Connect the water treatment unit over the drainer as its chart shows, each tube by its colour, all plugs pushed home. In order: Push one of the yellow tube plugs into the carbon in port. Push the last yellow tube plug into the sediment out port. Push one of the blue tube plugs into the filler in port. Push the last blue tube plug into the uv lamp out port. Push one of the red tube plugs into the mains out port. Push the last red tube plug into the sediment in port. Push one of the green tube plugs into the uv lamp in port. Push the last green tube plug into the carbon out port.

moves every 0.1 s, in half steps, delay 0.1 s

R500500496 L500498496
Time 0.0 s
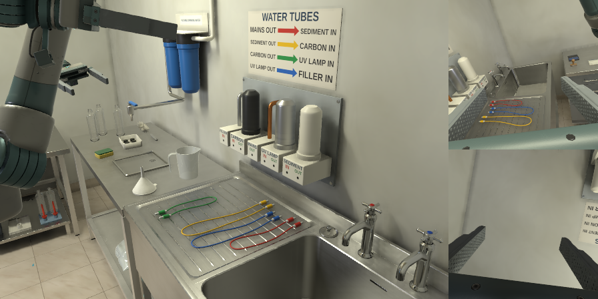C522 R474510418595523521478505597128e398487486 L373563578572523434431514429128e264604606

B503502496
B512508484
B524515468
B536522454
B545527442
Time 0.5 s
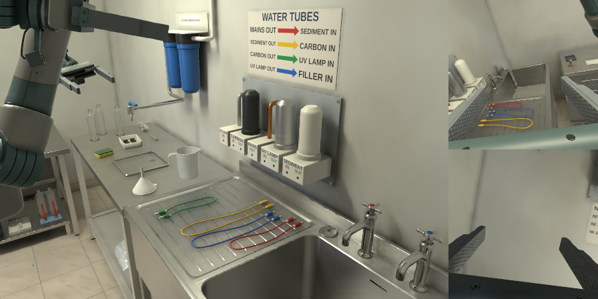C522 R471511414597522513486504599128e401487490 L384563582566524429425514435128e277604620

B551530434
B554532430
B554531431
B550529435
B543525443
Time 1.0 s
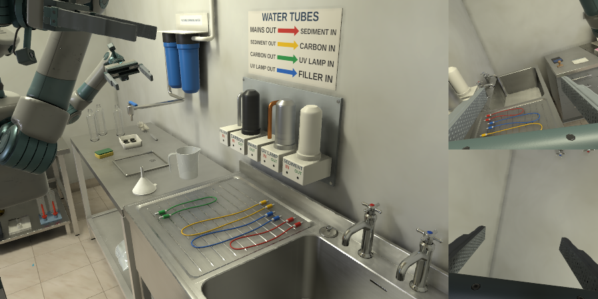C522 R462510412597523489510505599128e411487499 L418563596547523415412513455128e323604656

L499496490 B533520455
B522514470
B510507486
hold
hold
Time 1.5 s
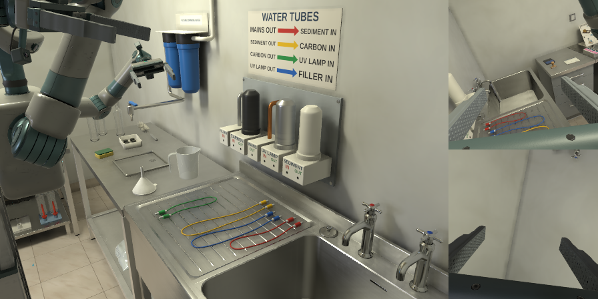C522 R458510409595523480519505598128e415486501 L431563597539523411408513464128e342604666

hold
hold
hold
hold
hold
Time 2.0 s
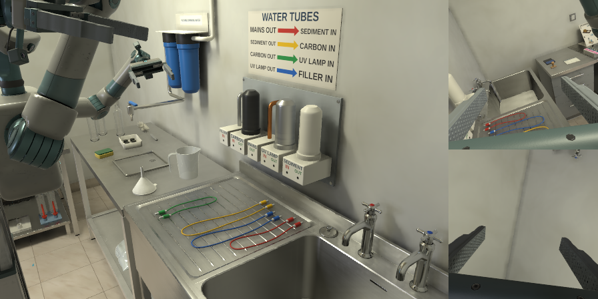C522 R458511409595523480519505598128e416487503 L432563597539523411408513463128e343604666

hold
hold
hold
hold
hold
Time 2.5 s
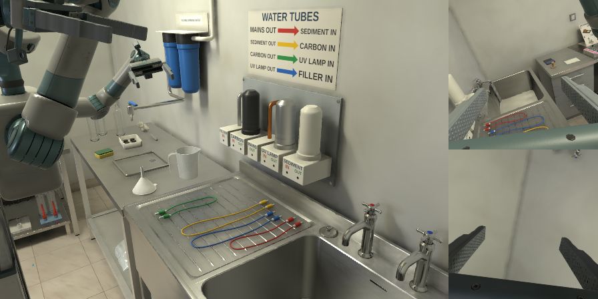C522 R457511409595523480519505598128e416487502 L431563596539523411408514463128e342604666

Re516508499
Re542516492
Re567528483
Re581534476
Re585538470
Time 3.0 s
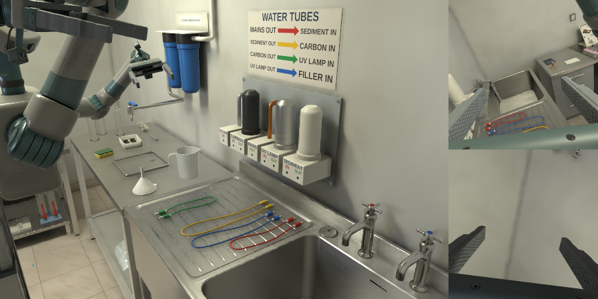C522 R457510409595523480520505598128e424490500 L431563596539523411408514463128e342604666

R504502494498504502460e571540485 L492490502
R508504492494512504460e563548511 L473474515
R518506489488526511460e574576543 L453456528
R527510487483542517460e595614570 L438444541
R540514490477552519460e610656587 L436440545
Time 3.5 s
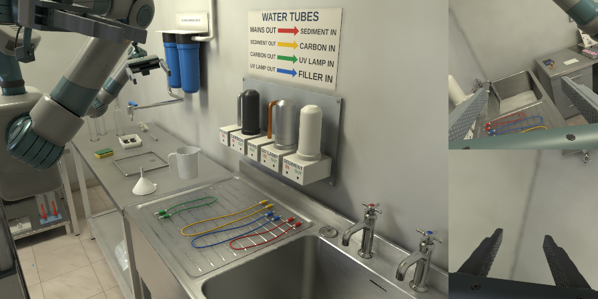C522 R460512407590527466532511594048e440503502 L425557600539523411408514463128e338601668

R550518494471558517478 L438440545
R554520500465558514500 L444444541
R552522506462556508500 L445446534
R551522512460550504500 L447448530
R547522520458546498500 L449452528
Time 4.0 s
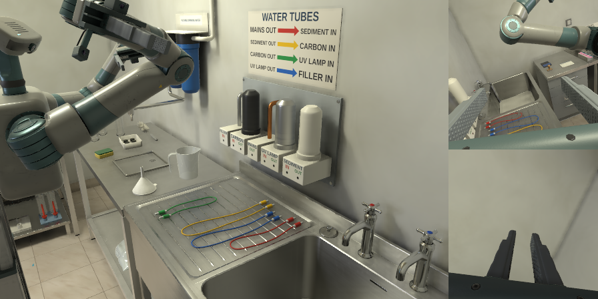C522 R471516409565521427564536568026e461547519 L413546610539523411408513463128e331594671

R547524530456538494500 L453458524
R548528540454532492500 L461462522
R550532550450526490500 L469470517
R549538558447520488500 L478478509
R547544566445514486500
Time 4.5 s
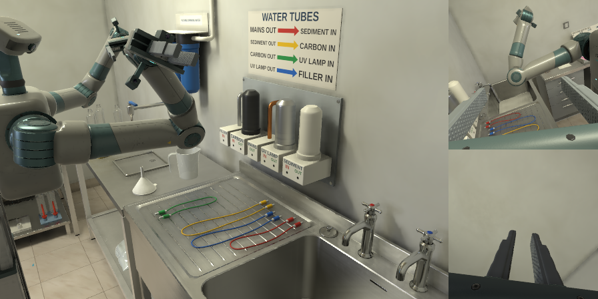C522 R482522418545489412579550534026e463601520 L405538616539523411408513463128e327589672

R545548572445508486500
R542554582441500489500
R540560590439496489500
R538566598438490491500e378694409
R537572604434482493500e371674394 L500498496
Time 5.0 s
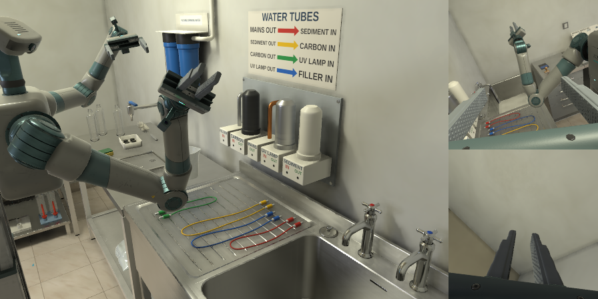C522 R491534437541448425585552511026e444649506 L405538616539523411408513463128e326589672

R537576608430476495500e368654376
R535580615426470499500e371634352
R535584619424468501500e383604335
R531586619424464505500e396578320
R529586615424462507500e418550317
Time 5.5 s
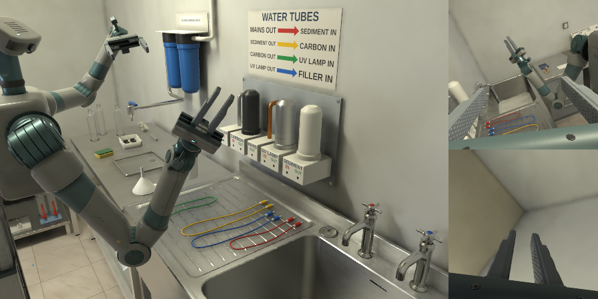C522 R499551463552419472584554500026e417676475 L405538616539523411408513463128e327589672

R525582609428462511500
R523578603431464513500e456510368
R521578601431466513500e470500403
R519582605429464513500e486490409
R519590609427464515500e507476390
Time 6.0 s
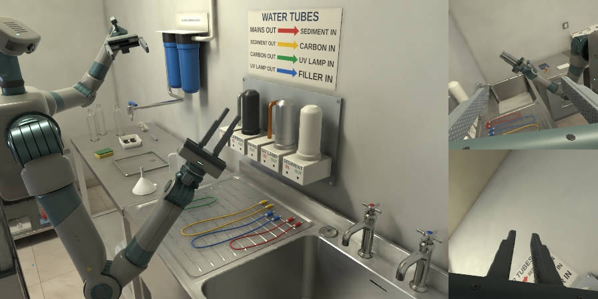C522 R504569487559425530580560493026e406679447 L405538616539523411408513463128e327589672

R517594607425462517500e530458371
R515598603423464519500e548444370
R510598600421466520500
R508600600421470522500e585412386
R506600600421472524500
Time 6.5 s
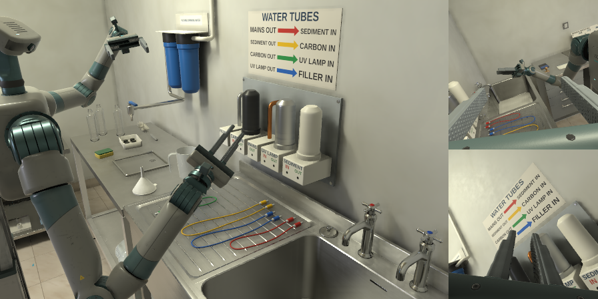C522 R506591510553464577574563478026e415668421 L405538615539523411408513463128e327589672

R502602598419478526500
R500604594419482526500
R498604592417488526500
R496606588417492526500
R492608584415496524500e634420578
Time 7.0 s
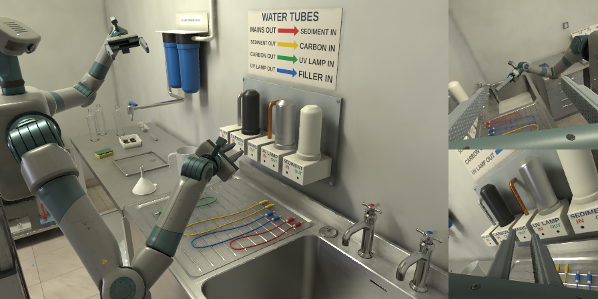C522 R506615532542525587567557451026e439649416 L405538615539523411408513463128e327589672

R490610583415500522500
R486610581415504518500
R485610579415508514500
R487610577416510510500
R495608574422512507500
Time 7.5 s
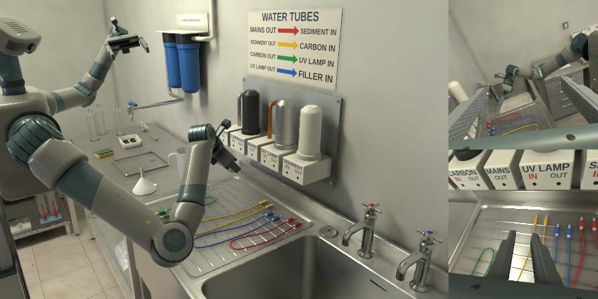C522 R505640549538575553558525423026e462637445 L405538615539523411408513463128e327589672

R517604571438512505500
R545600570456508502500
R571596563476504501500
R585590558
R591588554498500498500
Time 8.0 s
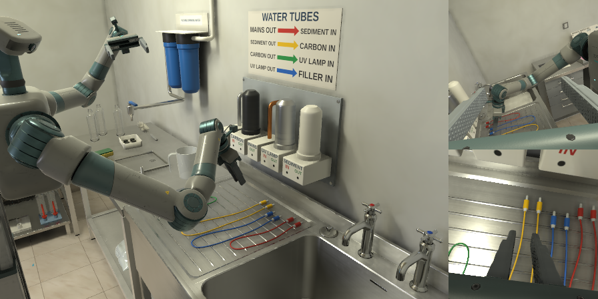C522 R515662565538589524553500415026e466633472 L405538616539523411408513463128e326589672

R588588552e485508571
R576586545502500498500
R558580535
R535556518
R516528507
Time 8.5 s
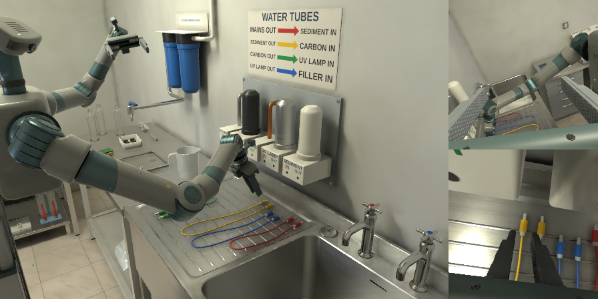C522 R530680574538590523553499415026e463634485 L405538616539523411408513463128e326589672

hold
hold
hold
hold
hold
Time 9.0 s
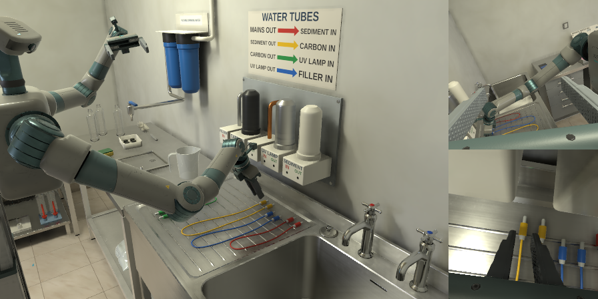C522 R530681575539589524553500415026e463635485 L405538616539523411408513463128e326589672

hold
R500496496 L498496492
L498496492
hold
R498498496
hold
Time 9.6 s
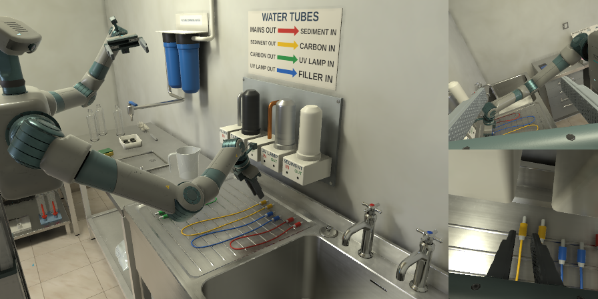C522 R530681574539589524553500415026e463635484 L405538615539523411408513463128e326589672

hold
R506516502
R512532505500502500500
R516544509
R516540509
R514536505
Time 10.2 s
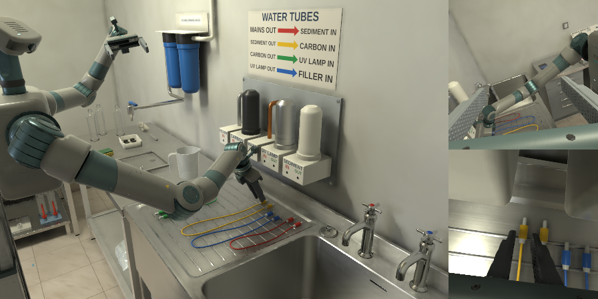C522 R533687576539589524553500415026e462636488 L405538615539523411408513463128e326589672

R510528504
R506518502
hold
hold
hold
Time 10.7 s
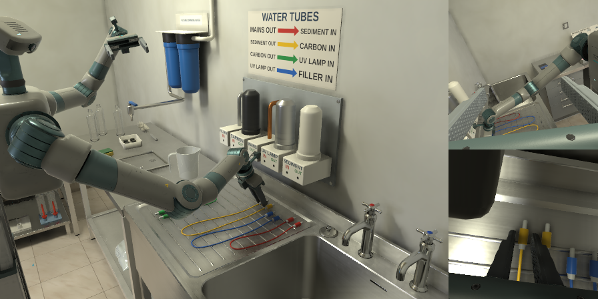C522 R535691577539589524553500415026e461636490 L405538615539523411408513463128e326589672

R500498498500500500474
hold
hold
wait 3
R488474491502500500500
R475448485
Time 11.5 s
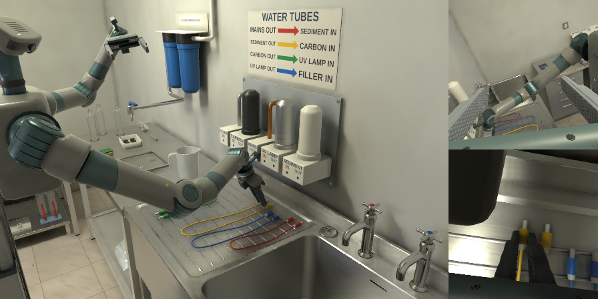C522 R535691577539589524553500415015e461636489 L405538615539523411408513463128e326589672

R459420484
R446406492
R433406513
R422412536
R414418552e502478546
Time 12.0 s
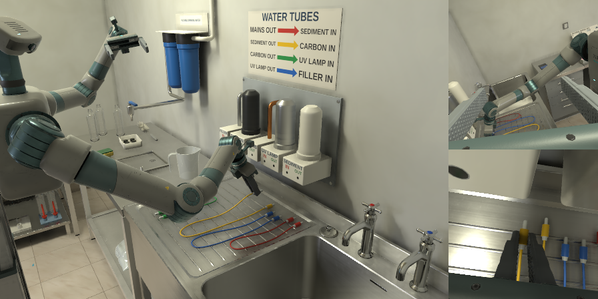C522 R525675577539589525553500415015e462635486 L405538615539523411408513463128e326589672

R412420558
R414420558
R412420558500500502500
R414418556
R414420556
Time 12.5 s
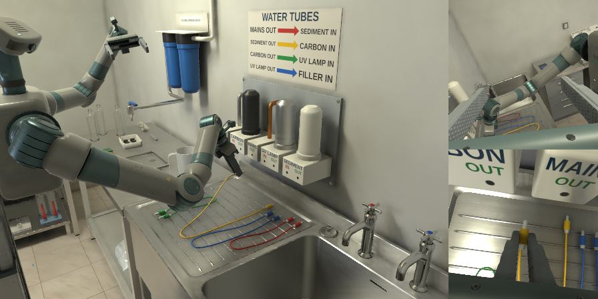C522 R506658589539589525553501415015e462631498 L405538615539523411408513463128e326589672

R427422559
R441426563
R465434564
R483446557
R496466538
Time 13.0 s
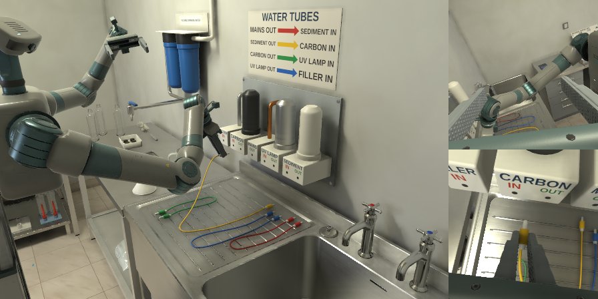C522 R493642603539589524552500415015e459622514 L405538615539523411408513463128e326589672

hold
hold
R500496496
hold
hold
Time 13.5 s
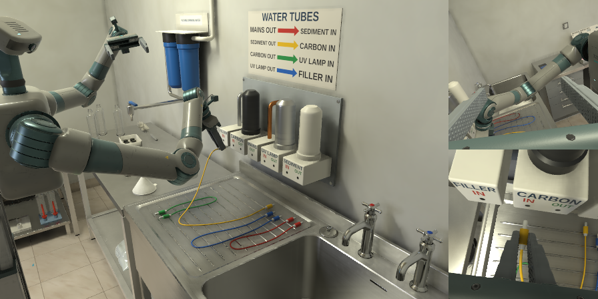C522 R493639607539589524553501415015e458620516 L405538615539523411408513463128e327589672

hold
R516500507
R531502517500500498500
R535502518
R527502515
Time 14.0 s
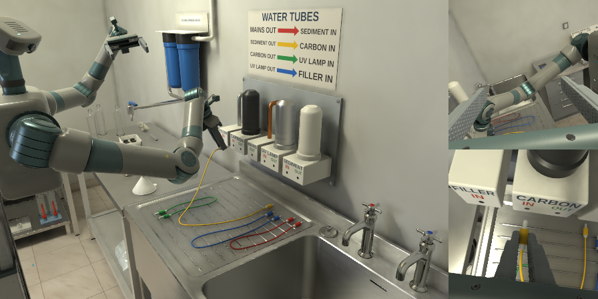C522 R497640609539589524552500415015e458618518 L405538615539523411408513463128e326589672

R521500511502498498500
R518498509
R520496509502500498500
R525496513
R527498515502500498500
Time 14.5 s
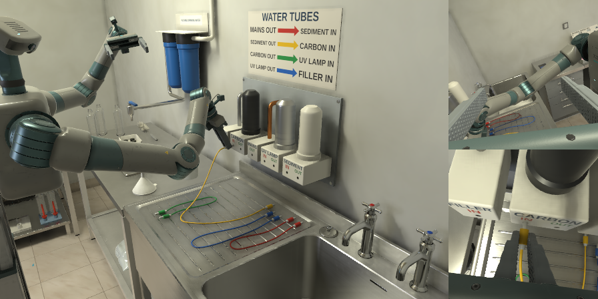C522 R501640612539589524553500415015e458615520 L404538615539523411408514463128e326589672

R527500515
R525500513504500496500
hold
R518500509
R516500507
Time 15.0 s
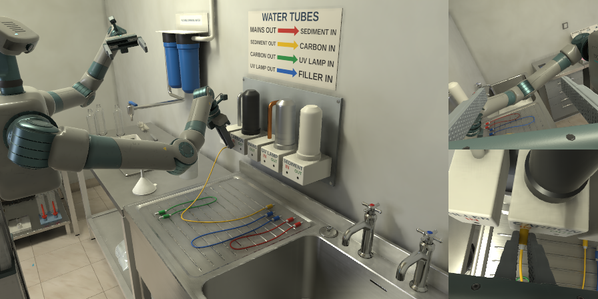C522 R503640613538589524553500415015e458613522 L404538615539523411408514463128e327589672

R506498502502500498500
R498498496502500500500
R494498494
hold
hold
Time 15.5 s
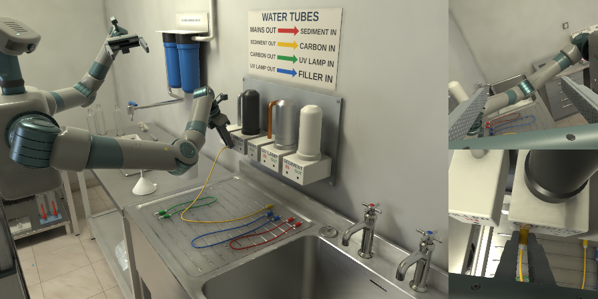C522 R503640613538589524553500415015e458614521 L405538616539523411408513463128e327589672

R496498496500498500500
hold
hold
R496498496500500502511
Re502492502
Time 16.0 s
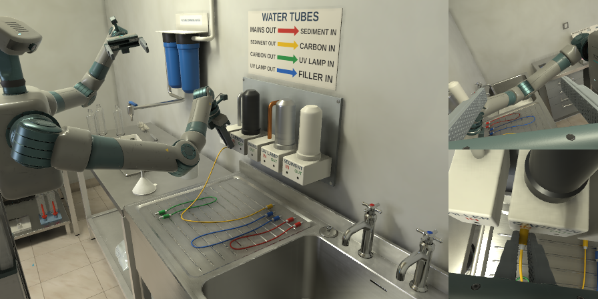C522 R503640613538589524553500415015e458614521 L405538615539523411408513463128e326589672

hold
R498498496500500500500
R498494494
R487474485
R475454469
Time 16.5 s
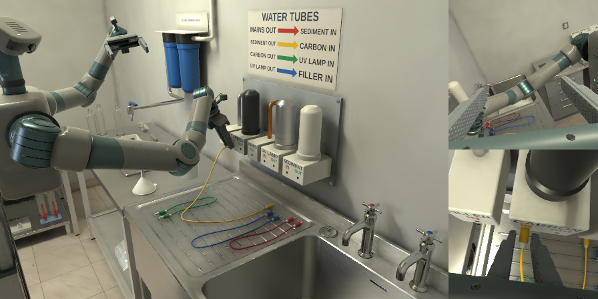C522 R502640613538589524553500415026e459614520 L405538615539523411408513463128e326589672

R457454438
R452476408
R471512391500498500500
R503542392
R540566406
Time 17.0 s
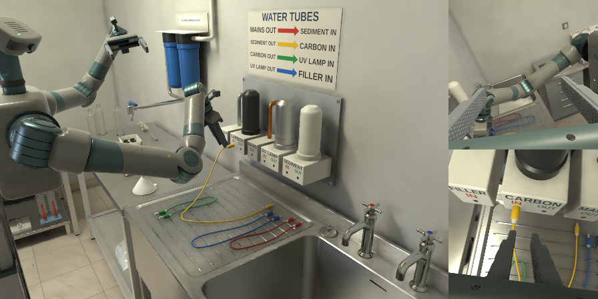C522 R495635598539589525554500416026e463622507 L404538615539523411408514463128e327589672

R565578423
R577584432
R581584436e511526427
R581584436500498500500
R583582436
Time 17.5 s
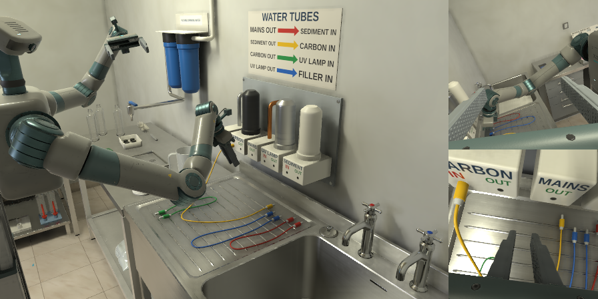C522 R510652582538589524554500416026e465630490 L405538616539523411408513463128e326589672

R583584436
R583584436
R581586440
R578584446
R567582465500498498500
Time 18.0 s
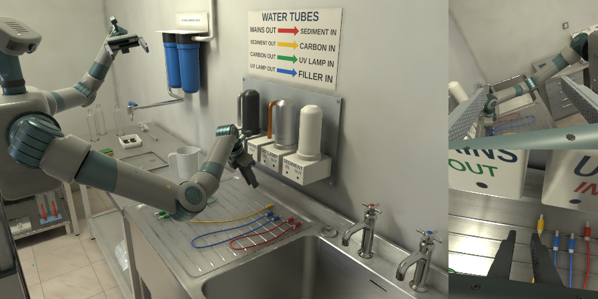C522 R528671569537590525555500416026e465634479 L405538615539523411408513463128e326589672

R549572484
R526546497
R510522502
hold
hold
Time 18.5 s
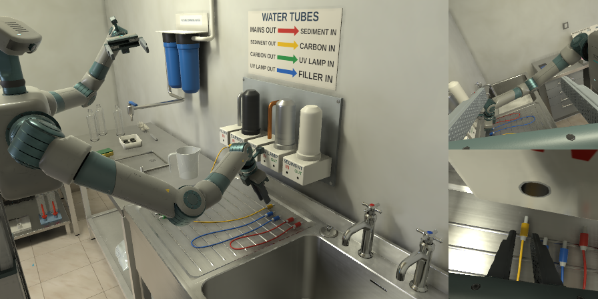C522 R536683567537589525555500417026e464635479 L405538615539523411408513463128e326589672

hold
R506512500502504500500
R514526501502506500500
R516534503502506500500
R514532505
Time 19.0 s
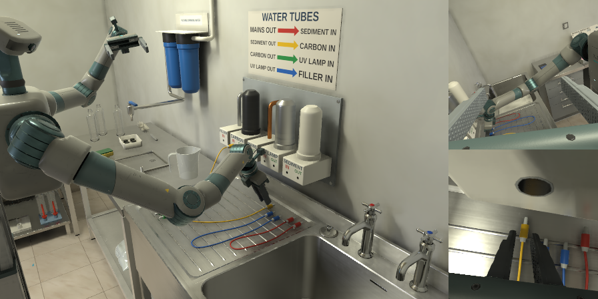C522 R538686567538589525554500416026e463636481 L405538615539523411408513463128e326589672

R510528506
R510524506
hold
R504506500
hold
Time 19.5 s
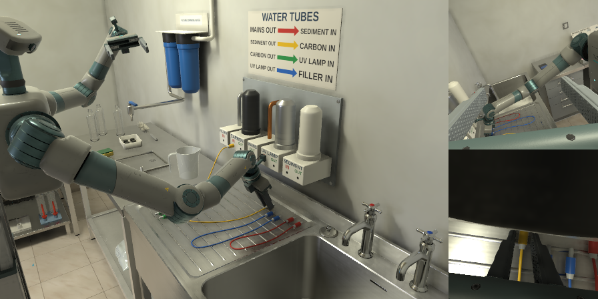C522 R540691568538589525553501415026e462636484 L405538615539523411408513463128e326589672

hold
hold
R498498496500500500475
hold
hold
hold
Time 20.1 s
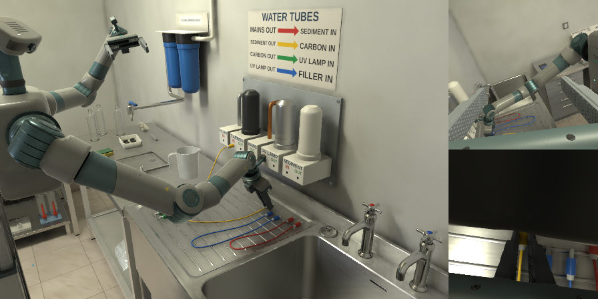C522 R540691568538589524553500415014e462636484 L405538615539523411408513463128e326589672

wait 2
R486472495
R470446495
R446426512
R429420531
R420410542e505486522
R421400532e509480520
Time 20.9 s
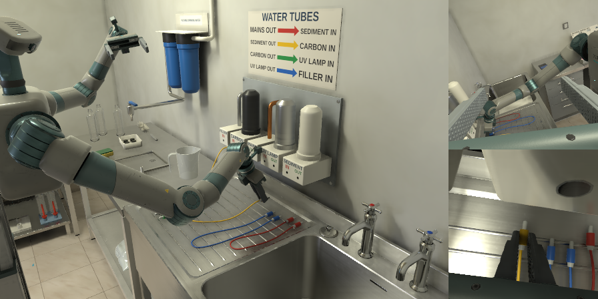C522 R531680571539589525553501415014e463636483 L405538615539523411408513463128e326589672

R432390505e516474503
R447388472
R473396435
R500414408
R529440389
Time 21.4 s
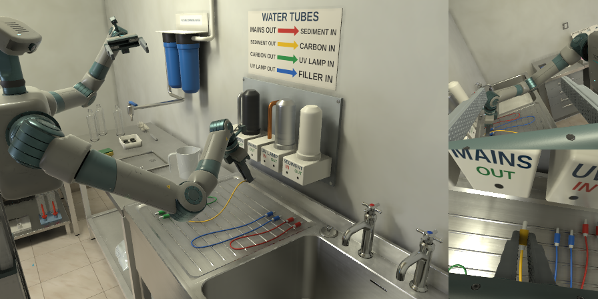C522 R520657568539589525553500415014e467632477 L405538615539523411408513463128e327589672

R547460380
R554472375
R556474375498502500500
R557474375
R559472379
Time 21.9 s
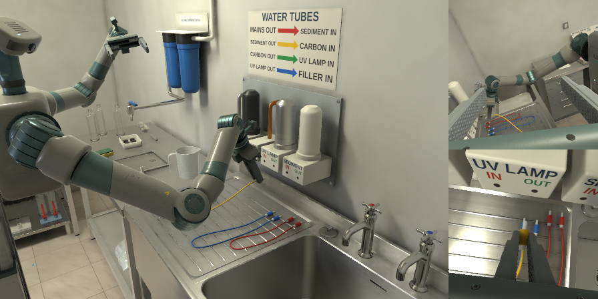C522 R530649543539589524553500415014e470628457 L405538615539523411408513463128e326589672

R563470391
R568462407
R569458435
R562458459
R541472480
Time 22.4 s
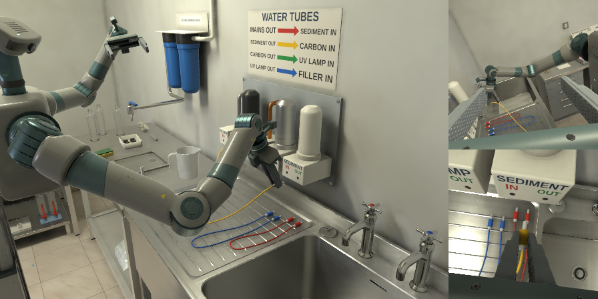C522 R544642523538589524552500415014e472620448 L405538615539523411408513463128e326589672

R520482491
hold
hold
R498498498
hold
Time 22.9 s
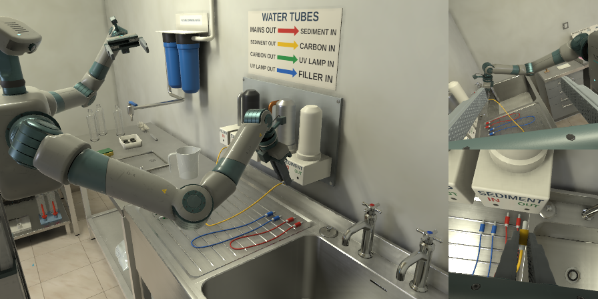C522 R548639521539589524552500415014e473619448 L405538615539523411408513463128e326589672

hold
hold
R510500508502500500500
R521500513504498498500
R525500517
R521500513
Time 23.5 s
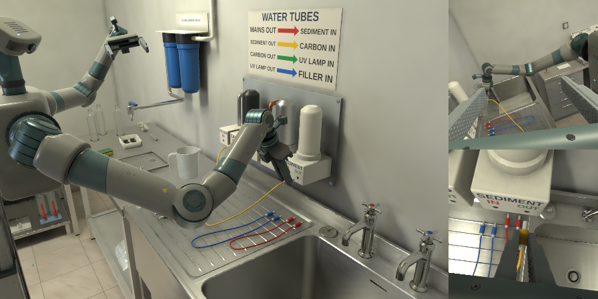C522 R550640523539589525553501415014e473618450 L405538615539523411408513463128e326589672

R519498511
R518498509500500498500
R521496511502500496500
R523498515
R525498515
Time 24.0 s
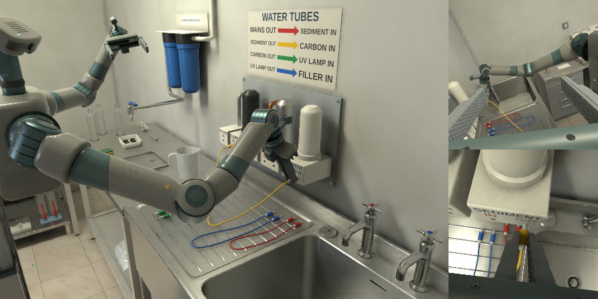C522 R555640525540588525553501415014e474617454 L404538615539523411408514463128e327589672

R525498515
R523500515
R521500513
hold
R514500507
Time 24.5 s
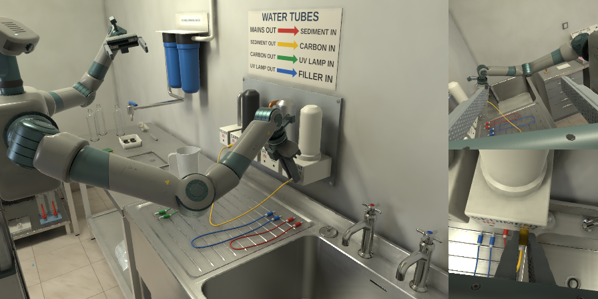C522 R556640527539589524553500415014e475615457 L404538615539523411408514464128e327589672

R504500502502500496500
R496498496500500500500
R494498496
hold
hold
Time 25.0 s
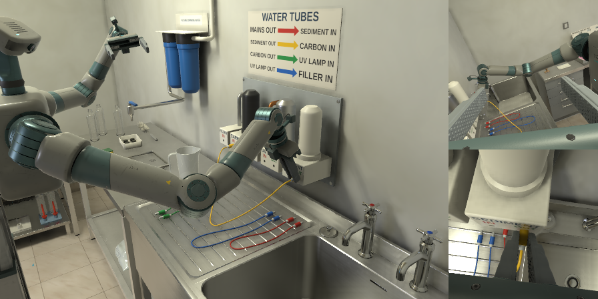C522 R556640527538589524553500415014e475615456 L405538615539523411408513463128e327589672

hold
R494498498
hold
hold
hold
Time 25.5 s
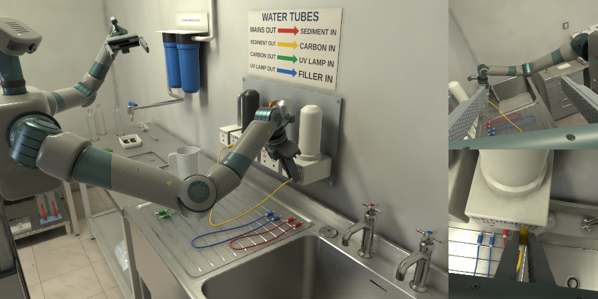C522 R556640527539589524553500415014e475616456 L405538615539523411408513463128e326589672

R496496498500500500500
hold
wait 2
R496496496500500500512
hold
R496496496
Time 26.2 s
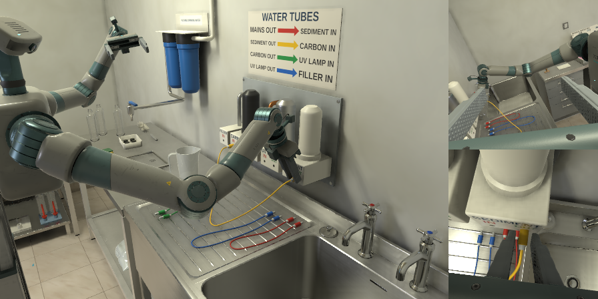C522 R556640526539589524553500415026e475616455 L405538615539523411408513463128e326589672

R486482493
R471464487
R439458485
R407470486
R396506501500500502500
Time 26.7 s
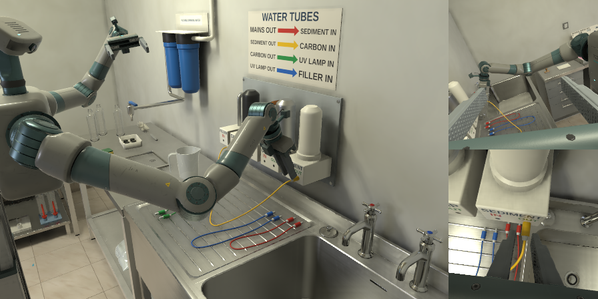C522 R548634525539589524552500415026e474616451 L405538615539523411408513463128e326589672

R403540518
R432572539
R460592554
R481602563
R487604567
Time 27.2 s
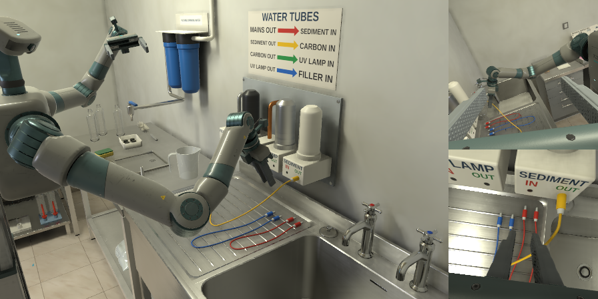C522 R534648533538589524553500415026e469627452 L405538615539523411408513463128e327589672

R487604565
R487602563
R489604563
R495604560
R502596550500498500500
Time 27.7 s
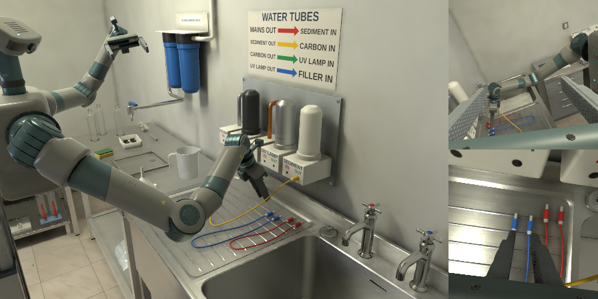C522 R532671547538589524553501415026e464637462 L405538615539523411408513463128e326589672

R512580536
R513550519
R506524506
hold
hold
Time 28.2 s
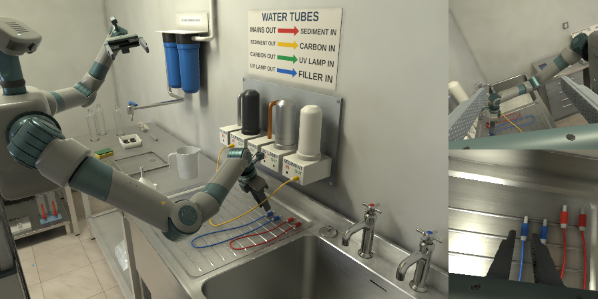C522 R534682552538590524553500415026e462640466 L405538615539523411408513463128e326589672

hold
R508514502
R516528505500502498500
R520536507
R518534505
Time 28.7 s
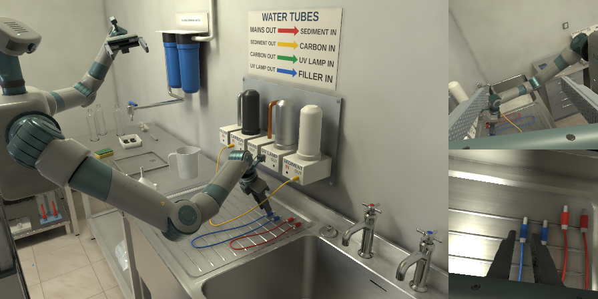C522 R536686553538589524553500415026e461641468 L405538615539523411408513463128e326589672

R512528505
R510524506
R506516502
hold
hold
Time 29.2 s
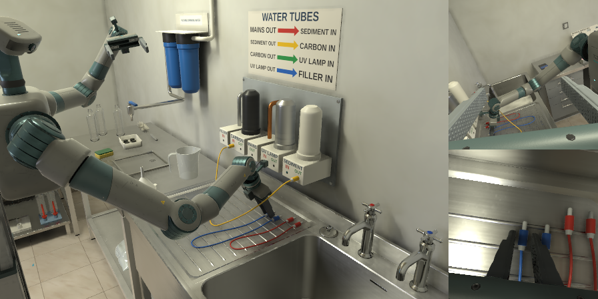C522 R539691554539589524553500415026e461642471 L405538615539523411408513463128e326589672

hold
R498498498500502500474
hold
hold
hold
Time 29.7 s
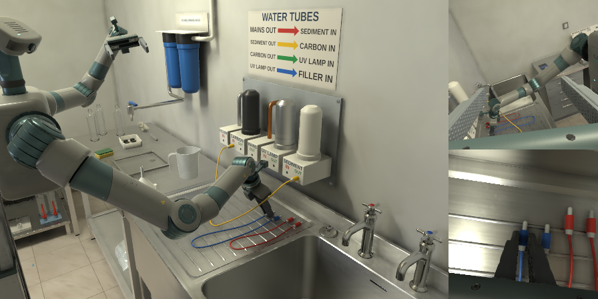C522 R539692554539589523552500414015e461642471 L405538615539523411408513463128e326589672

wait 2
R489472488
R481446475502500500500
R484422451e516482447
R487412429
R487400423
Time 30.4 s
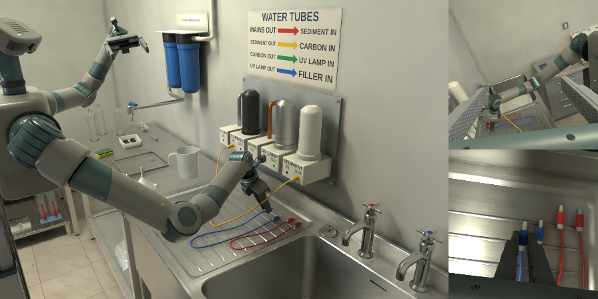C522 R536681548539589524552500414015e462640463 L405538615539523411408513463128e326589672

R475392431
R460386454
R445386478
R429402515498498502500
R420422548
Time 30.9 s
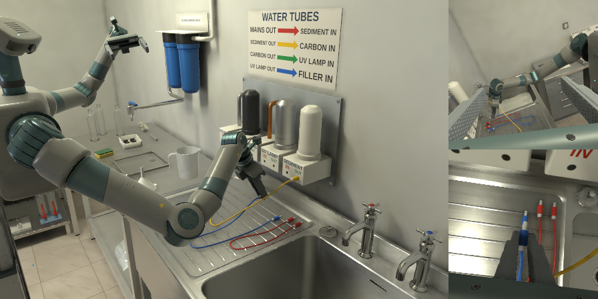C522 R528658539539589524552500415015e466634454 L405538615539523411408513463128e327589672

R413444576
R414458592
R414466598
R414468600e504482588
R412468598e517456575
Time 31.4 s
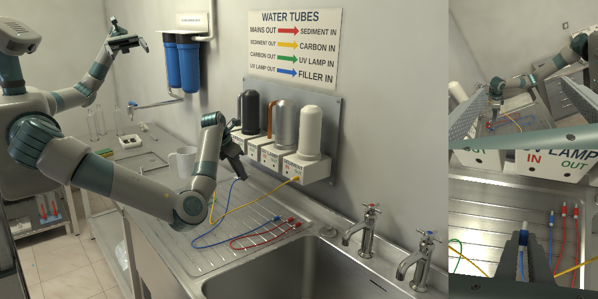C522 R509649558539589524552500415015e467633472 L405538615539523411408513463128e327589672

R414468598e527434565
R414470596e529422565
R414470598e527414569
R414470598e517418577
R414470596e508422588
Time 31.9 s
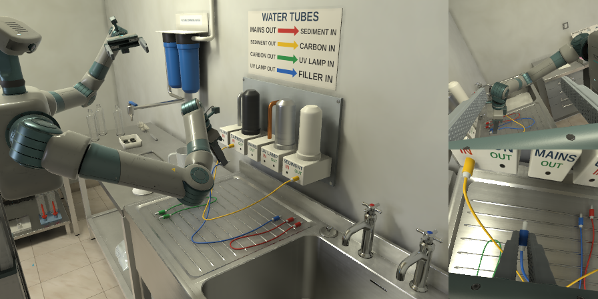C522 R491643580539589523552499415015e472617487 L405538615539523411408513463128e326589672

R414470596e494436594
R416470596e488434597
R422472600502498502500e478442601
R438476601
R470486599
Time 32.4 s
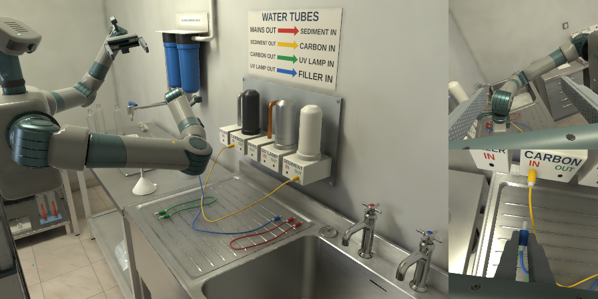C522 R474637602538589524553500415015e469603508 L405538615539523411408513463128e326589672

R502496594
R534506583
R551512570
R557512560
R552510552
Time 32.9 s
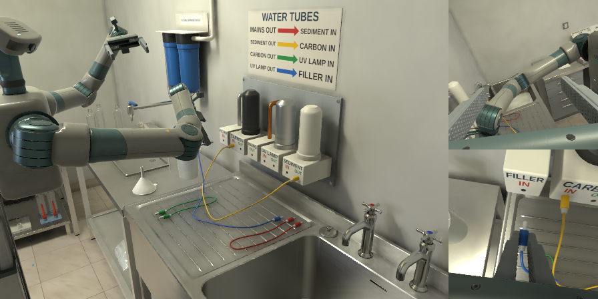C522 R480638620537590523553500415015e462599522 L405538615539523411408513463128e327589672

R535506532
hold
hold
R502498496500500500500
hold
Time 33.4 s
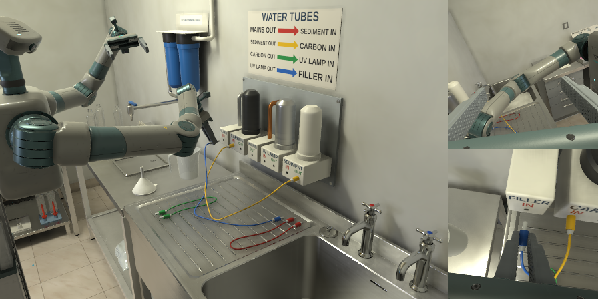C522 R484639625538589524553501415015e460598525 L405538615539523411408513463128e327589672

hold
hold
R510500506
R521504513500500498500
R525504515
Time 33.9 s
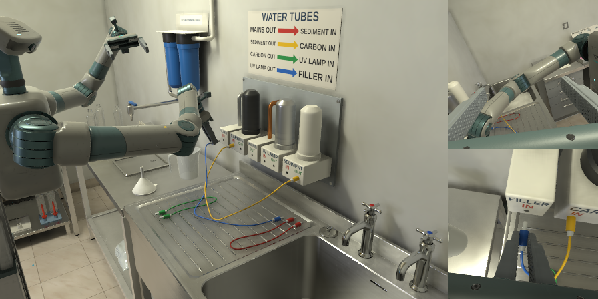C522 R486640626538590524553500415015e459598527 L405538615539523411408513463128e327589672

R521500513
R518498509502500498500
R518496509
R522496509
R527496513502500498500
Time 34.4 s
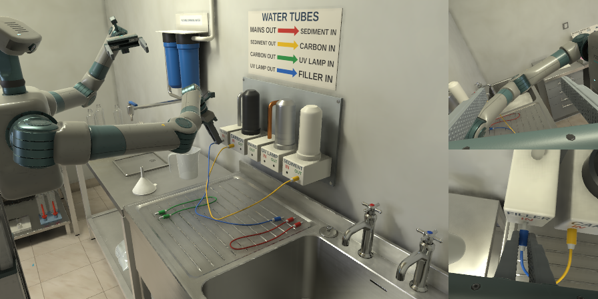C522 R490640629539589524553500415015e458596529 L404538615539523411408514463128e327589672

R527498515502500498500
R525500513
R523500511
hold
R516500507
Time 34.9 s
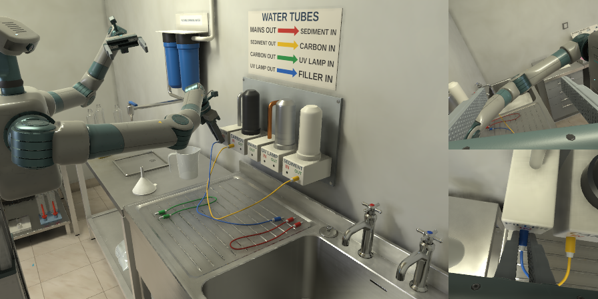C522 R493640631538590523553500415015e455594532 L404538615539523411408514463128e327589672

R514500507
R506500502502500498500
R496498496502500500500e506496496
R494498494
hold
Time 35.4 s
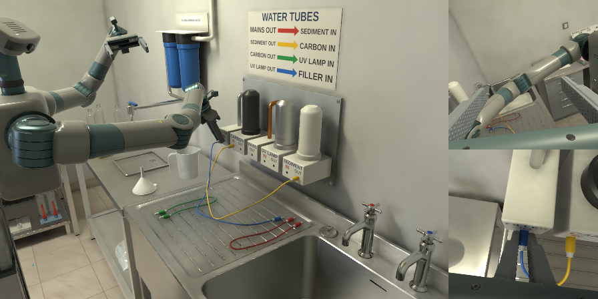C522 R493640631538590523553500415015e456594531 L405538616539523411408513463128e327589672

hold
R496498494500500502500
hold
hold
hold
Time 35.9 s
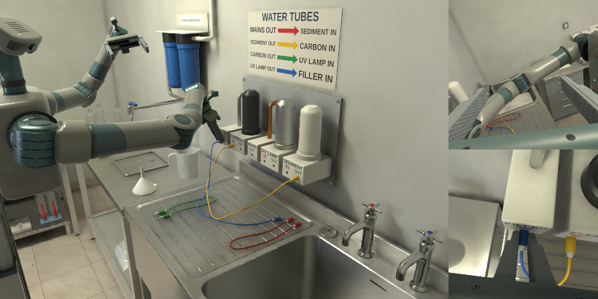C522 R492640631537590523553500415015e457594531 L405538616539523411408513463128e327589672

R498496496500500500500
hold
hold
hold
R498498496
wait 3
R498498496500500500511
hold
hold
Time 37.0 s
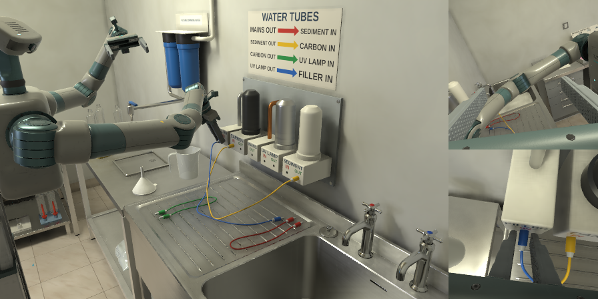C522 R492640631537590523553500415026e457594531 L405538615539523411408513463128e327589672

R489482488
R477462479
R456454456500502500500
R435464431500504500500
R422482407500508500500
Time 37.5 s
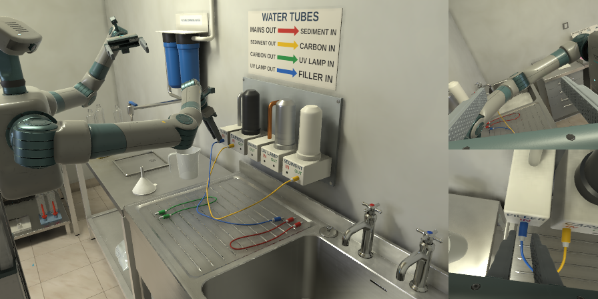C522 R486634625538590523552500415026e460594526 L405538615539523411408513463128e327589672

R417494396500508500500e535534436
R439508391500510500500
R473522387498510500500e540520418
R517540389498510502500e544512408
R553548398498510502500e542512402
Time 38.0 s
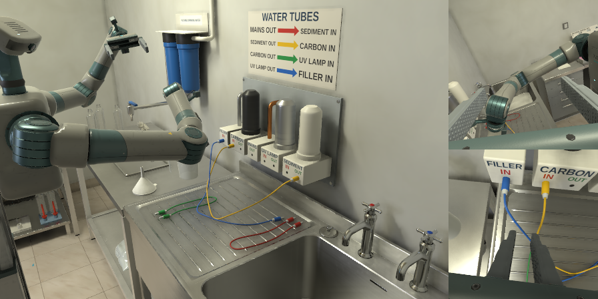C522 R476636603541589521546500411026e469600509 L404538615539523411408514463128e327589672

R576554407498508502500
R584556412498508502500
R586556414500508502500
R588554414500508500500
R588554414500508500500e514522413
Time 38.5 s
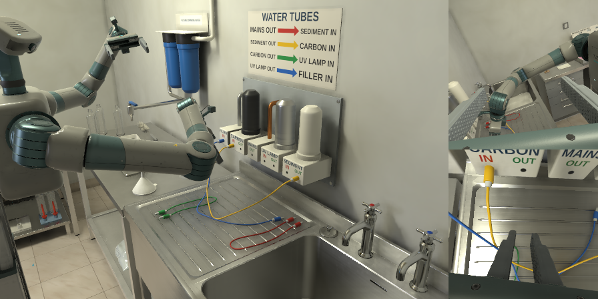C522 R494649584541590518541500409026e475606489 L405538615539523411408513463128e326589672

R586554414500508500500
R586556414500508500500
R586554416500508498500
R588554416500508498500e495534434
R588554416500508498500e495528436
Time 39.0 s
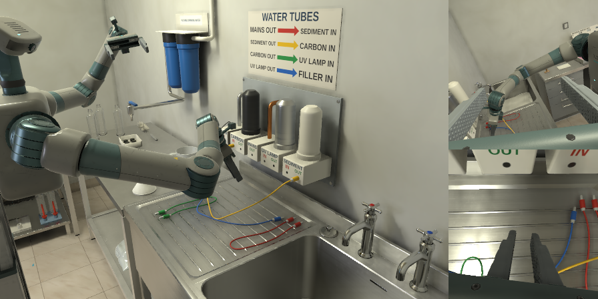C522 R513661566542589516535500406026e476611471 L405538615539523411408513463128e326589672

R586556414500508500500
R586554416502508498500
R586556416502508500500
R587558420502508498500
R575560437
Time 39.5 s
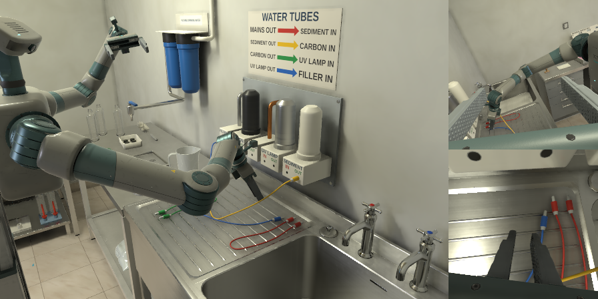C522 R532673549542589514530501405026e475616459 L405538615539523411408513463128e326589672

R560562461500504498500
R539550484
hold
hold
hold
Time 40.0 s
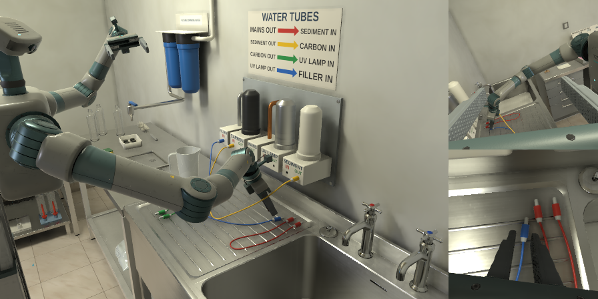C522 R541683544543589513528500404026e474619459 L405538615539523411408513463128e326589672

hold
R500502496
R506514498500502500500
R514528497e499504518
R516534499500502500500
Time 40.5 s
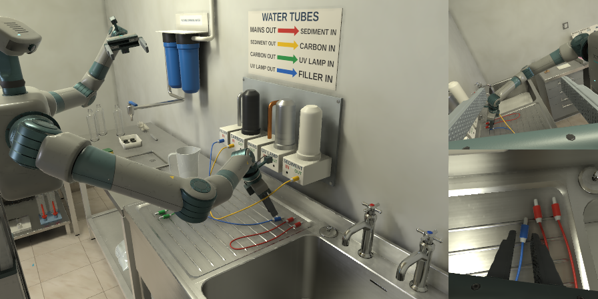C522 R542685544543589513528500404026e474619460 L405538615539523411408513463128e326589672

R516532497
R512528499
R510524500
R506516500
hold
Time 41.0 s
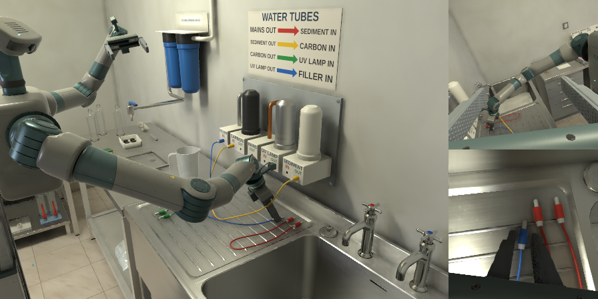C522 R545691544543589512527500404026e473621462 L405538615539523411408513463128e326589672

hold
hold
R500498498500500500475
hold
hold
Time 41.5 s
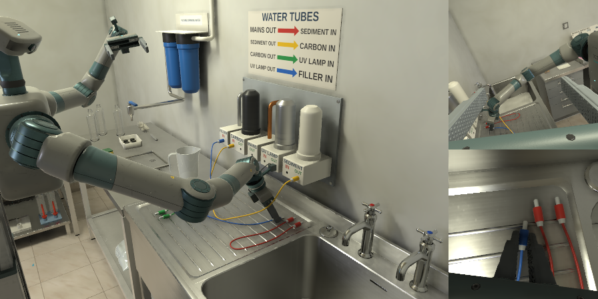C522 R545692544543589512527500404015e473621463 L405538615539523411408513463128e326589672

hold
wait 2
R484474499
R470450501
R449430518502498500500
R434426537
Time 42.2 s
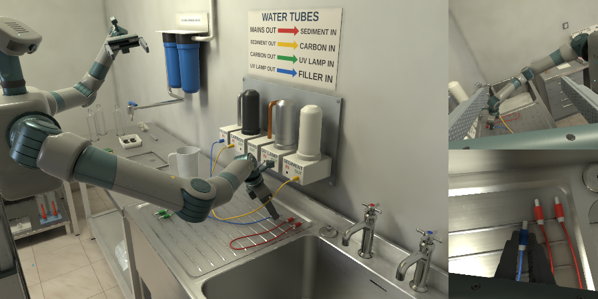C522 R541685545544589513527500404015e474619460 L405538615539523411408513463128e326589672

R422420550500494502500
R420414546498490502500e511472518
R425402529498486502500e514460501
R434394509500482502500e515454483
R451384486500478502500e517446471
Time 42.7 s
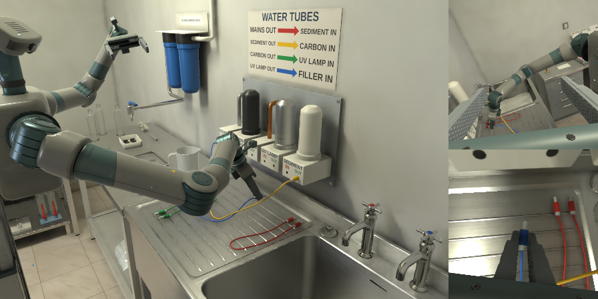C522 R525666554542589516534500406015e476613460 L405538616539523411408513463128e326589672

R473384473500478502500e514446463
R507390470500478502500e515442469
R537402472500480502500
R553420486500482502500
R554438500500484500500
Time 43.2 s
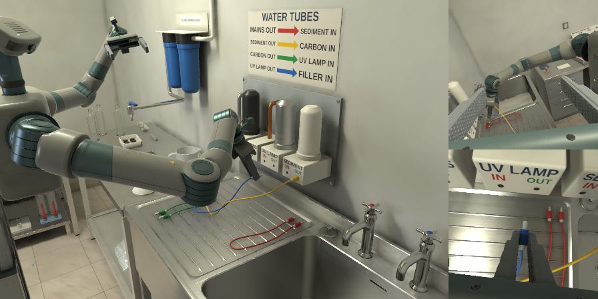C522 R527644549538590522549501413015e479601453 L405538615539523411408513463128e327589672

R536462504
hold
hold
hold
hold
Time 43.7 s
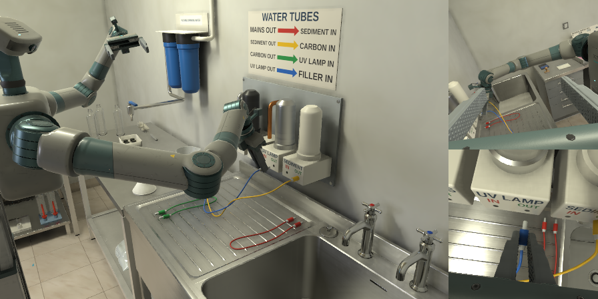C522 R532640550538589524553500415015e479599455 L405538615539523411408513463128e326589672

hold
hold
R510500504500500498500
R521502511502500496500
R525502513
R521500511
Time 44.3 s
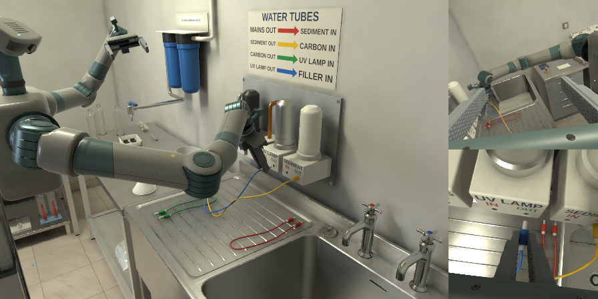C522 R534640551539589524553500415015e480599456 L405538615539523411408513463128e326589672

R516498509502500498500
R516496509
R521498511
R527500515502500498500
R527502515
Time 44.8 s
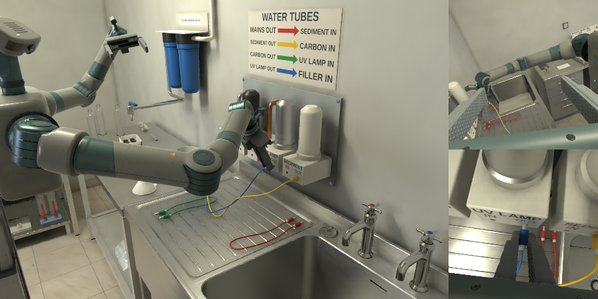C522 R538640553539589525553500415015e480599460 L404538615539523411408514463128e327589672

R525502513502500496500
R525502513
hold
hold
R516500507
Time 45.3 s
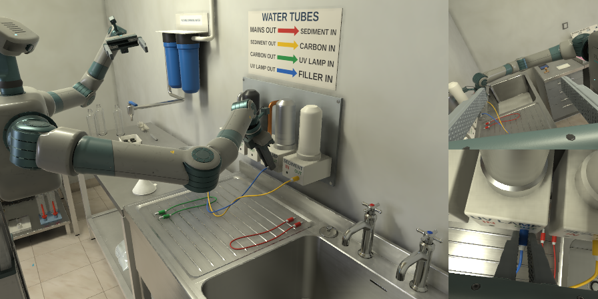C522 R539640554539589524553500415015e480598462 L404538615539523411408514464128e327589672

R508500502502500498500
R498500496500500502500
R496500494
hold
R496500496500500500500
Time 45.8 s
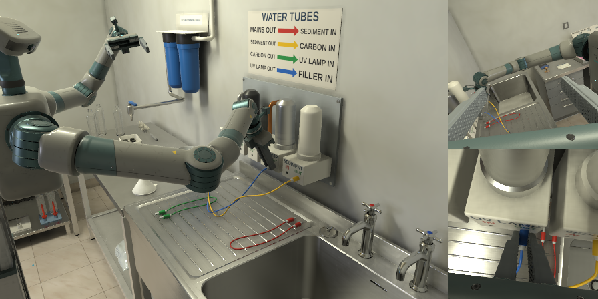C522 R539640554538589524553500415015e480598462 L405538616539523411408513463128e327589672

hold
hold
R496500498500500500511
hold
R496500496
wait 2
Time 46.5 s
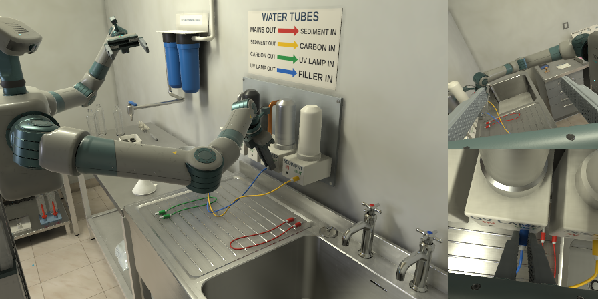C522 R539640554539589524553500415015e480598461 L405538615539523411408513463128e326589672

hold
R496492494
R485474487
R467454473
R440454449502502498500e499482442
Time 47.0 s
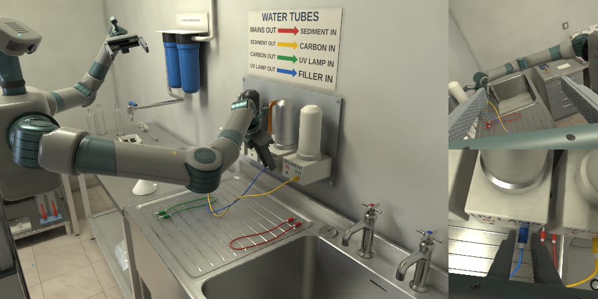C522 R538638553538589524553500415026e480597459 L405538615539523411408513463128e326589672

R422470421502504498503
R431498397502504498500
R457522390502504498472
R499558422502504498500
R533592469502504498500
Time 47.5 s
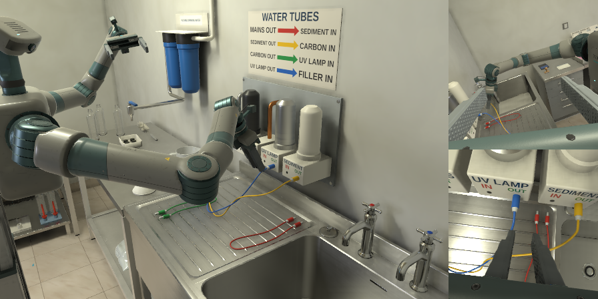C522 R526636535541588524550500414007e477598438 L404538615539523411408514463128e326589672

R554614510
R561620527502504498500
R561618531502504496500
R559616529502504494500e494552550
R563614523e494546552
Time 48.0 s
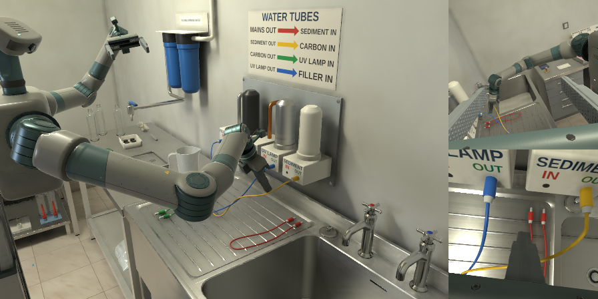C522 R538660538543587524548500412000e475610444 L405538615539523411408513463128e327589672

R567612515502502494528e494544554
R566598505502502496500
R556580497
R538548494
hold
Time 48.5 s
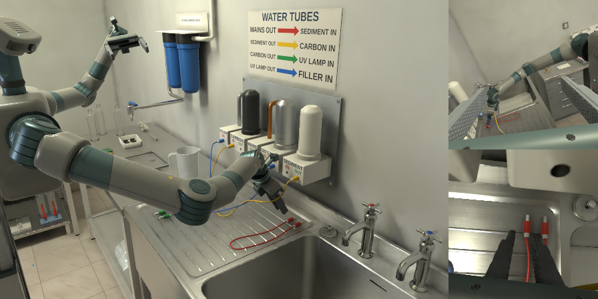C522 R551681540545586524547500412028e474617453 L405538615539523411408513463128e326589672

R504504498
hold
hold
hold
hold
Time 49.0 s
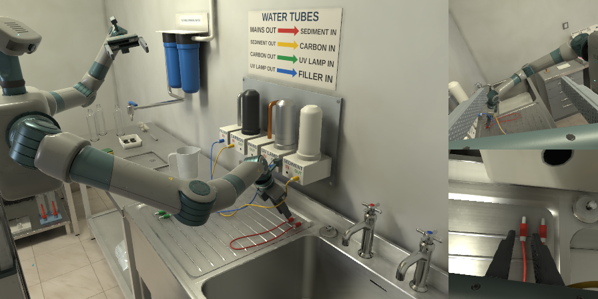C522 R552683540546586524547500412028e474618453 L405538615539523411408513463128e326589672

hold
hold
hold
R506512502
R514524505502502500500
R518532507
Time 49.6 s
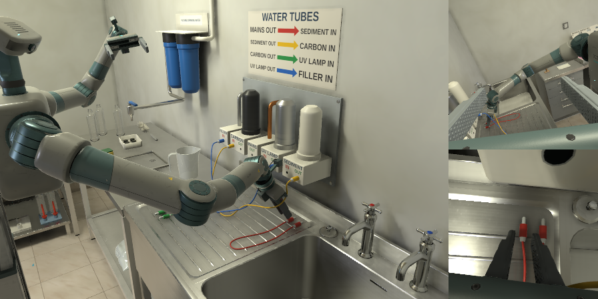C522 R553685540546586524547500411028e474618454 L405538615539523411408513463128e326589672

R518530507
R514528505
R512524505
R506516504
hold
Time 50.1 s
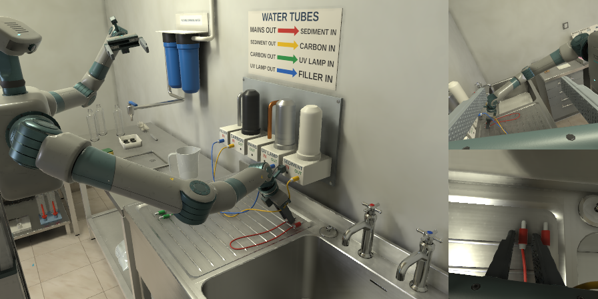C522 R557691542546586524546500411028e473621459 L405538615539523411408513463128e326589672

hold
hold
R498498498500500500472
hold
hold
hold
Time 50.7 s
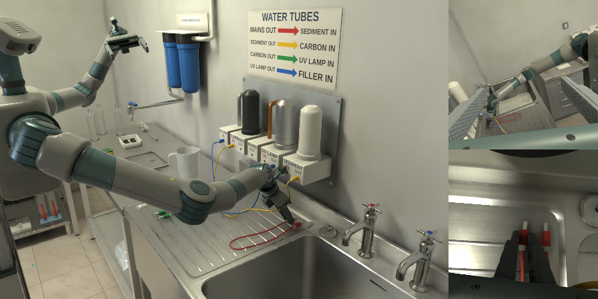C522 R557691542546586524546500411015e473621460 L405538615539523411408513463128e326589672

hold
hold
R486474493
R469448489
R450418490
R434402493e508464452
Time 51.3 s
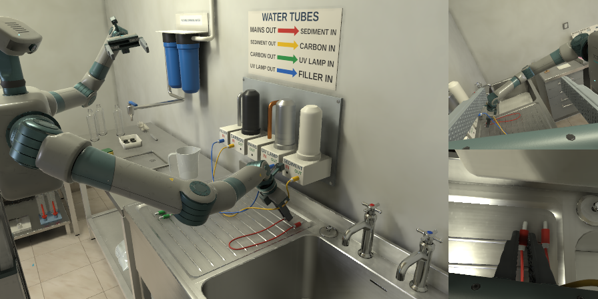C522 R553685541546585524546500411015e473619454 L405538615539523411408513463128e326589672

R428392491500498500500e510458452
R427388483
R431386475500496502500
R435382471
R436382467500496502500
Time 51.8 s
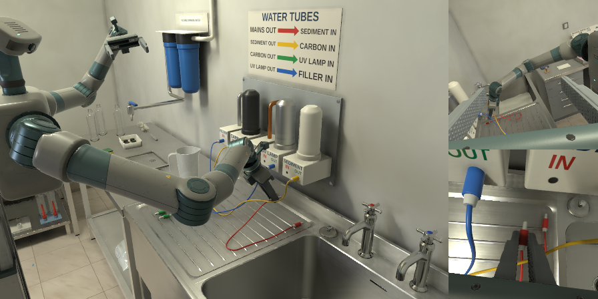C522 R538661538546585525547500412015e475610442 L405538615539523411408513463128e326589672

R434382467
R431386477e507448472
R428392495498496502500
R425420535
R425448573498496502500
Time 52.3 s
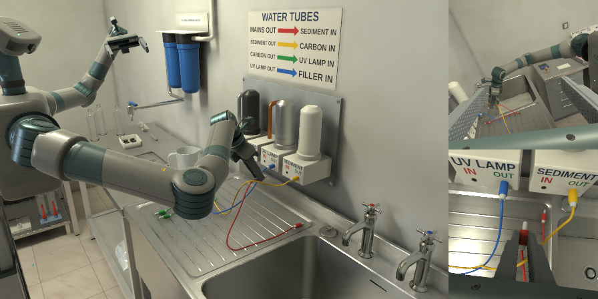C522 R524638535545585526549500413015e476600437 L405538615539523411408513463128e327589672

R429476603500496502500
R433490617500496500500
R441498619
R451502618e507504618
R475508611502498500500
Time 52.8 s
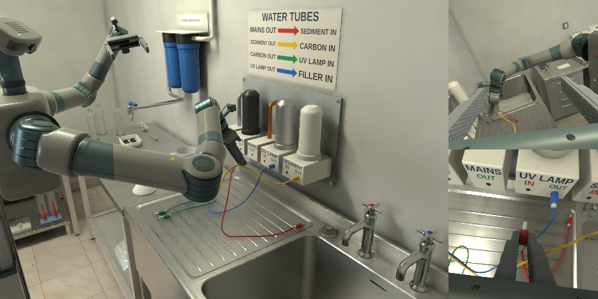C522 R511636559544586526551500414015e479601459 L405538615539523411408513463128e327589672

R497514602502496500500
R518518587
R527518571
R524512541
R513506517
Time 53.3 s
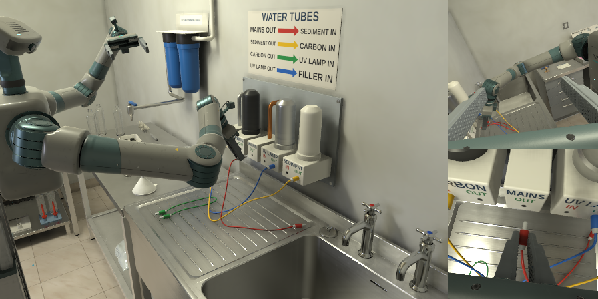C522 R513639578543586527552501415015e478602477 L405538616539523411408513463128e326589672

hold
hold
hold
hold
hold
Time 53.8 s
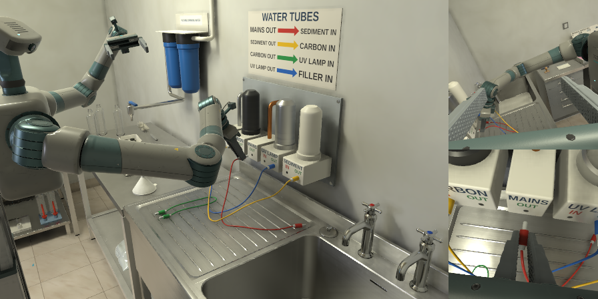C522 R514640579544585528553501415015e478602477 L405538615539523411408514463128e326589672

hold
R508498506500498498500
R519498511
R523498515
R521498513500500498500
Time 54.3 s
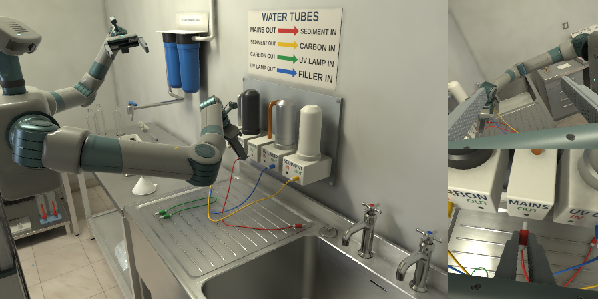C522 R516640581544585528553500415015e478602479 L405538615539523411408513463128e326589672

R518498509
R518498507
R520496509
R525498513502500498500
R527498515
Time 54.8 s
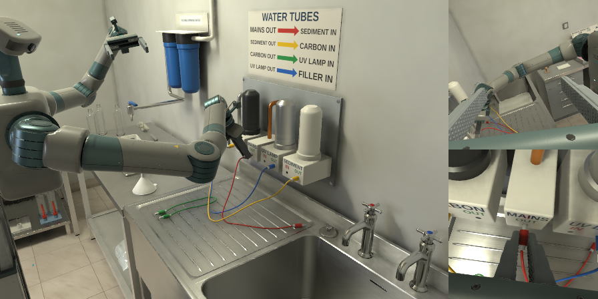C522 R520640583544585528553500415015e478601482 L404538615539523411408514463128e326589672

R525498513502500496500
R523498513
R521498511
hold
R514498507
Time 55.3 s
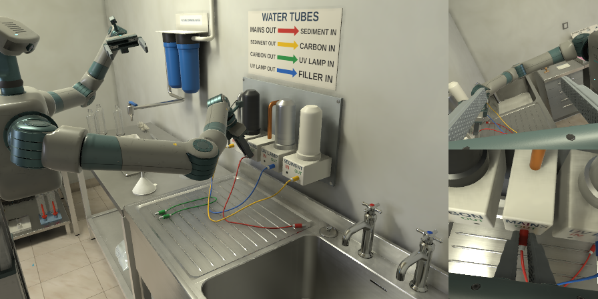C522 R521640584544586526553499415015e477600484 L404538615539523411408514463128e327589672

R506498502504500498500
R496498496502500500500
R494496494
hold
R494496496500498500500
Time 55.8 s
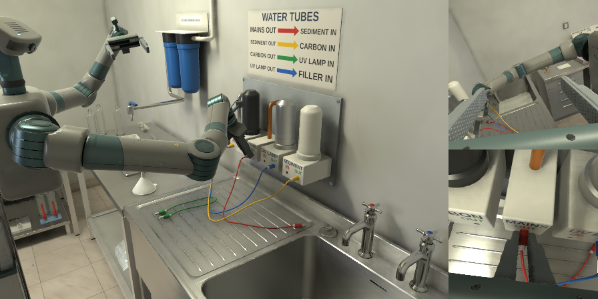C522 R521640584544586526553499415015e478600483 L405538616539523411408513463128e327589672

hold
hold
R498496496500500500500
hold
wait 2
R496496496500500500511
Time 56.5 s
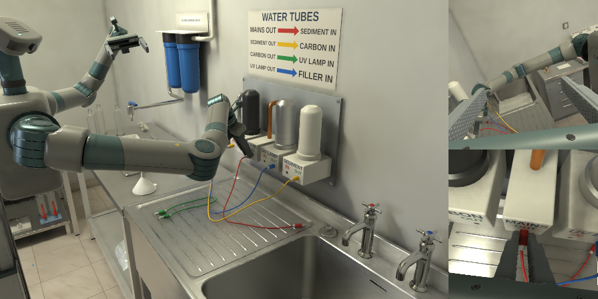C522 R521640584543586526553499415015e478600483 L405538615539523411408513463128e326589672

hold
hold
hold
R500498496
R487482487502500500500
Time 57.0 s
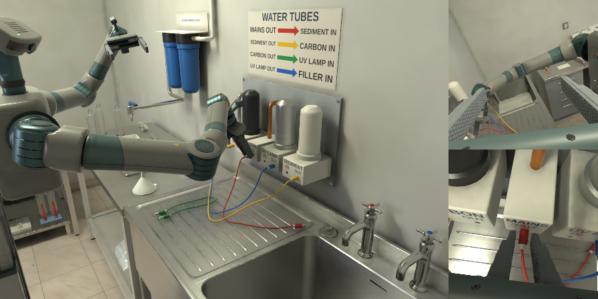C522 R521639583543586526553499415026e478600483 L404538615539523411408514463128e326589672

R473462473502502500500
R455456444502506498503
R444468412502512496500
R445486388502516496500
R456498374504518496472
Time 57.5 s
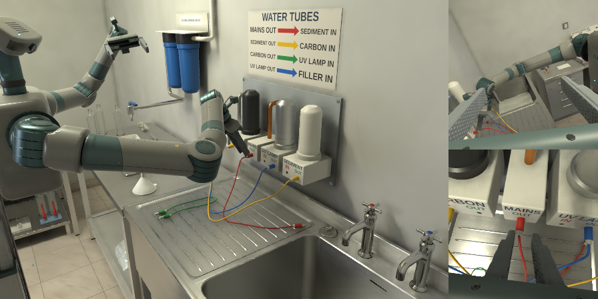C522 R513633574546585526550499413029e479601472 L405538615539523411408513463128e326589672

R474504369504518496500e499512392
R488508364502518494500
R506518370502520494500
R525536379502522494500
R548560414502522494500
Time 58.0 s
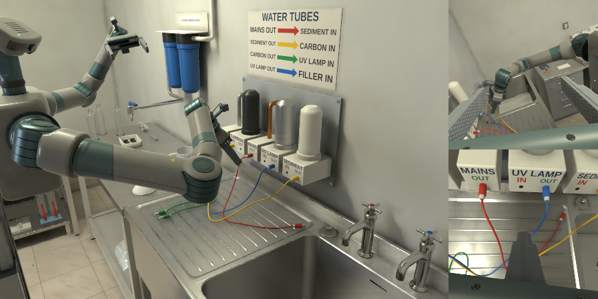C522 R510635547553582521537500407000e478604448 L405538615539523411408513463128e326589672

R568580451502522494500
R579594482500520494500
R584598498500520492500e491542520
R584598504502518492500e491540530
R582596506502518492500e492540536
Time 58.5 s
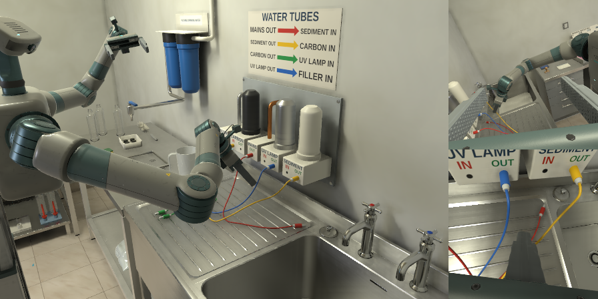C522 R525653538560579513522499402000e475612446 L405538615539523411408513463128e327589672

R584594500502516492500e490542538
R586594494502514492500e490540538
R591588482502512494500
R593582472502510494528
R586568464
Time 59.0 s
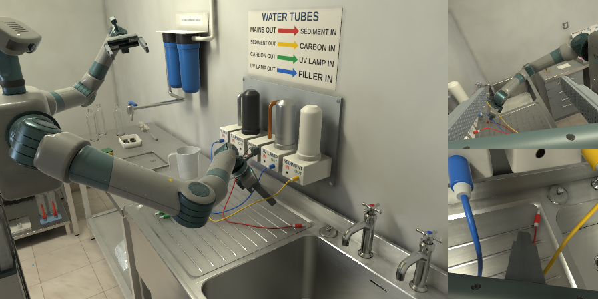C522 R544674538564576506511499401004e473620453 L405538615539523411408513463128e326589672

R572554463502504496500
R547534472
hold
R506502496
hold
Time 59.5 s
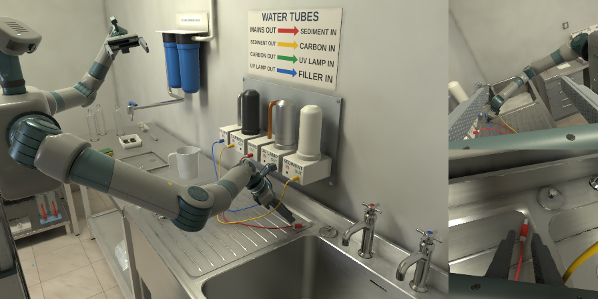C522 R556683532566575505508500400028e472622454 L405538615539523411408513463128e326589672

hold
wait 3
R500498500
hold
hold
hold
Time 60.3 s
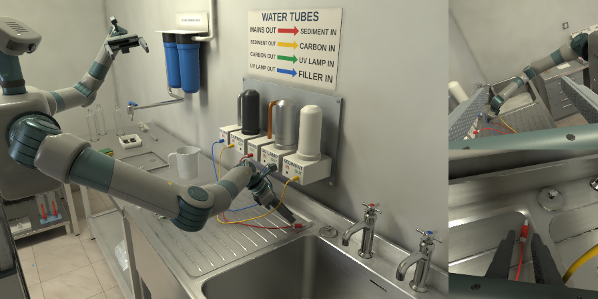C522 R557683532566575505508500400028e472622454 L405538615539523411408513463128e326589672

R510512498
R520524495500502500500
R526532495
R524530497
R520526499
R518520499
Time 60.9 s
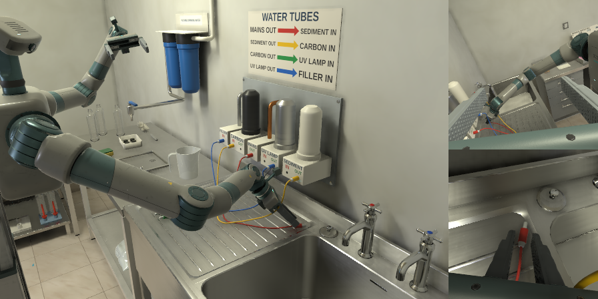C522 R561689532566575505507500400028e471624458 L405538615539523411408513463128e326589672

R512512497
hold
hold
hold
R498498498500500500472
hold
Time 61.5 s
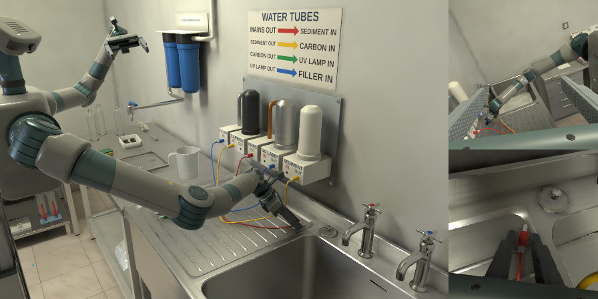C522 R563691532566575505507500400028e471625460 L405538615539523411408513463128e326589672

hold
R498498498
hold
hold
R478476499502500500500e506490490
R456454502e507484474
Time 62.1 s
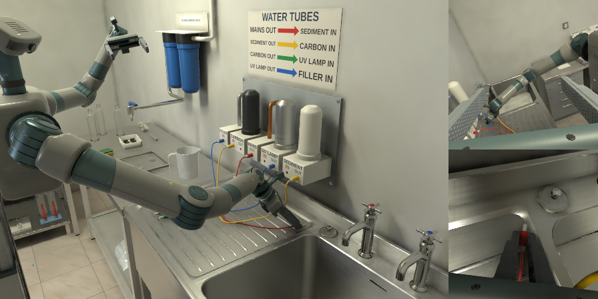C522 R563691532566575505507500400015e471625459 L405538615539523411408513463128e326589672

R429432517502498500500
R411424530500494502500
R400416539500488502500
R399408531500482502500
R401402516500476502500e508466456
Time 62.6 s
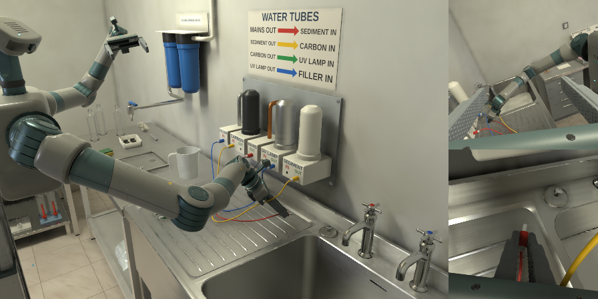C522 R547676537565575508512501401015e472621451 L405538615539523411408513463128e326589672

R408396500500470502500e509452440
R427388485500464502500
R455386472500460502500
R500392466500462502500
R539402468500464502500
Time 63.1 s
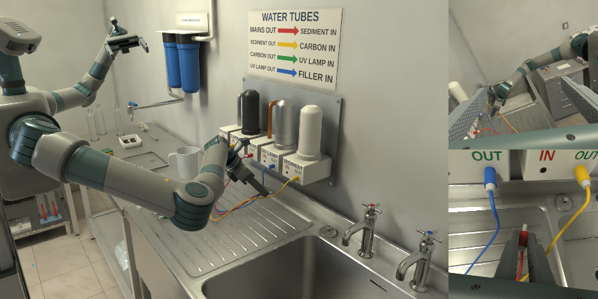C522 R531654536561575523535501406015e473609435 L405538615539523411408513463128e327589672

R561418481500470502500
R562434495500476500500
R540458502
hold
R502490498500498498500
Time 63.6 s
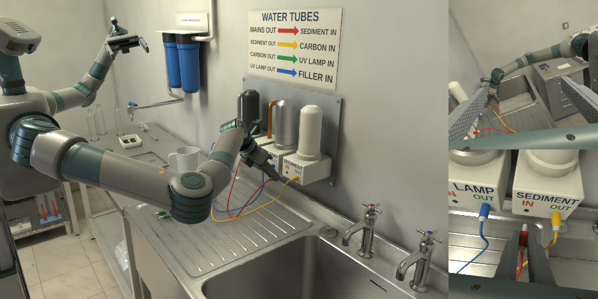C522 R542640534555576534552501414015e474601432 L405538615539523411408513463128e327589672

hold
hold
hold
hold
R508500508502500498500
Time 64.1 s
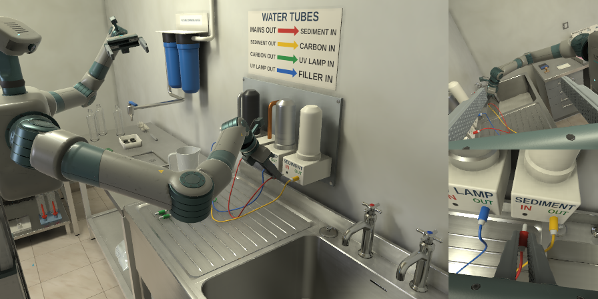C522 R542639534555576534552500415015e474601432 L405538615539523411408513463128e327589672

R517500515504498496500
R521498517
R521498513502500496500
R519498511e507496520
R519498511502500498500
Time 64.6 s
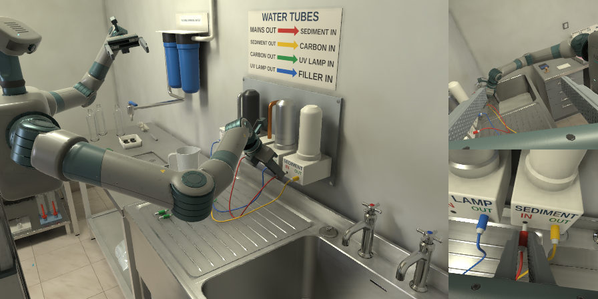C522 R546640537557574536553500415015e475602435 L405538615539523411408513463128e327589672

R521496513502500498500
R525498513
R525500513
R523498513502500496500
R523498511
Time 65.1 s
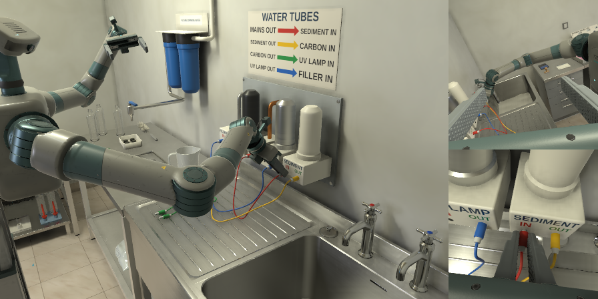C522 R549639538556575536553501415015e476601438 L404538615539523411408514464128e327589672

R523498511
hold
R514500507
R504498502500500498500
R496498496500500500500
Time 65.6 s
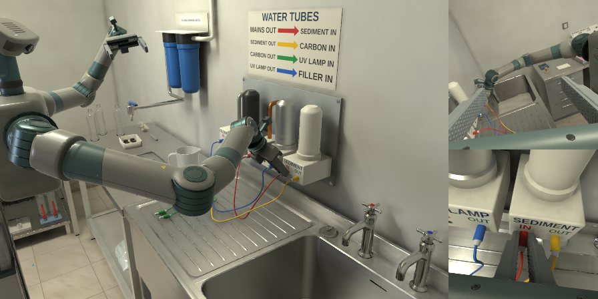C522 R550639539556575536553500415015e476601439 L404538615539523411408514463128e327589672

R494498494500500502500
hold
R494498496500500500500
hold
hold
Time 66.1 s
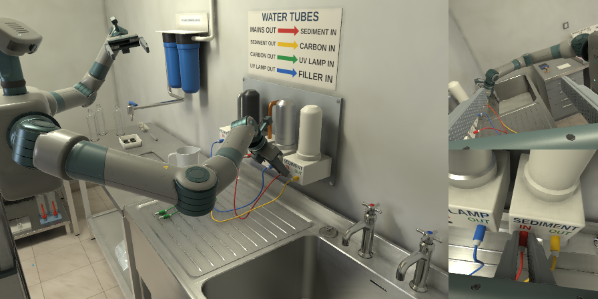C522 R550639539556575535553500415015e476601438 L405538615539523411408513463128e327589672

R494498498500500500512
hold
hold
hold
R496496496
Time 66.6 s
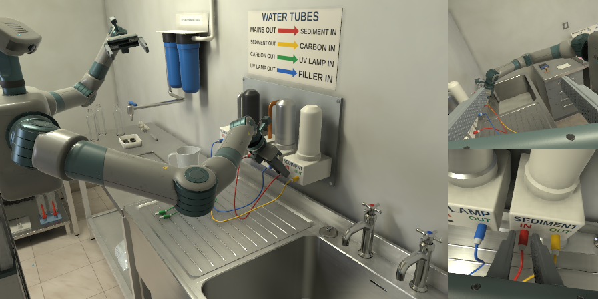C522 R549639539556575535553500415027e476601438 L405538615539523411408514463128e326589672

R482480491500496502500
R461462484500488502500
R437460483498470502500
R419474488498452502500
R408490494496438502500
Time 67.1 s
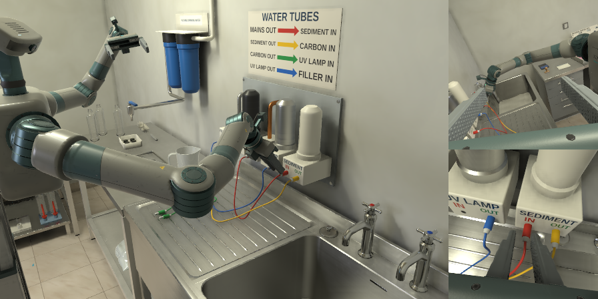C522 R540634536550576542564500424027e474599430 L405538615539523411408513463128e327589672

R404500498496430504500
R402512508496426504500
R405524516496424504500e491502480
R405532524496424502500e498506498
R407536526496424502500
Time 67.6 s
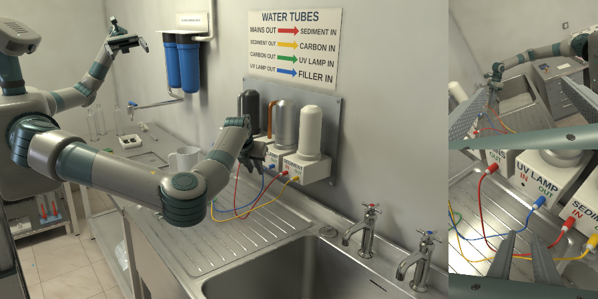C522 R520637538521578559594500467027e471598422 L405538615539523411408513463128e327589672

R407538526496424502500
R407538526494424502500
R407538528494424500500
R405538530494426498500
R405538530496426498500
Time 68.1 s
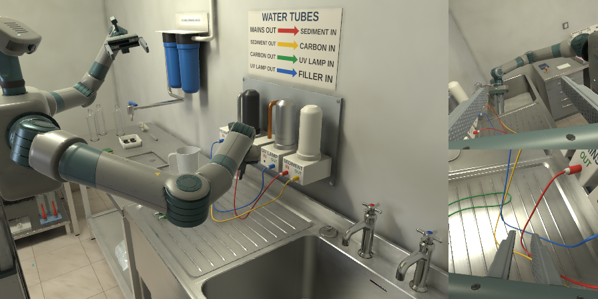C522 R501646545487581557597500523027e473602429 L405538615539523411408513463128e327589672

R407538528496426498500
R407538526496426498500
R409540526496426496500e516516585
R407540526496426496500
R407538528496426494500
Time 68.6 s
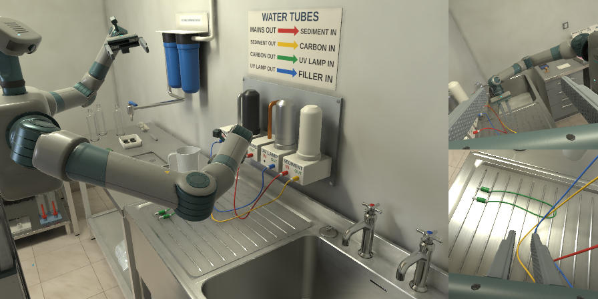C522 R481655551461583540571500571027e476607445 L405538615539523411408513463128e327589672

R407538528496426494500
R409538528498426494500
R409538528498426494500
R409538528498426494500
R407538528500426494500e491512609
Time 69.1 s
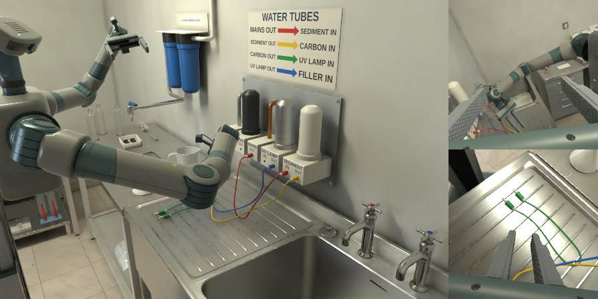C522 R461664557450585512523499597027e477611466 L405538615539523411408513463128e326589672

R407538526500426494500e487510609
R407538526502426494500
R407538526502428494500
R411538526502430494500
R421538524502436494500
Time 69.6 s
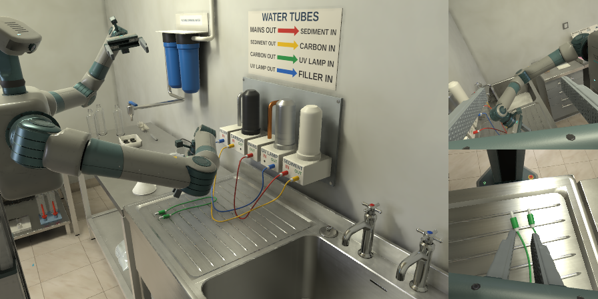C522 R442672564454588485468499595027e473614488 L405538615539523411408513463128e326589672

R443550517502452496500
R464558510502472498500
R484546503500488498500
R494524498
hold
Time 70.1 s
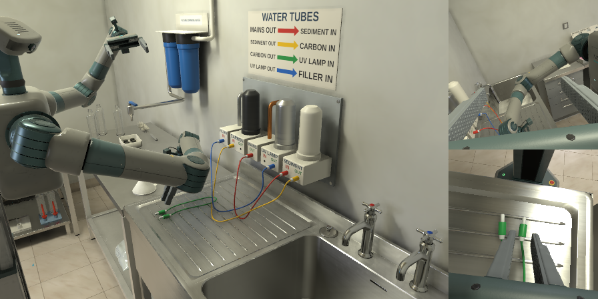C522 R434682567460589476447500585027e468618498 L405538615539523411408513463128e327589672

R498500498502500500500
hold
hold
R494512492
R487528489
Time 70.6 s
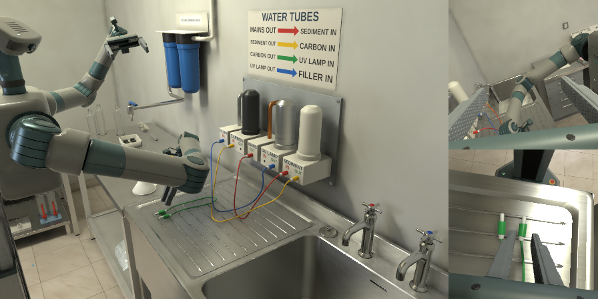C522 R433683567461589476447499585027e468619498 L405538615539523411408513463128e326589672

R483538485
R483534487
R485530487e496512498
R485526489
hold
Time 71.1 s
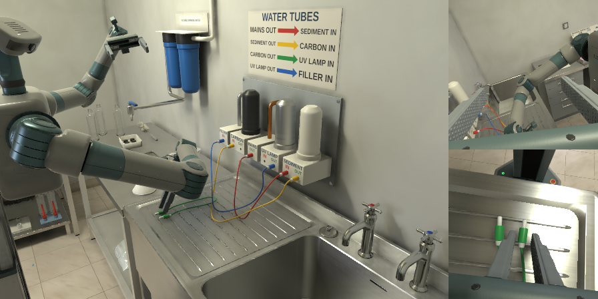C522 R430690564461589476447500585027e467623496 L405538615539523411408513463128e327589672

R496506494
hold
R500500498500500500474
hold
hold
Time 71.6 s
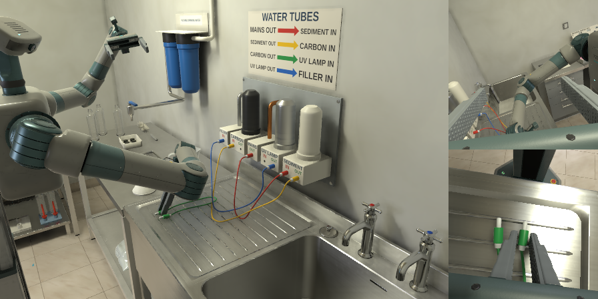C522 R430691564460589476447500585015e467623496 L405538615539523411408513463128e327589672

hold
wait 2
R510472504
R525444511500502500500
R541420516500510500500
R551416514498524500500
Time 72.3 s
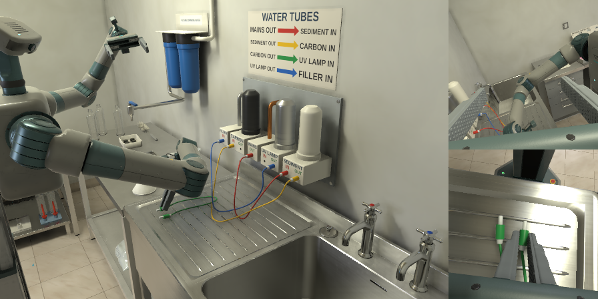C522 R433684566460589477449500586015e468619497 L405538615539523411408513463128e327589672

R562428503498542500500
R570442495500560500500
R574452489500570500500
R575456487500576498500e526480419
R574456489500576498500e522478421
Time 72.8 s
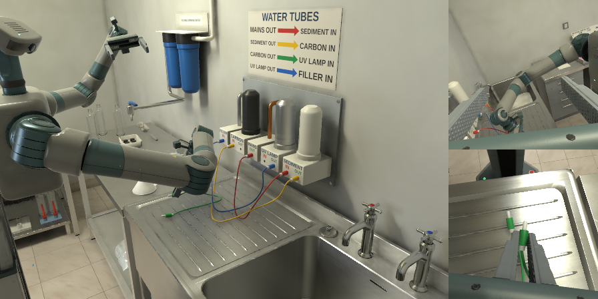C522 R448671566454589494489501599015e474614484 L405538615539523411408513463128e327589672

R574456491500576498500e519480421
R574456491500576498500e515480423
R574456489500576498500
R574456489500576498500
R574454489500576500500
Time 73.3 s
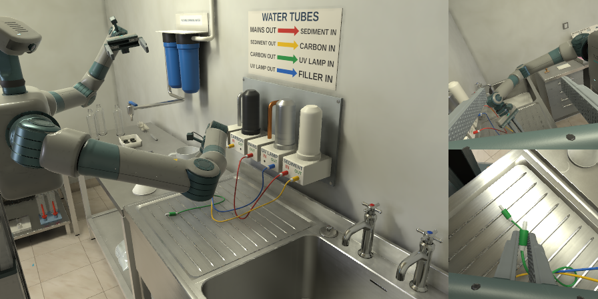C522 R464662564460590519544501590015e477609467 L405538615539523411408513463128e326589672

R574456489500576500500
R574454489500576498500
R574456489500576498500
R574454491500576498500e504472458
R574456491500576500500
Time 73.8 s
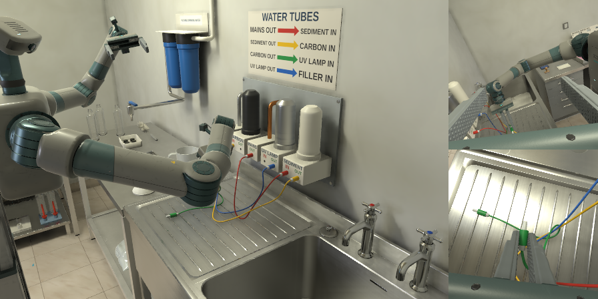C522 R480653562477590537586500551015e478604454 L405538615539523411408513463128e326589672

R572456491498576500500
R572456491498576500500
R574456491498576498500
R572456491498576498500
R574456491500576500500
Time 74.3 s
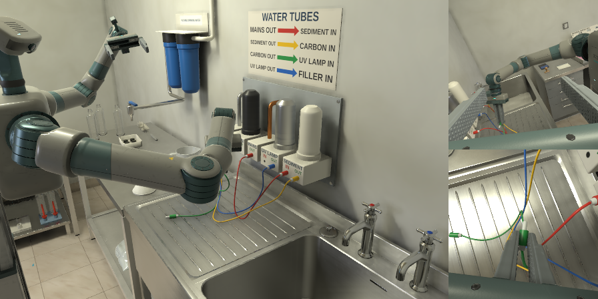C522 R497644561501591542600500497015e479599450 L405538615539523411408513463128e326589672

R572456491500576500500
R574460491500578500500
R574472495498578500500e508476536
R576488499498576500500e508480552
R574504503498572500500
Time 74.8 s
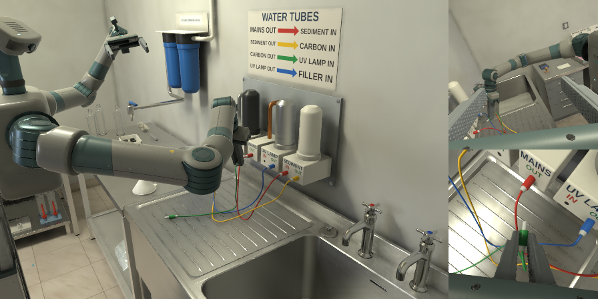C522 R513637560523591534582501443015e480594455 L405538615539523411408513463128e326589672

R568514505498568500500
R556516503498556498500
R540512502500542498500
R524506501500524498500
hold
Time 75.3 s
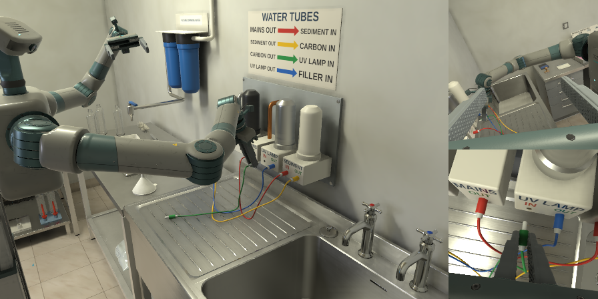C522 R525640561534591522554500416015e481594464 L405538615539523411408513463128e326589672

R502498496500504500500
hold
hold
R506498506502500498500
R515498513502500496500
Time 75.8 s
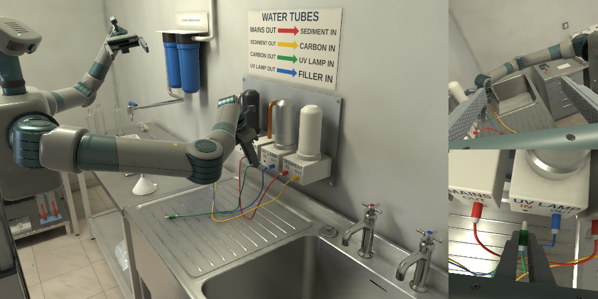C522 R525640561535591522552500415015e481594465 L405538615539523411408513463128e326589672

R519498517502500496500
R519498515502500496500
R519496511
R518498509
R520496509502500498500
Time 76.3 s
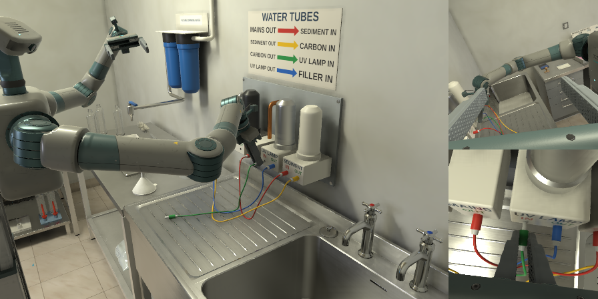C522 R529640565537590522552500415015e481594469 L405538615539523411408513463128e326589672

R523500513
R525500515
R525500513
R523500513504500496500
R521500511
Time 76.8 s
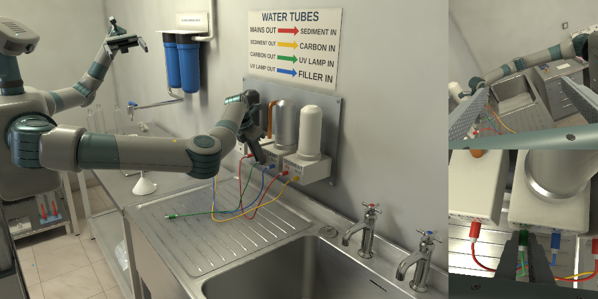C522 R532640566536591522552500415015e480593473 L404538615539523411408514463128e327589672

hold
R514500505
R506500500502500496500
R496498494500500500500
R494498494
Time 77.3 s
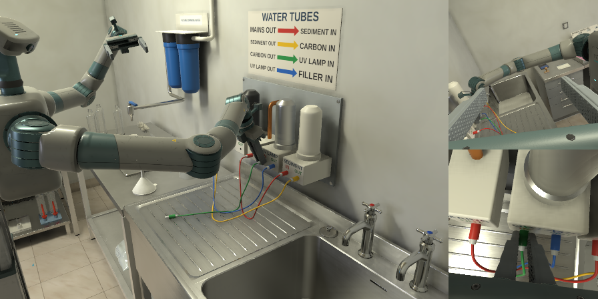C522 R532640566536591522552500415015e480593473 L405538615539523411408513463128e327589672

hold
hold
hold
hold
R494498496
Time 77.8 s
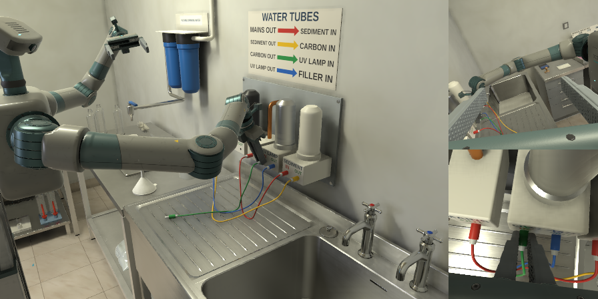C522 R532640566536591522552500415015e481593472 L405538615539523411408513463128e326589672

hold
hold
R498496496500500500500
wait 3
R498498496500500500511
hold
hold
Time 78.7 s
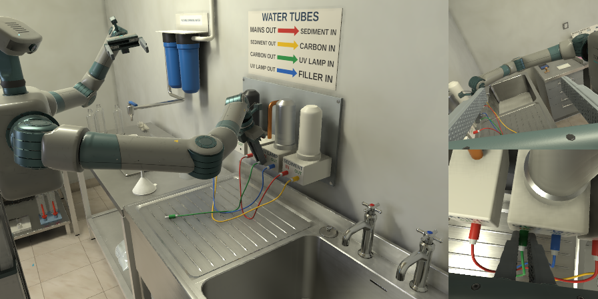C522 R532640566536591522552500415015e480593472 L405538615539523411408513463128e326589672

hold
hold
hold
R492490496500498500500
R480468491500494500500
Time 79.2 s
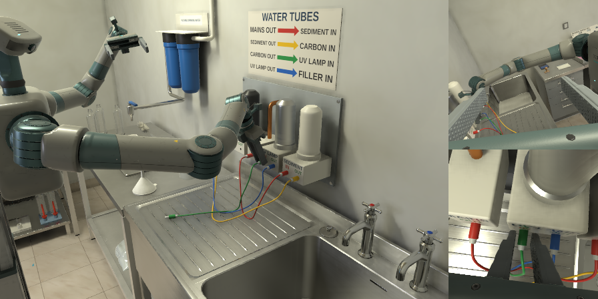C522 R532640566535591522553500415026e480593472 L405538615539523411408513463128e326589672

R461452488500484500500
R441458487500464500500
R425478487500446500500
R415492488500432502500
R413502488502426502500
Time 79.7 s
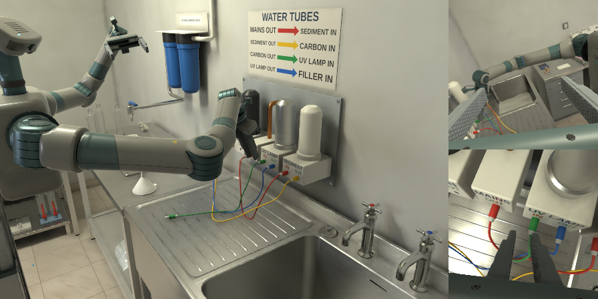C522 R520633564529591531574499433026e481592463 L404538615539523411408514463128e326589672

R413514490502424502500
R415528490502422502500e494522456
R417538490500422500500e495520468
R419546488500424500500
R419548490500424500500
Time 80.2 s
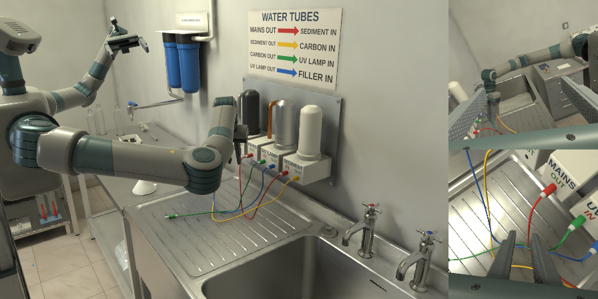C522 R502639562507591541599500484026e480596453 L405538615539523411408513463128e326589672

R421550487500424502500
R421548489500424502500
R421550489500424502500
R421548489502424502500
R421550489500422500500
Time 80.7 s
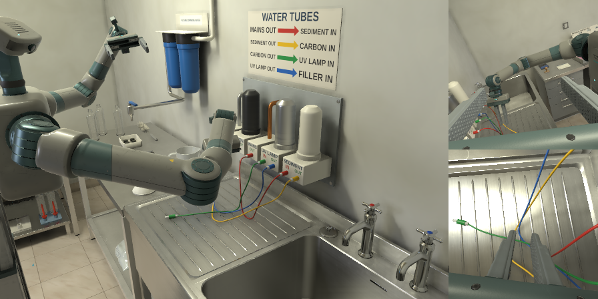C522 R485650560483591539592500539026e478603452 L405538615539523411408513463128e327589672

R421548489500422500500
R419548490500424500500
R419548490500424500500
R421548489500424500500e496522546
R421550489500424500500e496518552
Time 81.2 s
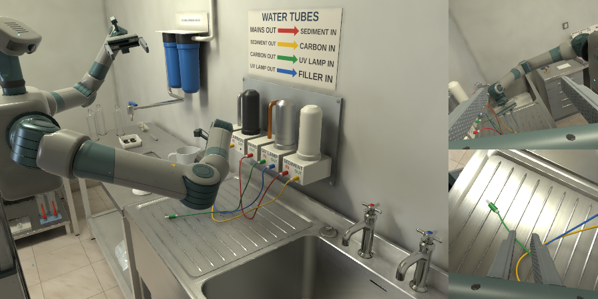C522 R468661558465591523556500583026e477609459 L405538615539523411408513463128e327589672

R421550489500424500500
R421550489500424502500
R421548489500426502500
R428546491500428500500
R436548491500438500500
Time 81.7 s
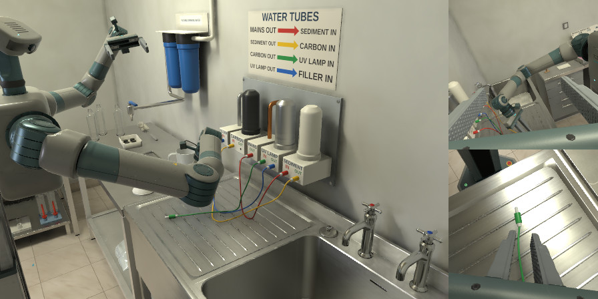C522 R452672557457590501503500600026e475614471 L405538615539523411408513463128e327589672

R454558492500456500500
R472560493500474500500
R490542494
hold
hold
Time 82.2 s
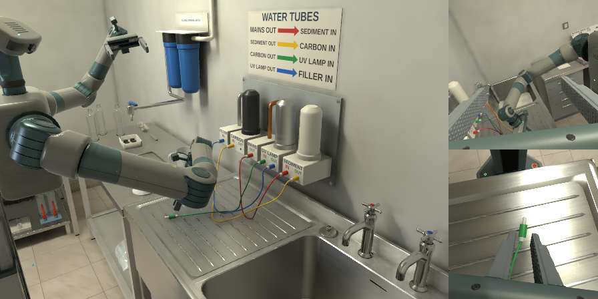C522 R446682556458590492481500598026e473619476 L405538615539523411408513463128e327589672

hold
R498498498
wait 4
R492514494
R486530493
R482538493
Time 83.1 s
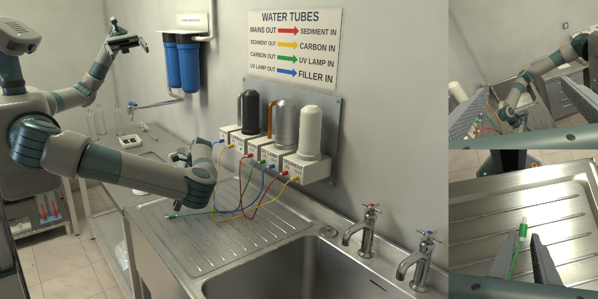C522 R445684556458591492482500598026e472620476 L405538615539523411408513463128e326589672

R484534495502500500500
R486530495
R488526495
R490518494
R494508496
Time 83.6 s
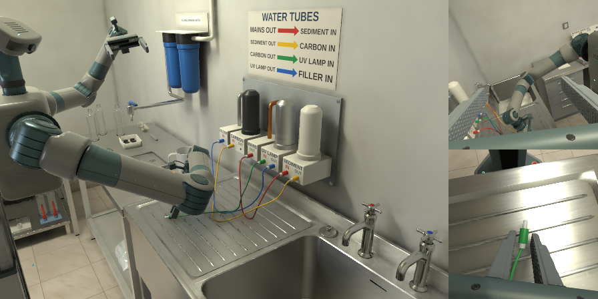C522 R442691555458591493482500598026e471624475 L405538615539523411408513463128e327589672

hold
hold
R500498498500500500475
hold
hold
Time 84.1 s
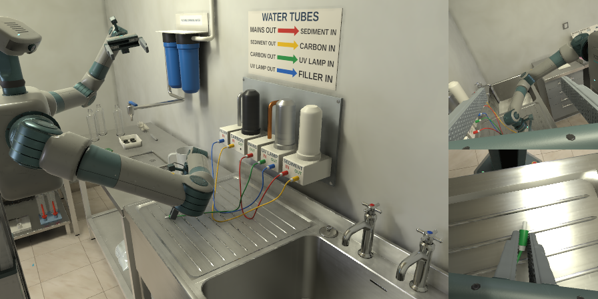C522 R442692555458591493482500598014e471625475 L405538615539523411408513463128e327589672

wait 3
R510472500
R524446503500502500500e514466505
R538420508500510500500e520452503
R545414512500520500500
R547424518500538500500
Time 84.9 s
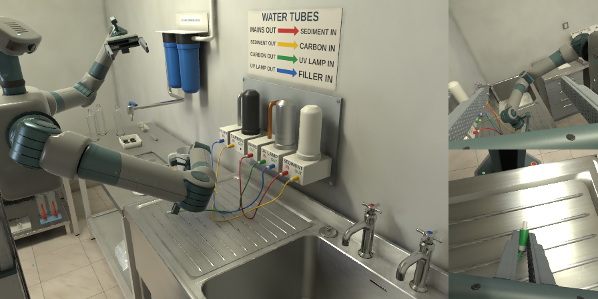C522 R446683556458591494485500599014e474618475 L405538615539523411408513463128e326589672

R549436524500556500500
R549446528500568500500
R549450532500572500500
R549452532502572500500
R549452532500572500500
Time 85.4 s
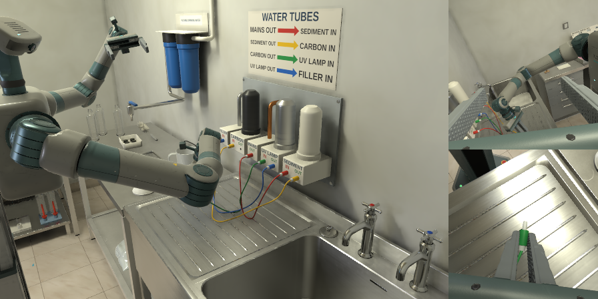C522 R457670562459591512528500596014e476613469 L405538615539523411408513463128e326589672

R549450532502574500500e509478476
R547450532500574500500
R549450532502574500500
R547450532502572500500
R549450532500572500500
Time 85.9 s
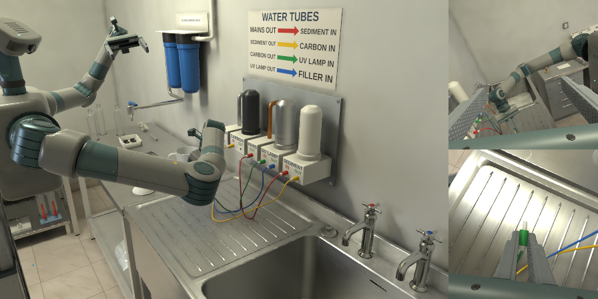C522 R468660570472591531574500567014e477609464 L405538615539523411408513463128e327589672

R549450532500572500500
R548450534500574500500
R546452534500574500500
R548450534500574500500
R549450532502574500500
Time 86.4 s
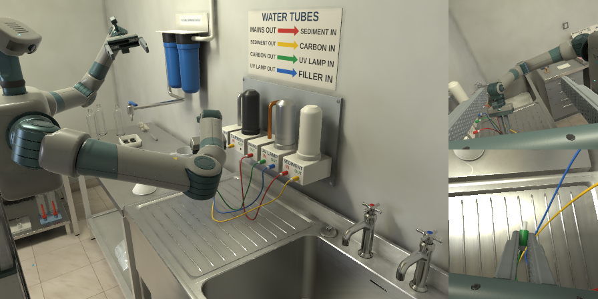C522 R478649578492591541598500519014e479604467 L405538615539523411408513463128e327589672

R547450532502574500500
R548450534500574498500e504464550
R548452534500572498500e501466564
R548456534500572500500e499464568
R552472536500574500500e493478572
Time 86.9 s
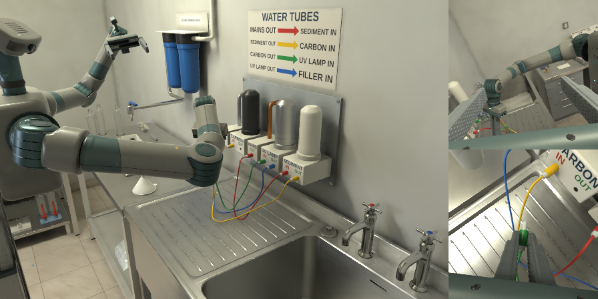C522 R489639585515591539594500465014e479598477 L405538615539523411408513463128e327589672

R554488536500574500500
R552506536500570500500
R550512534500564498500
R541514526500552498500
R529512519500540498500
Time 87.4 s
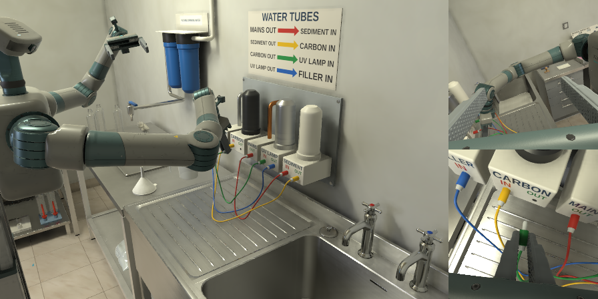C522 R500638594532591527564500423014e476595494 L405538615539523411408513463128e327589672

R516508509
R506502502502510498500
hold
hold
hold
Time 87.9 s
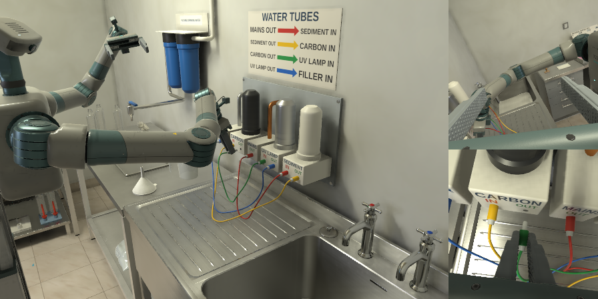C522 R503640596536590522552500415014e475596497 L405538615539523411408513463128e327589672

hold
hold
hold
hold
hold
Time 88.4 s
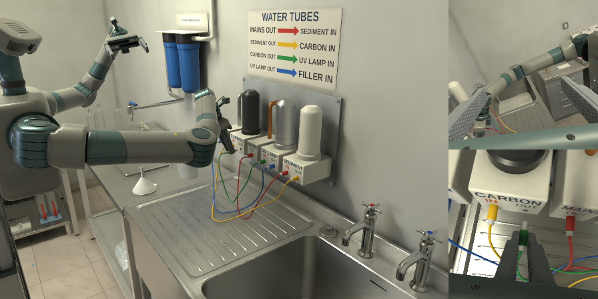C522 R503640596536591522553500415014e475596497 L405538615539523411408513463128e327589672

hold
hold
R508500506
R517502513502500498500
R523502517
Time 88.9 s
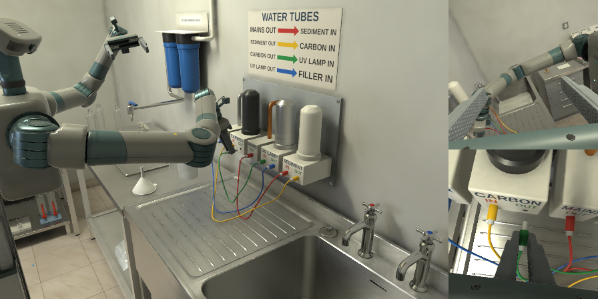C522 R504640596536591522553500415014e475596498 L405538615539523411408513463128e327589672

R521500515
R518498509
R518496507502500498500
R520496509
R525500513
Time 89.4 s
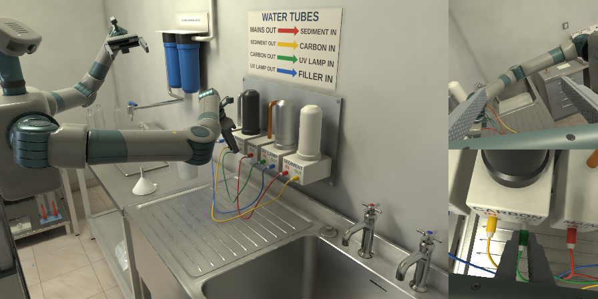C522 R508640600537590523553500415014e474595501 L404538615539523411408514463128e327589672

R527498513502502496500
R527498513
R525500511
R522500509504500496500
hold
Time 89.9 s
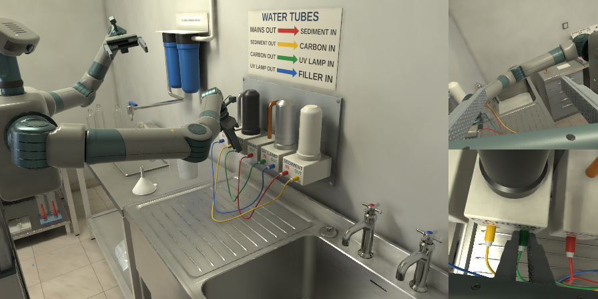C522 R511640601537590522552500415014e473595504 L404538615539523411408514463128e327589672

R516500505
R506500500502500498500
R498498494500500500500
R496498494
R496498494
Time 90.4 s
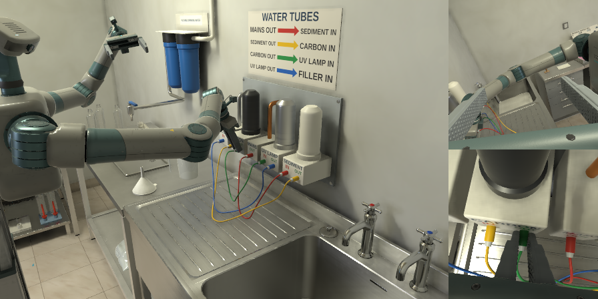C522 R511640601536591522552500415014e473594503 L405538616539523411408513463128e327589672

R496498494
hold
hold
R496498494500500502512
hold
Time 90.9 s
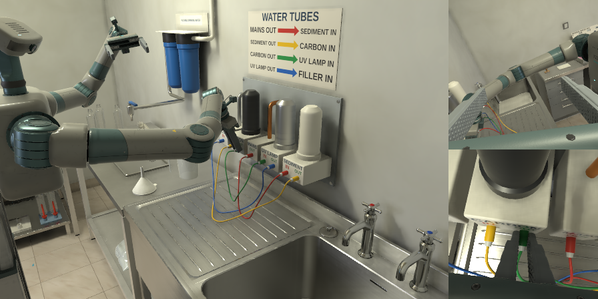C522 R511640601536590522553500415014e473595503 L405538616539523411408513463128e327589672

hold
hold
R498494494
R487474485
R475452469e511478477
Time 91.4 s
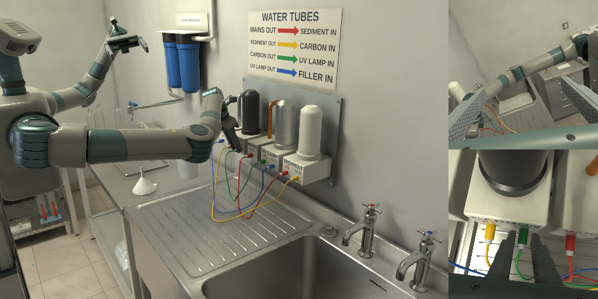C522 R510640601535591522553500415026e473594502 L405538615539523411408513463128e327589672

R459446436502500498500e522484445
R448458402e528492413
R443472378502500498500
R440478373502500498500
R440480373
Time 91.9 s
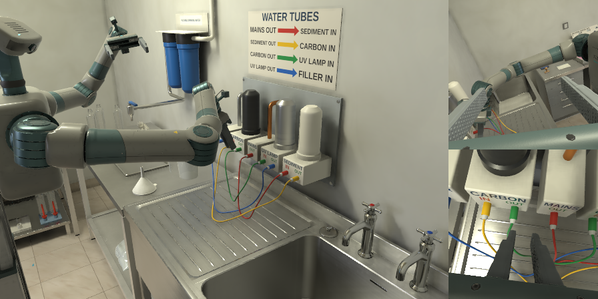C522 R501631584537590524552501415026e479593483 L404538615539523411408514463128e327589672

R438482375500500498540
R438482373500500498540
R438482375500500498540
R445482386500500500524e502484406
R456486406e501464422
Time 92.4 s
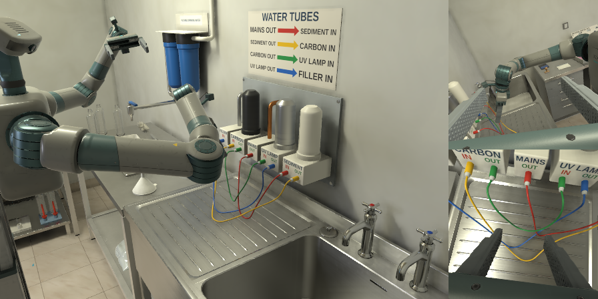C522 R488627558540588525553500415089e481594461 L405538615539523411408513463128e326589672

R471490439e502462446
Re501478474
R494498490
hold
hold
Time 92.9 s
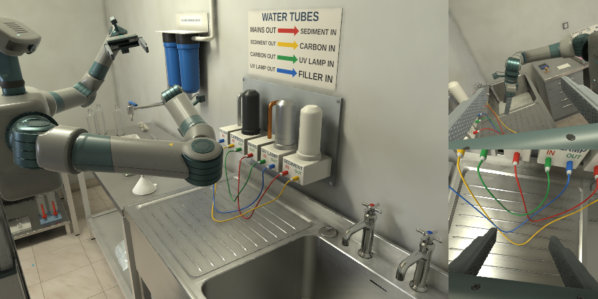C522 R483625548539588525553500415090e481589453 L405538615539523411408513463128e327589672

hold
hold
hold
hold
hold
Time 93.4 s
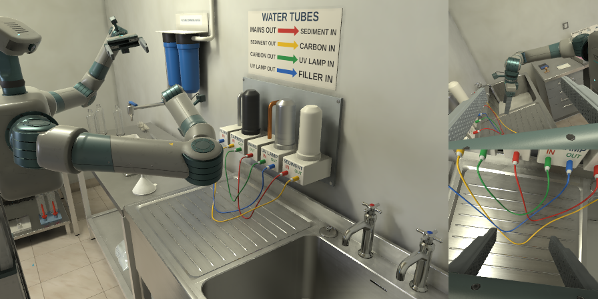C522 R483625548539589525553500415090e481589453 L405538615539523411408513463128e327589672

hold
hold
hold
hold
hold
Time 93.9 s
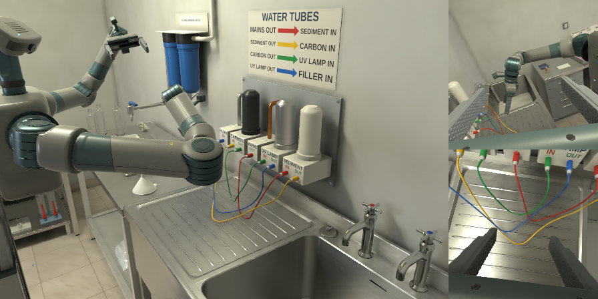C522 R483625548539589525553500415090e481589453 L405538615539523411408513463128e327589672

hold
hold
hold
hold
hold
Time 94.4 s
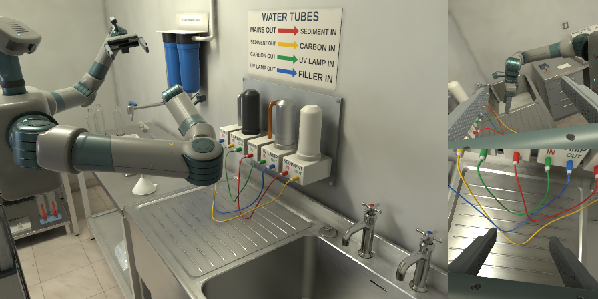C522 R483625548539589525553500415090e481589453 L405538615539523411408513463128e327589672

done
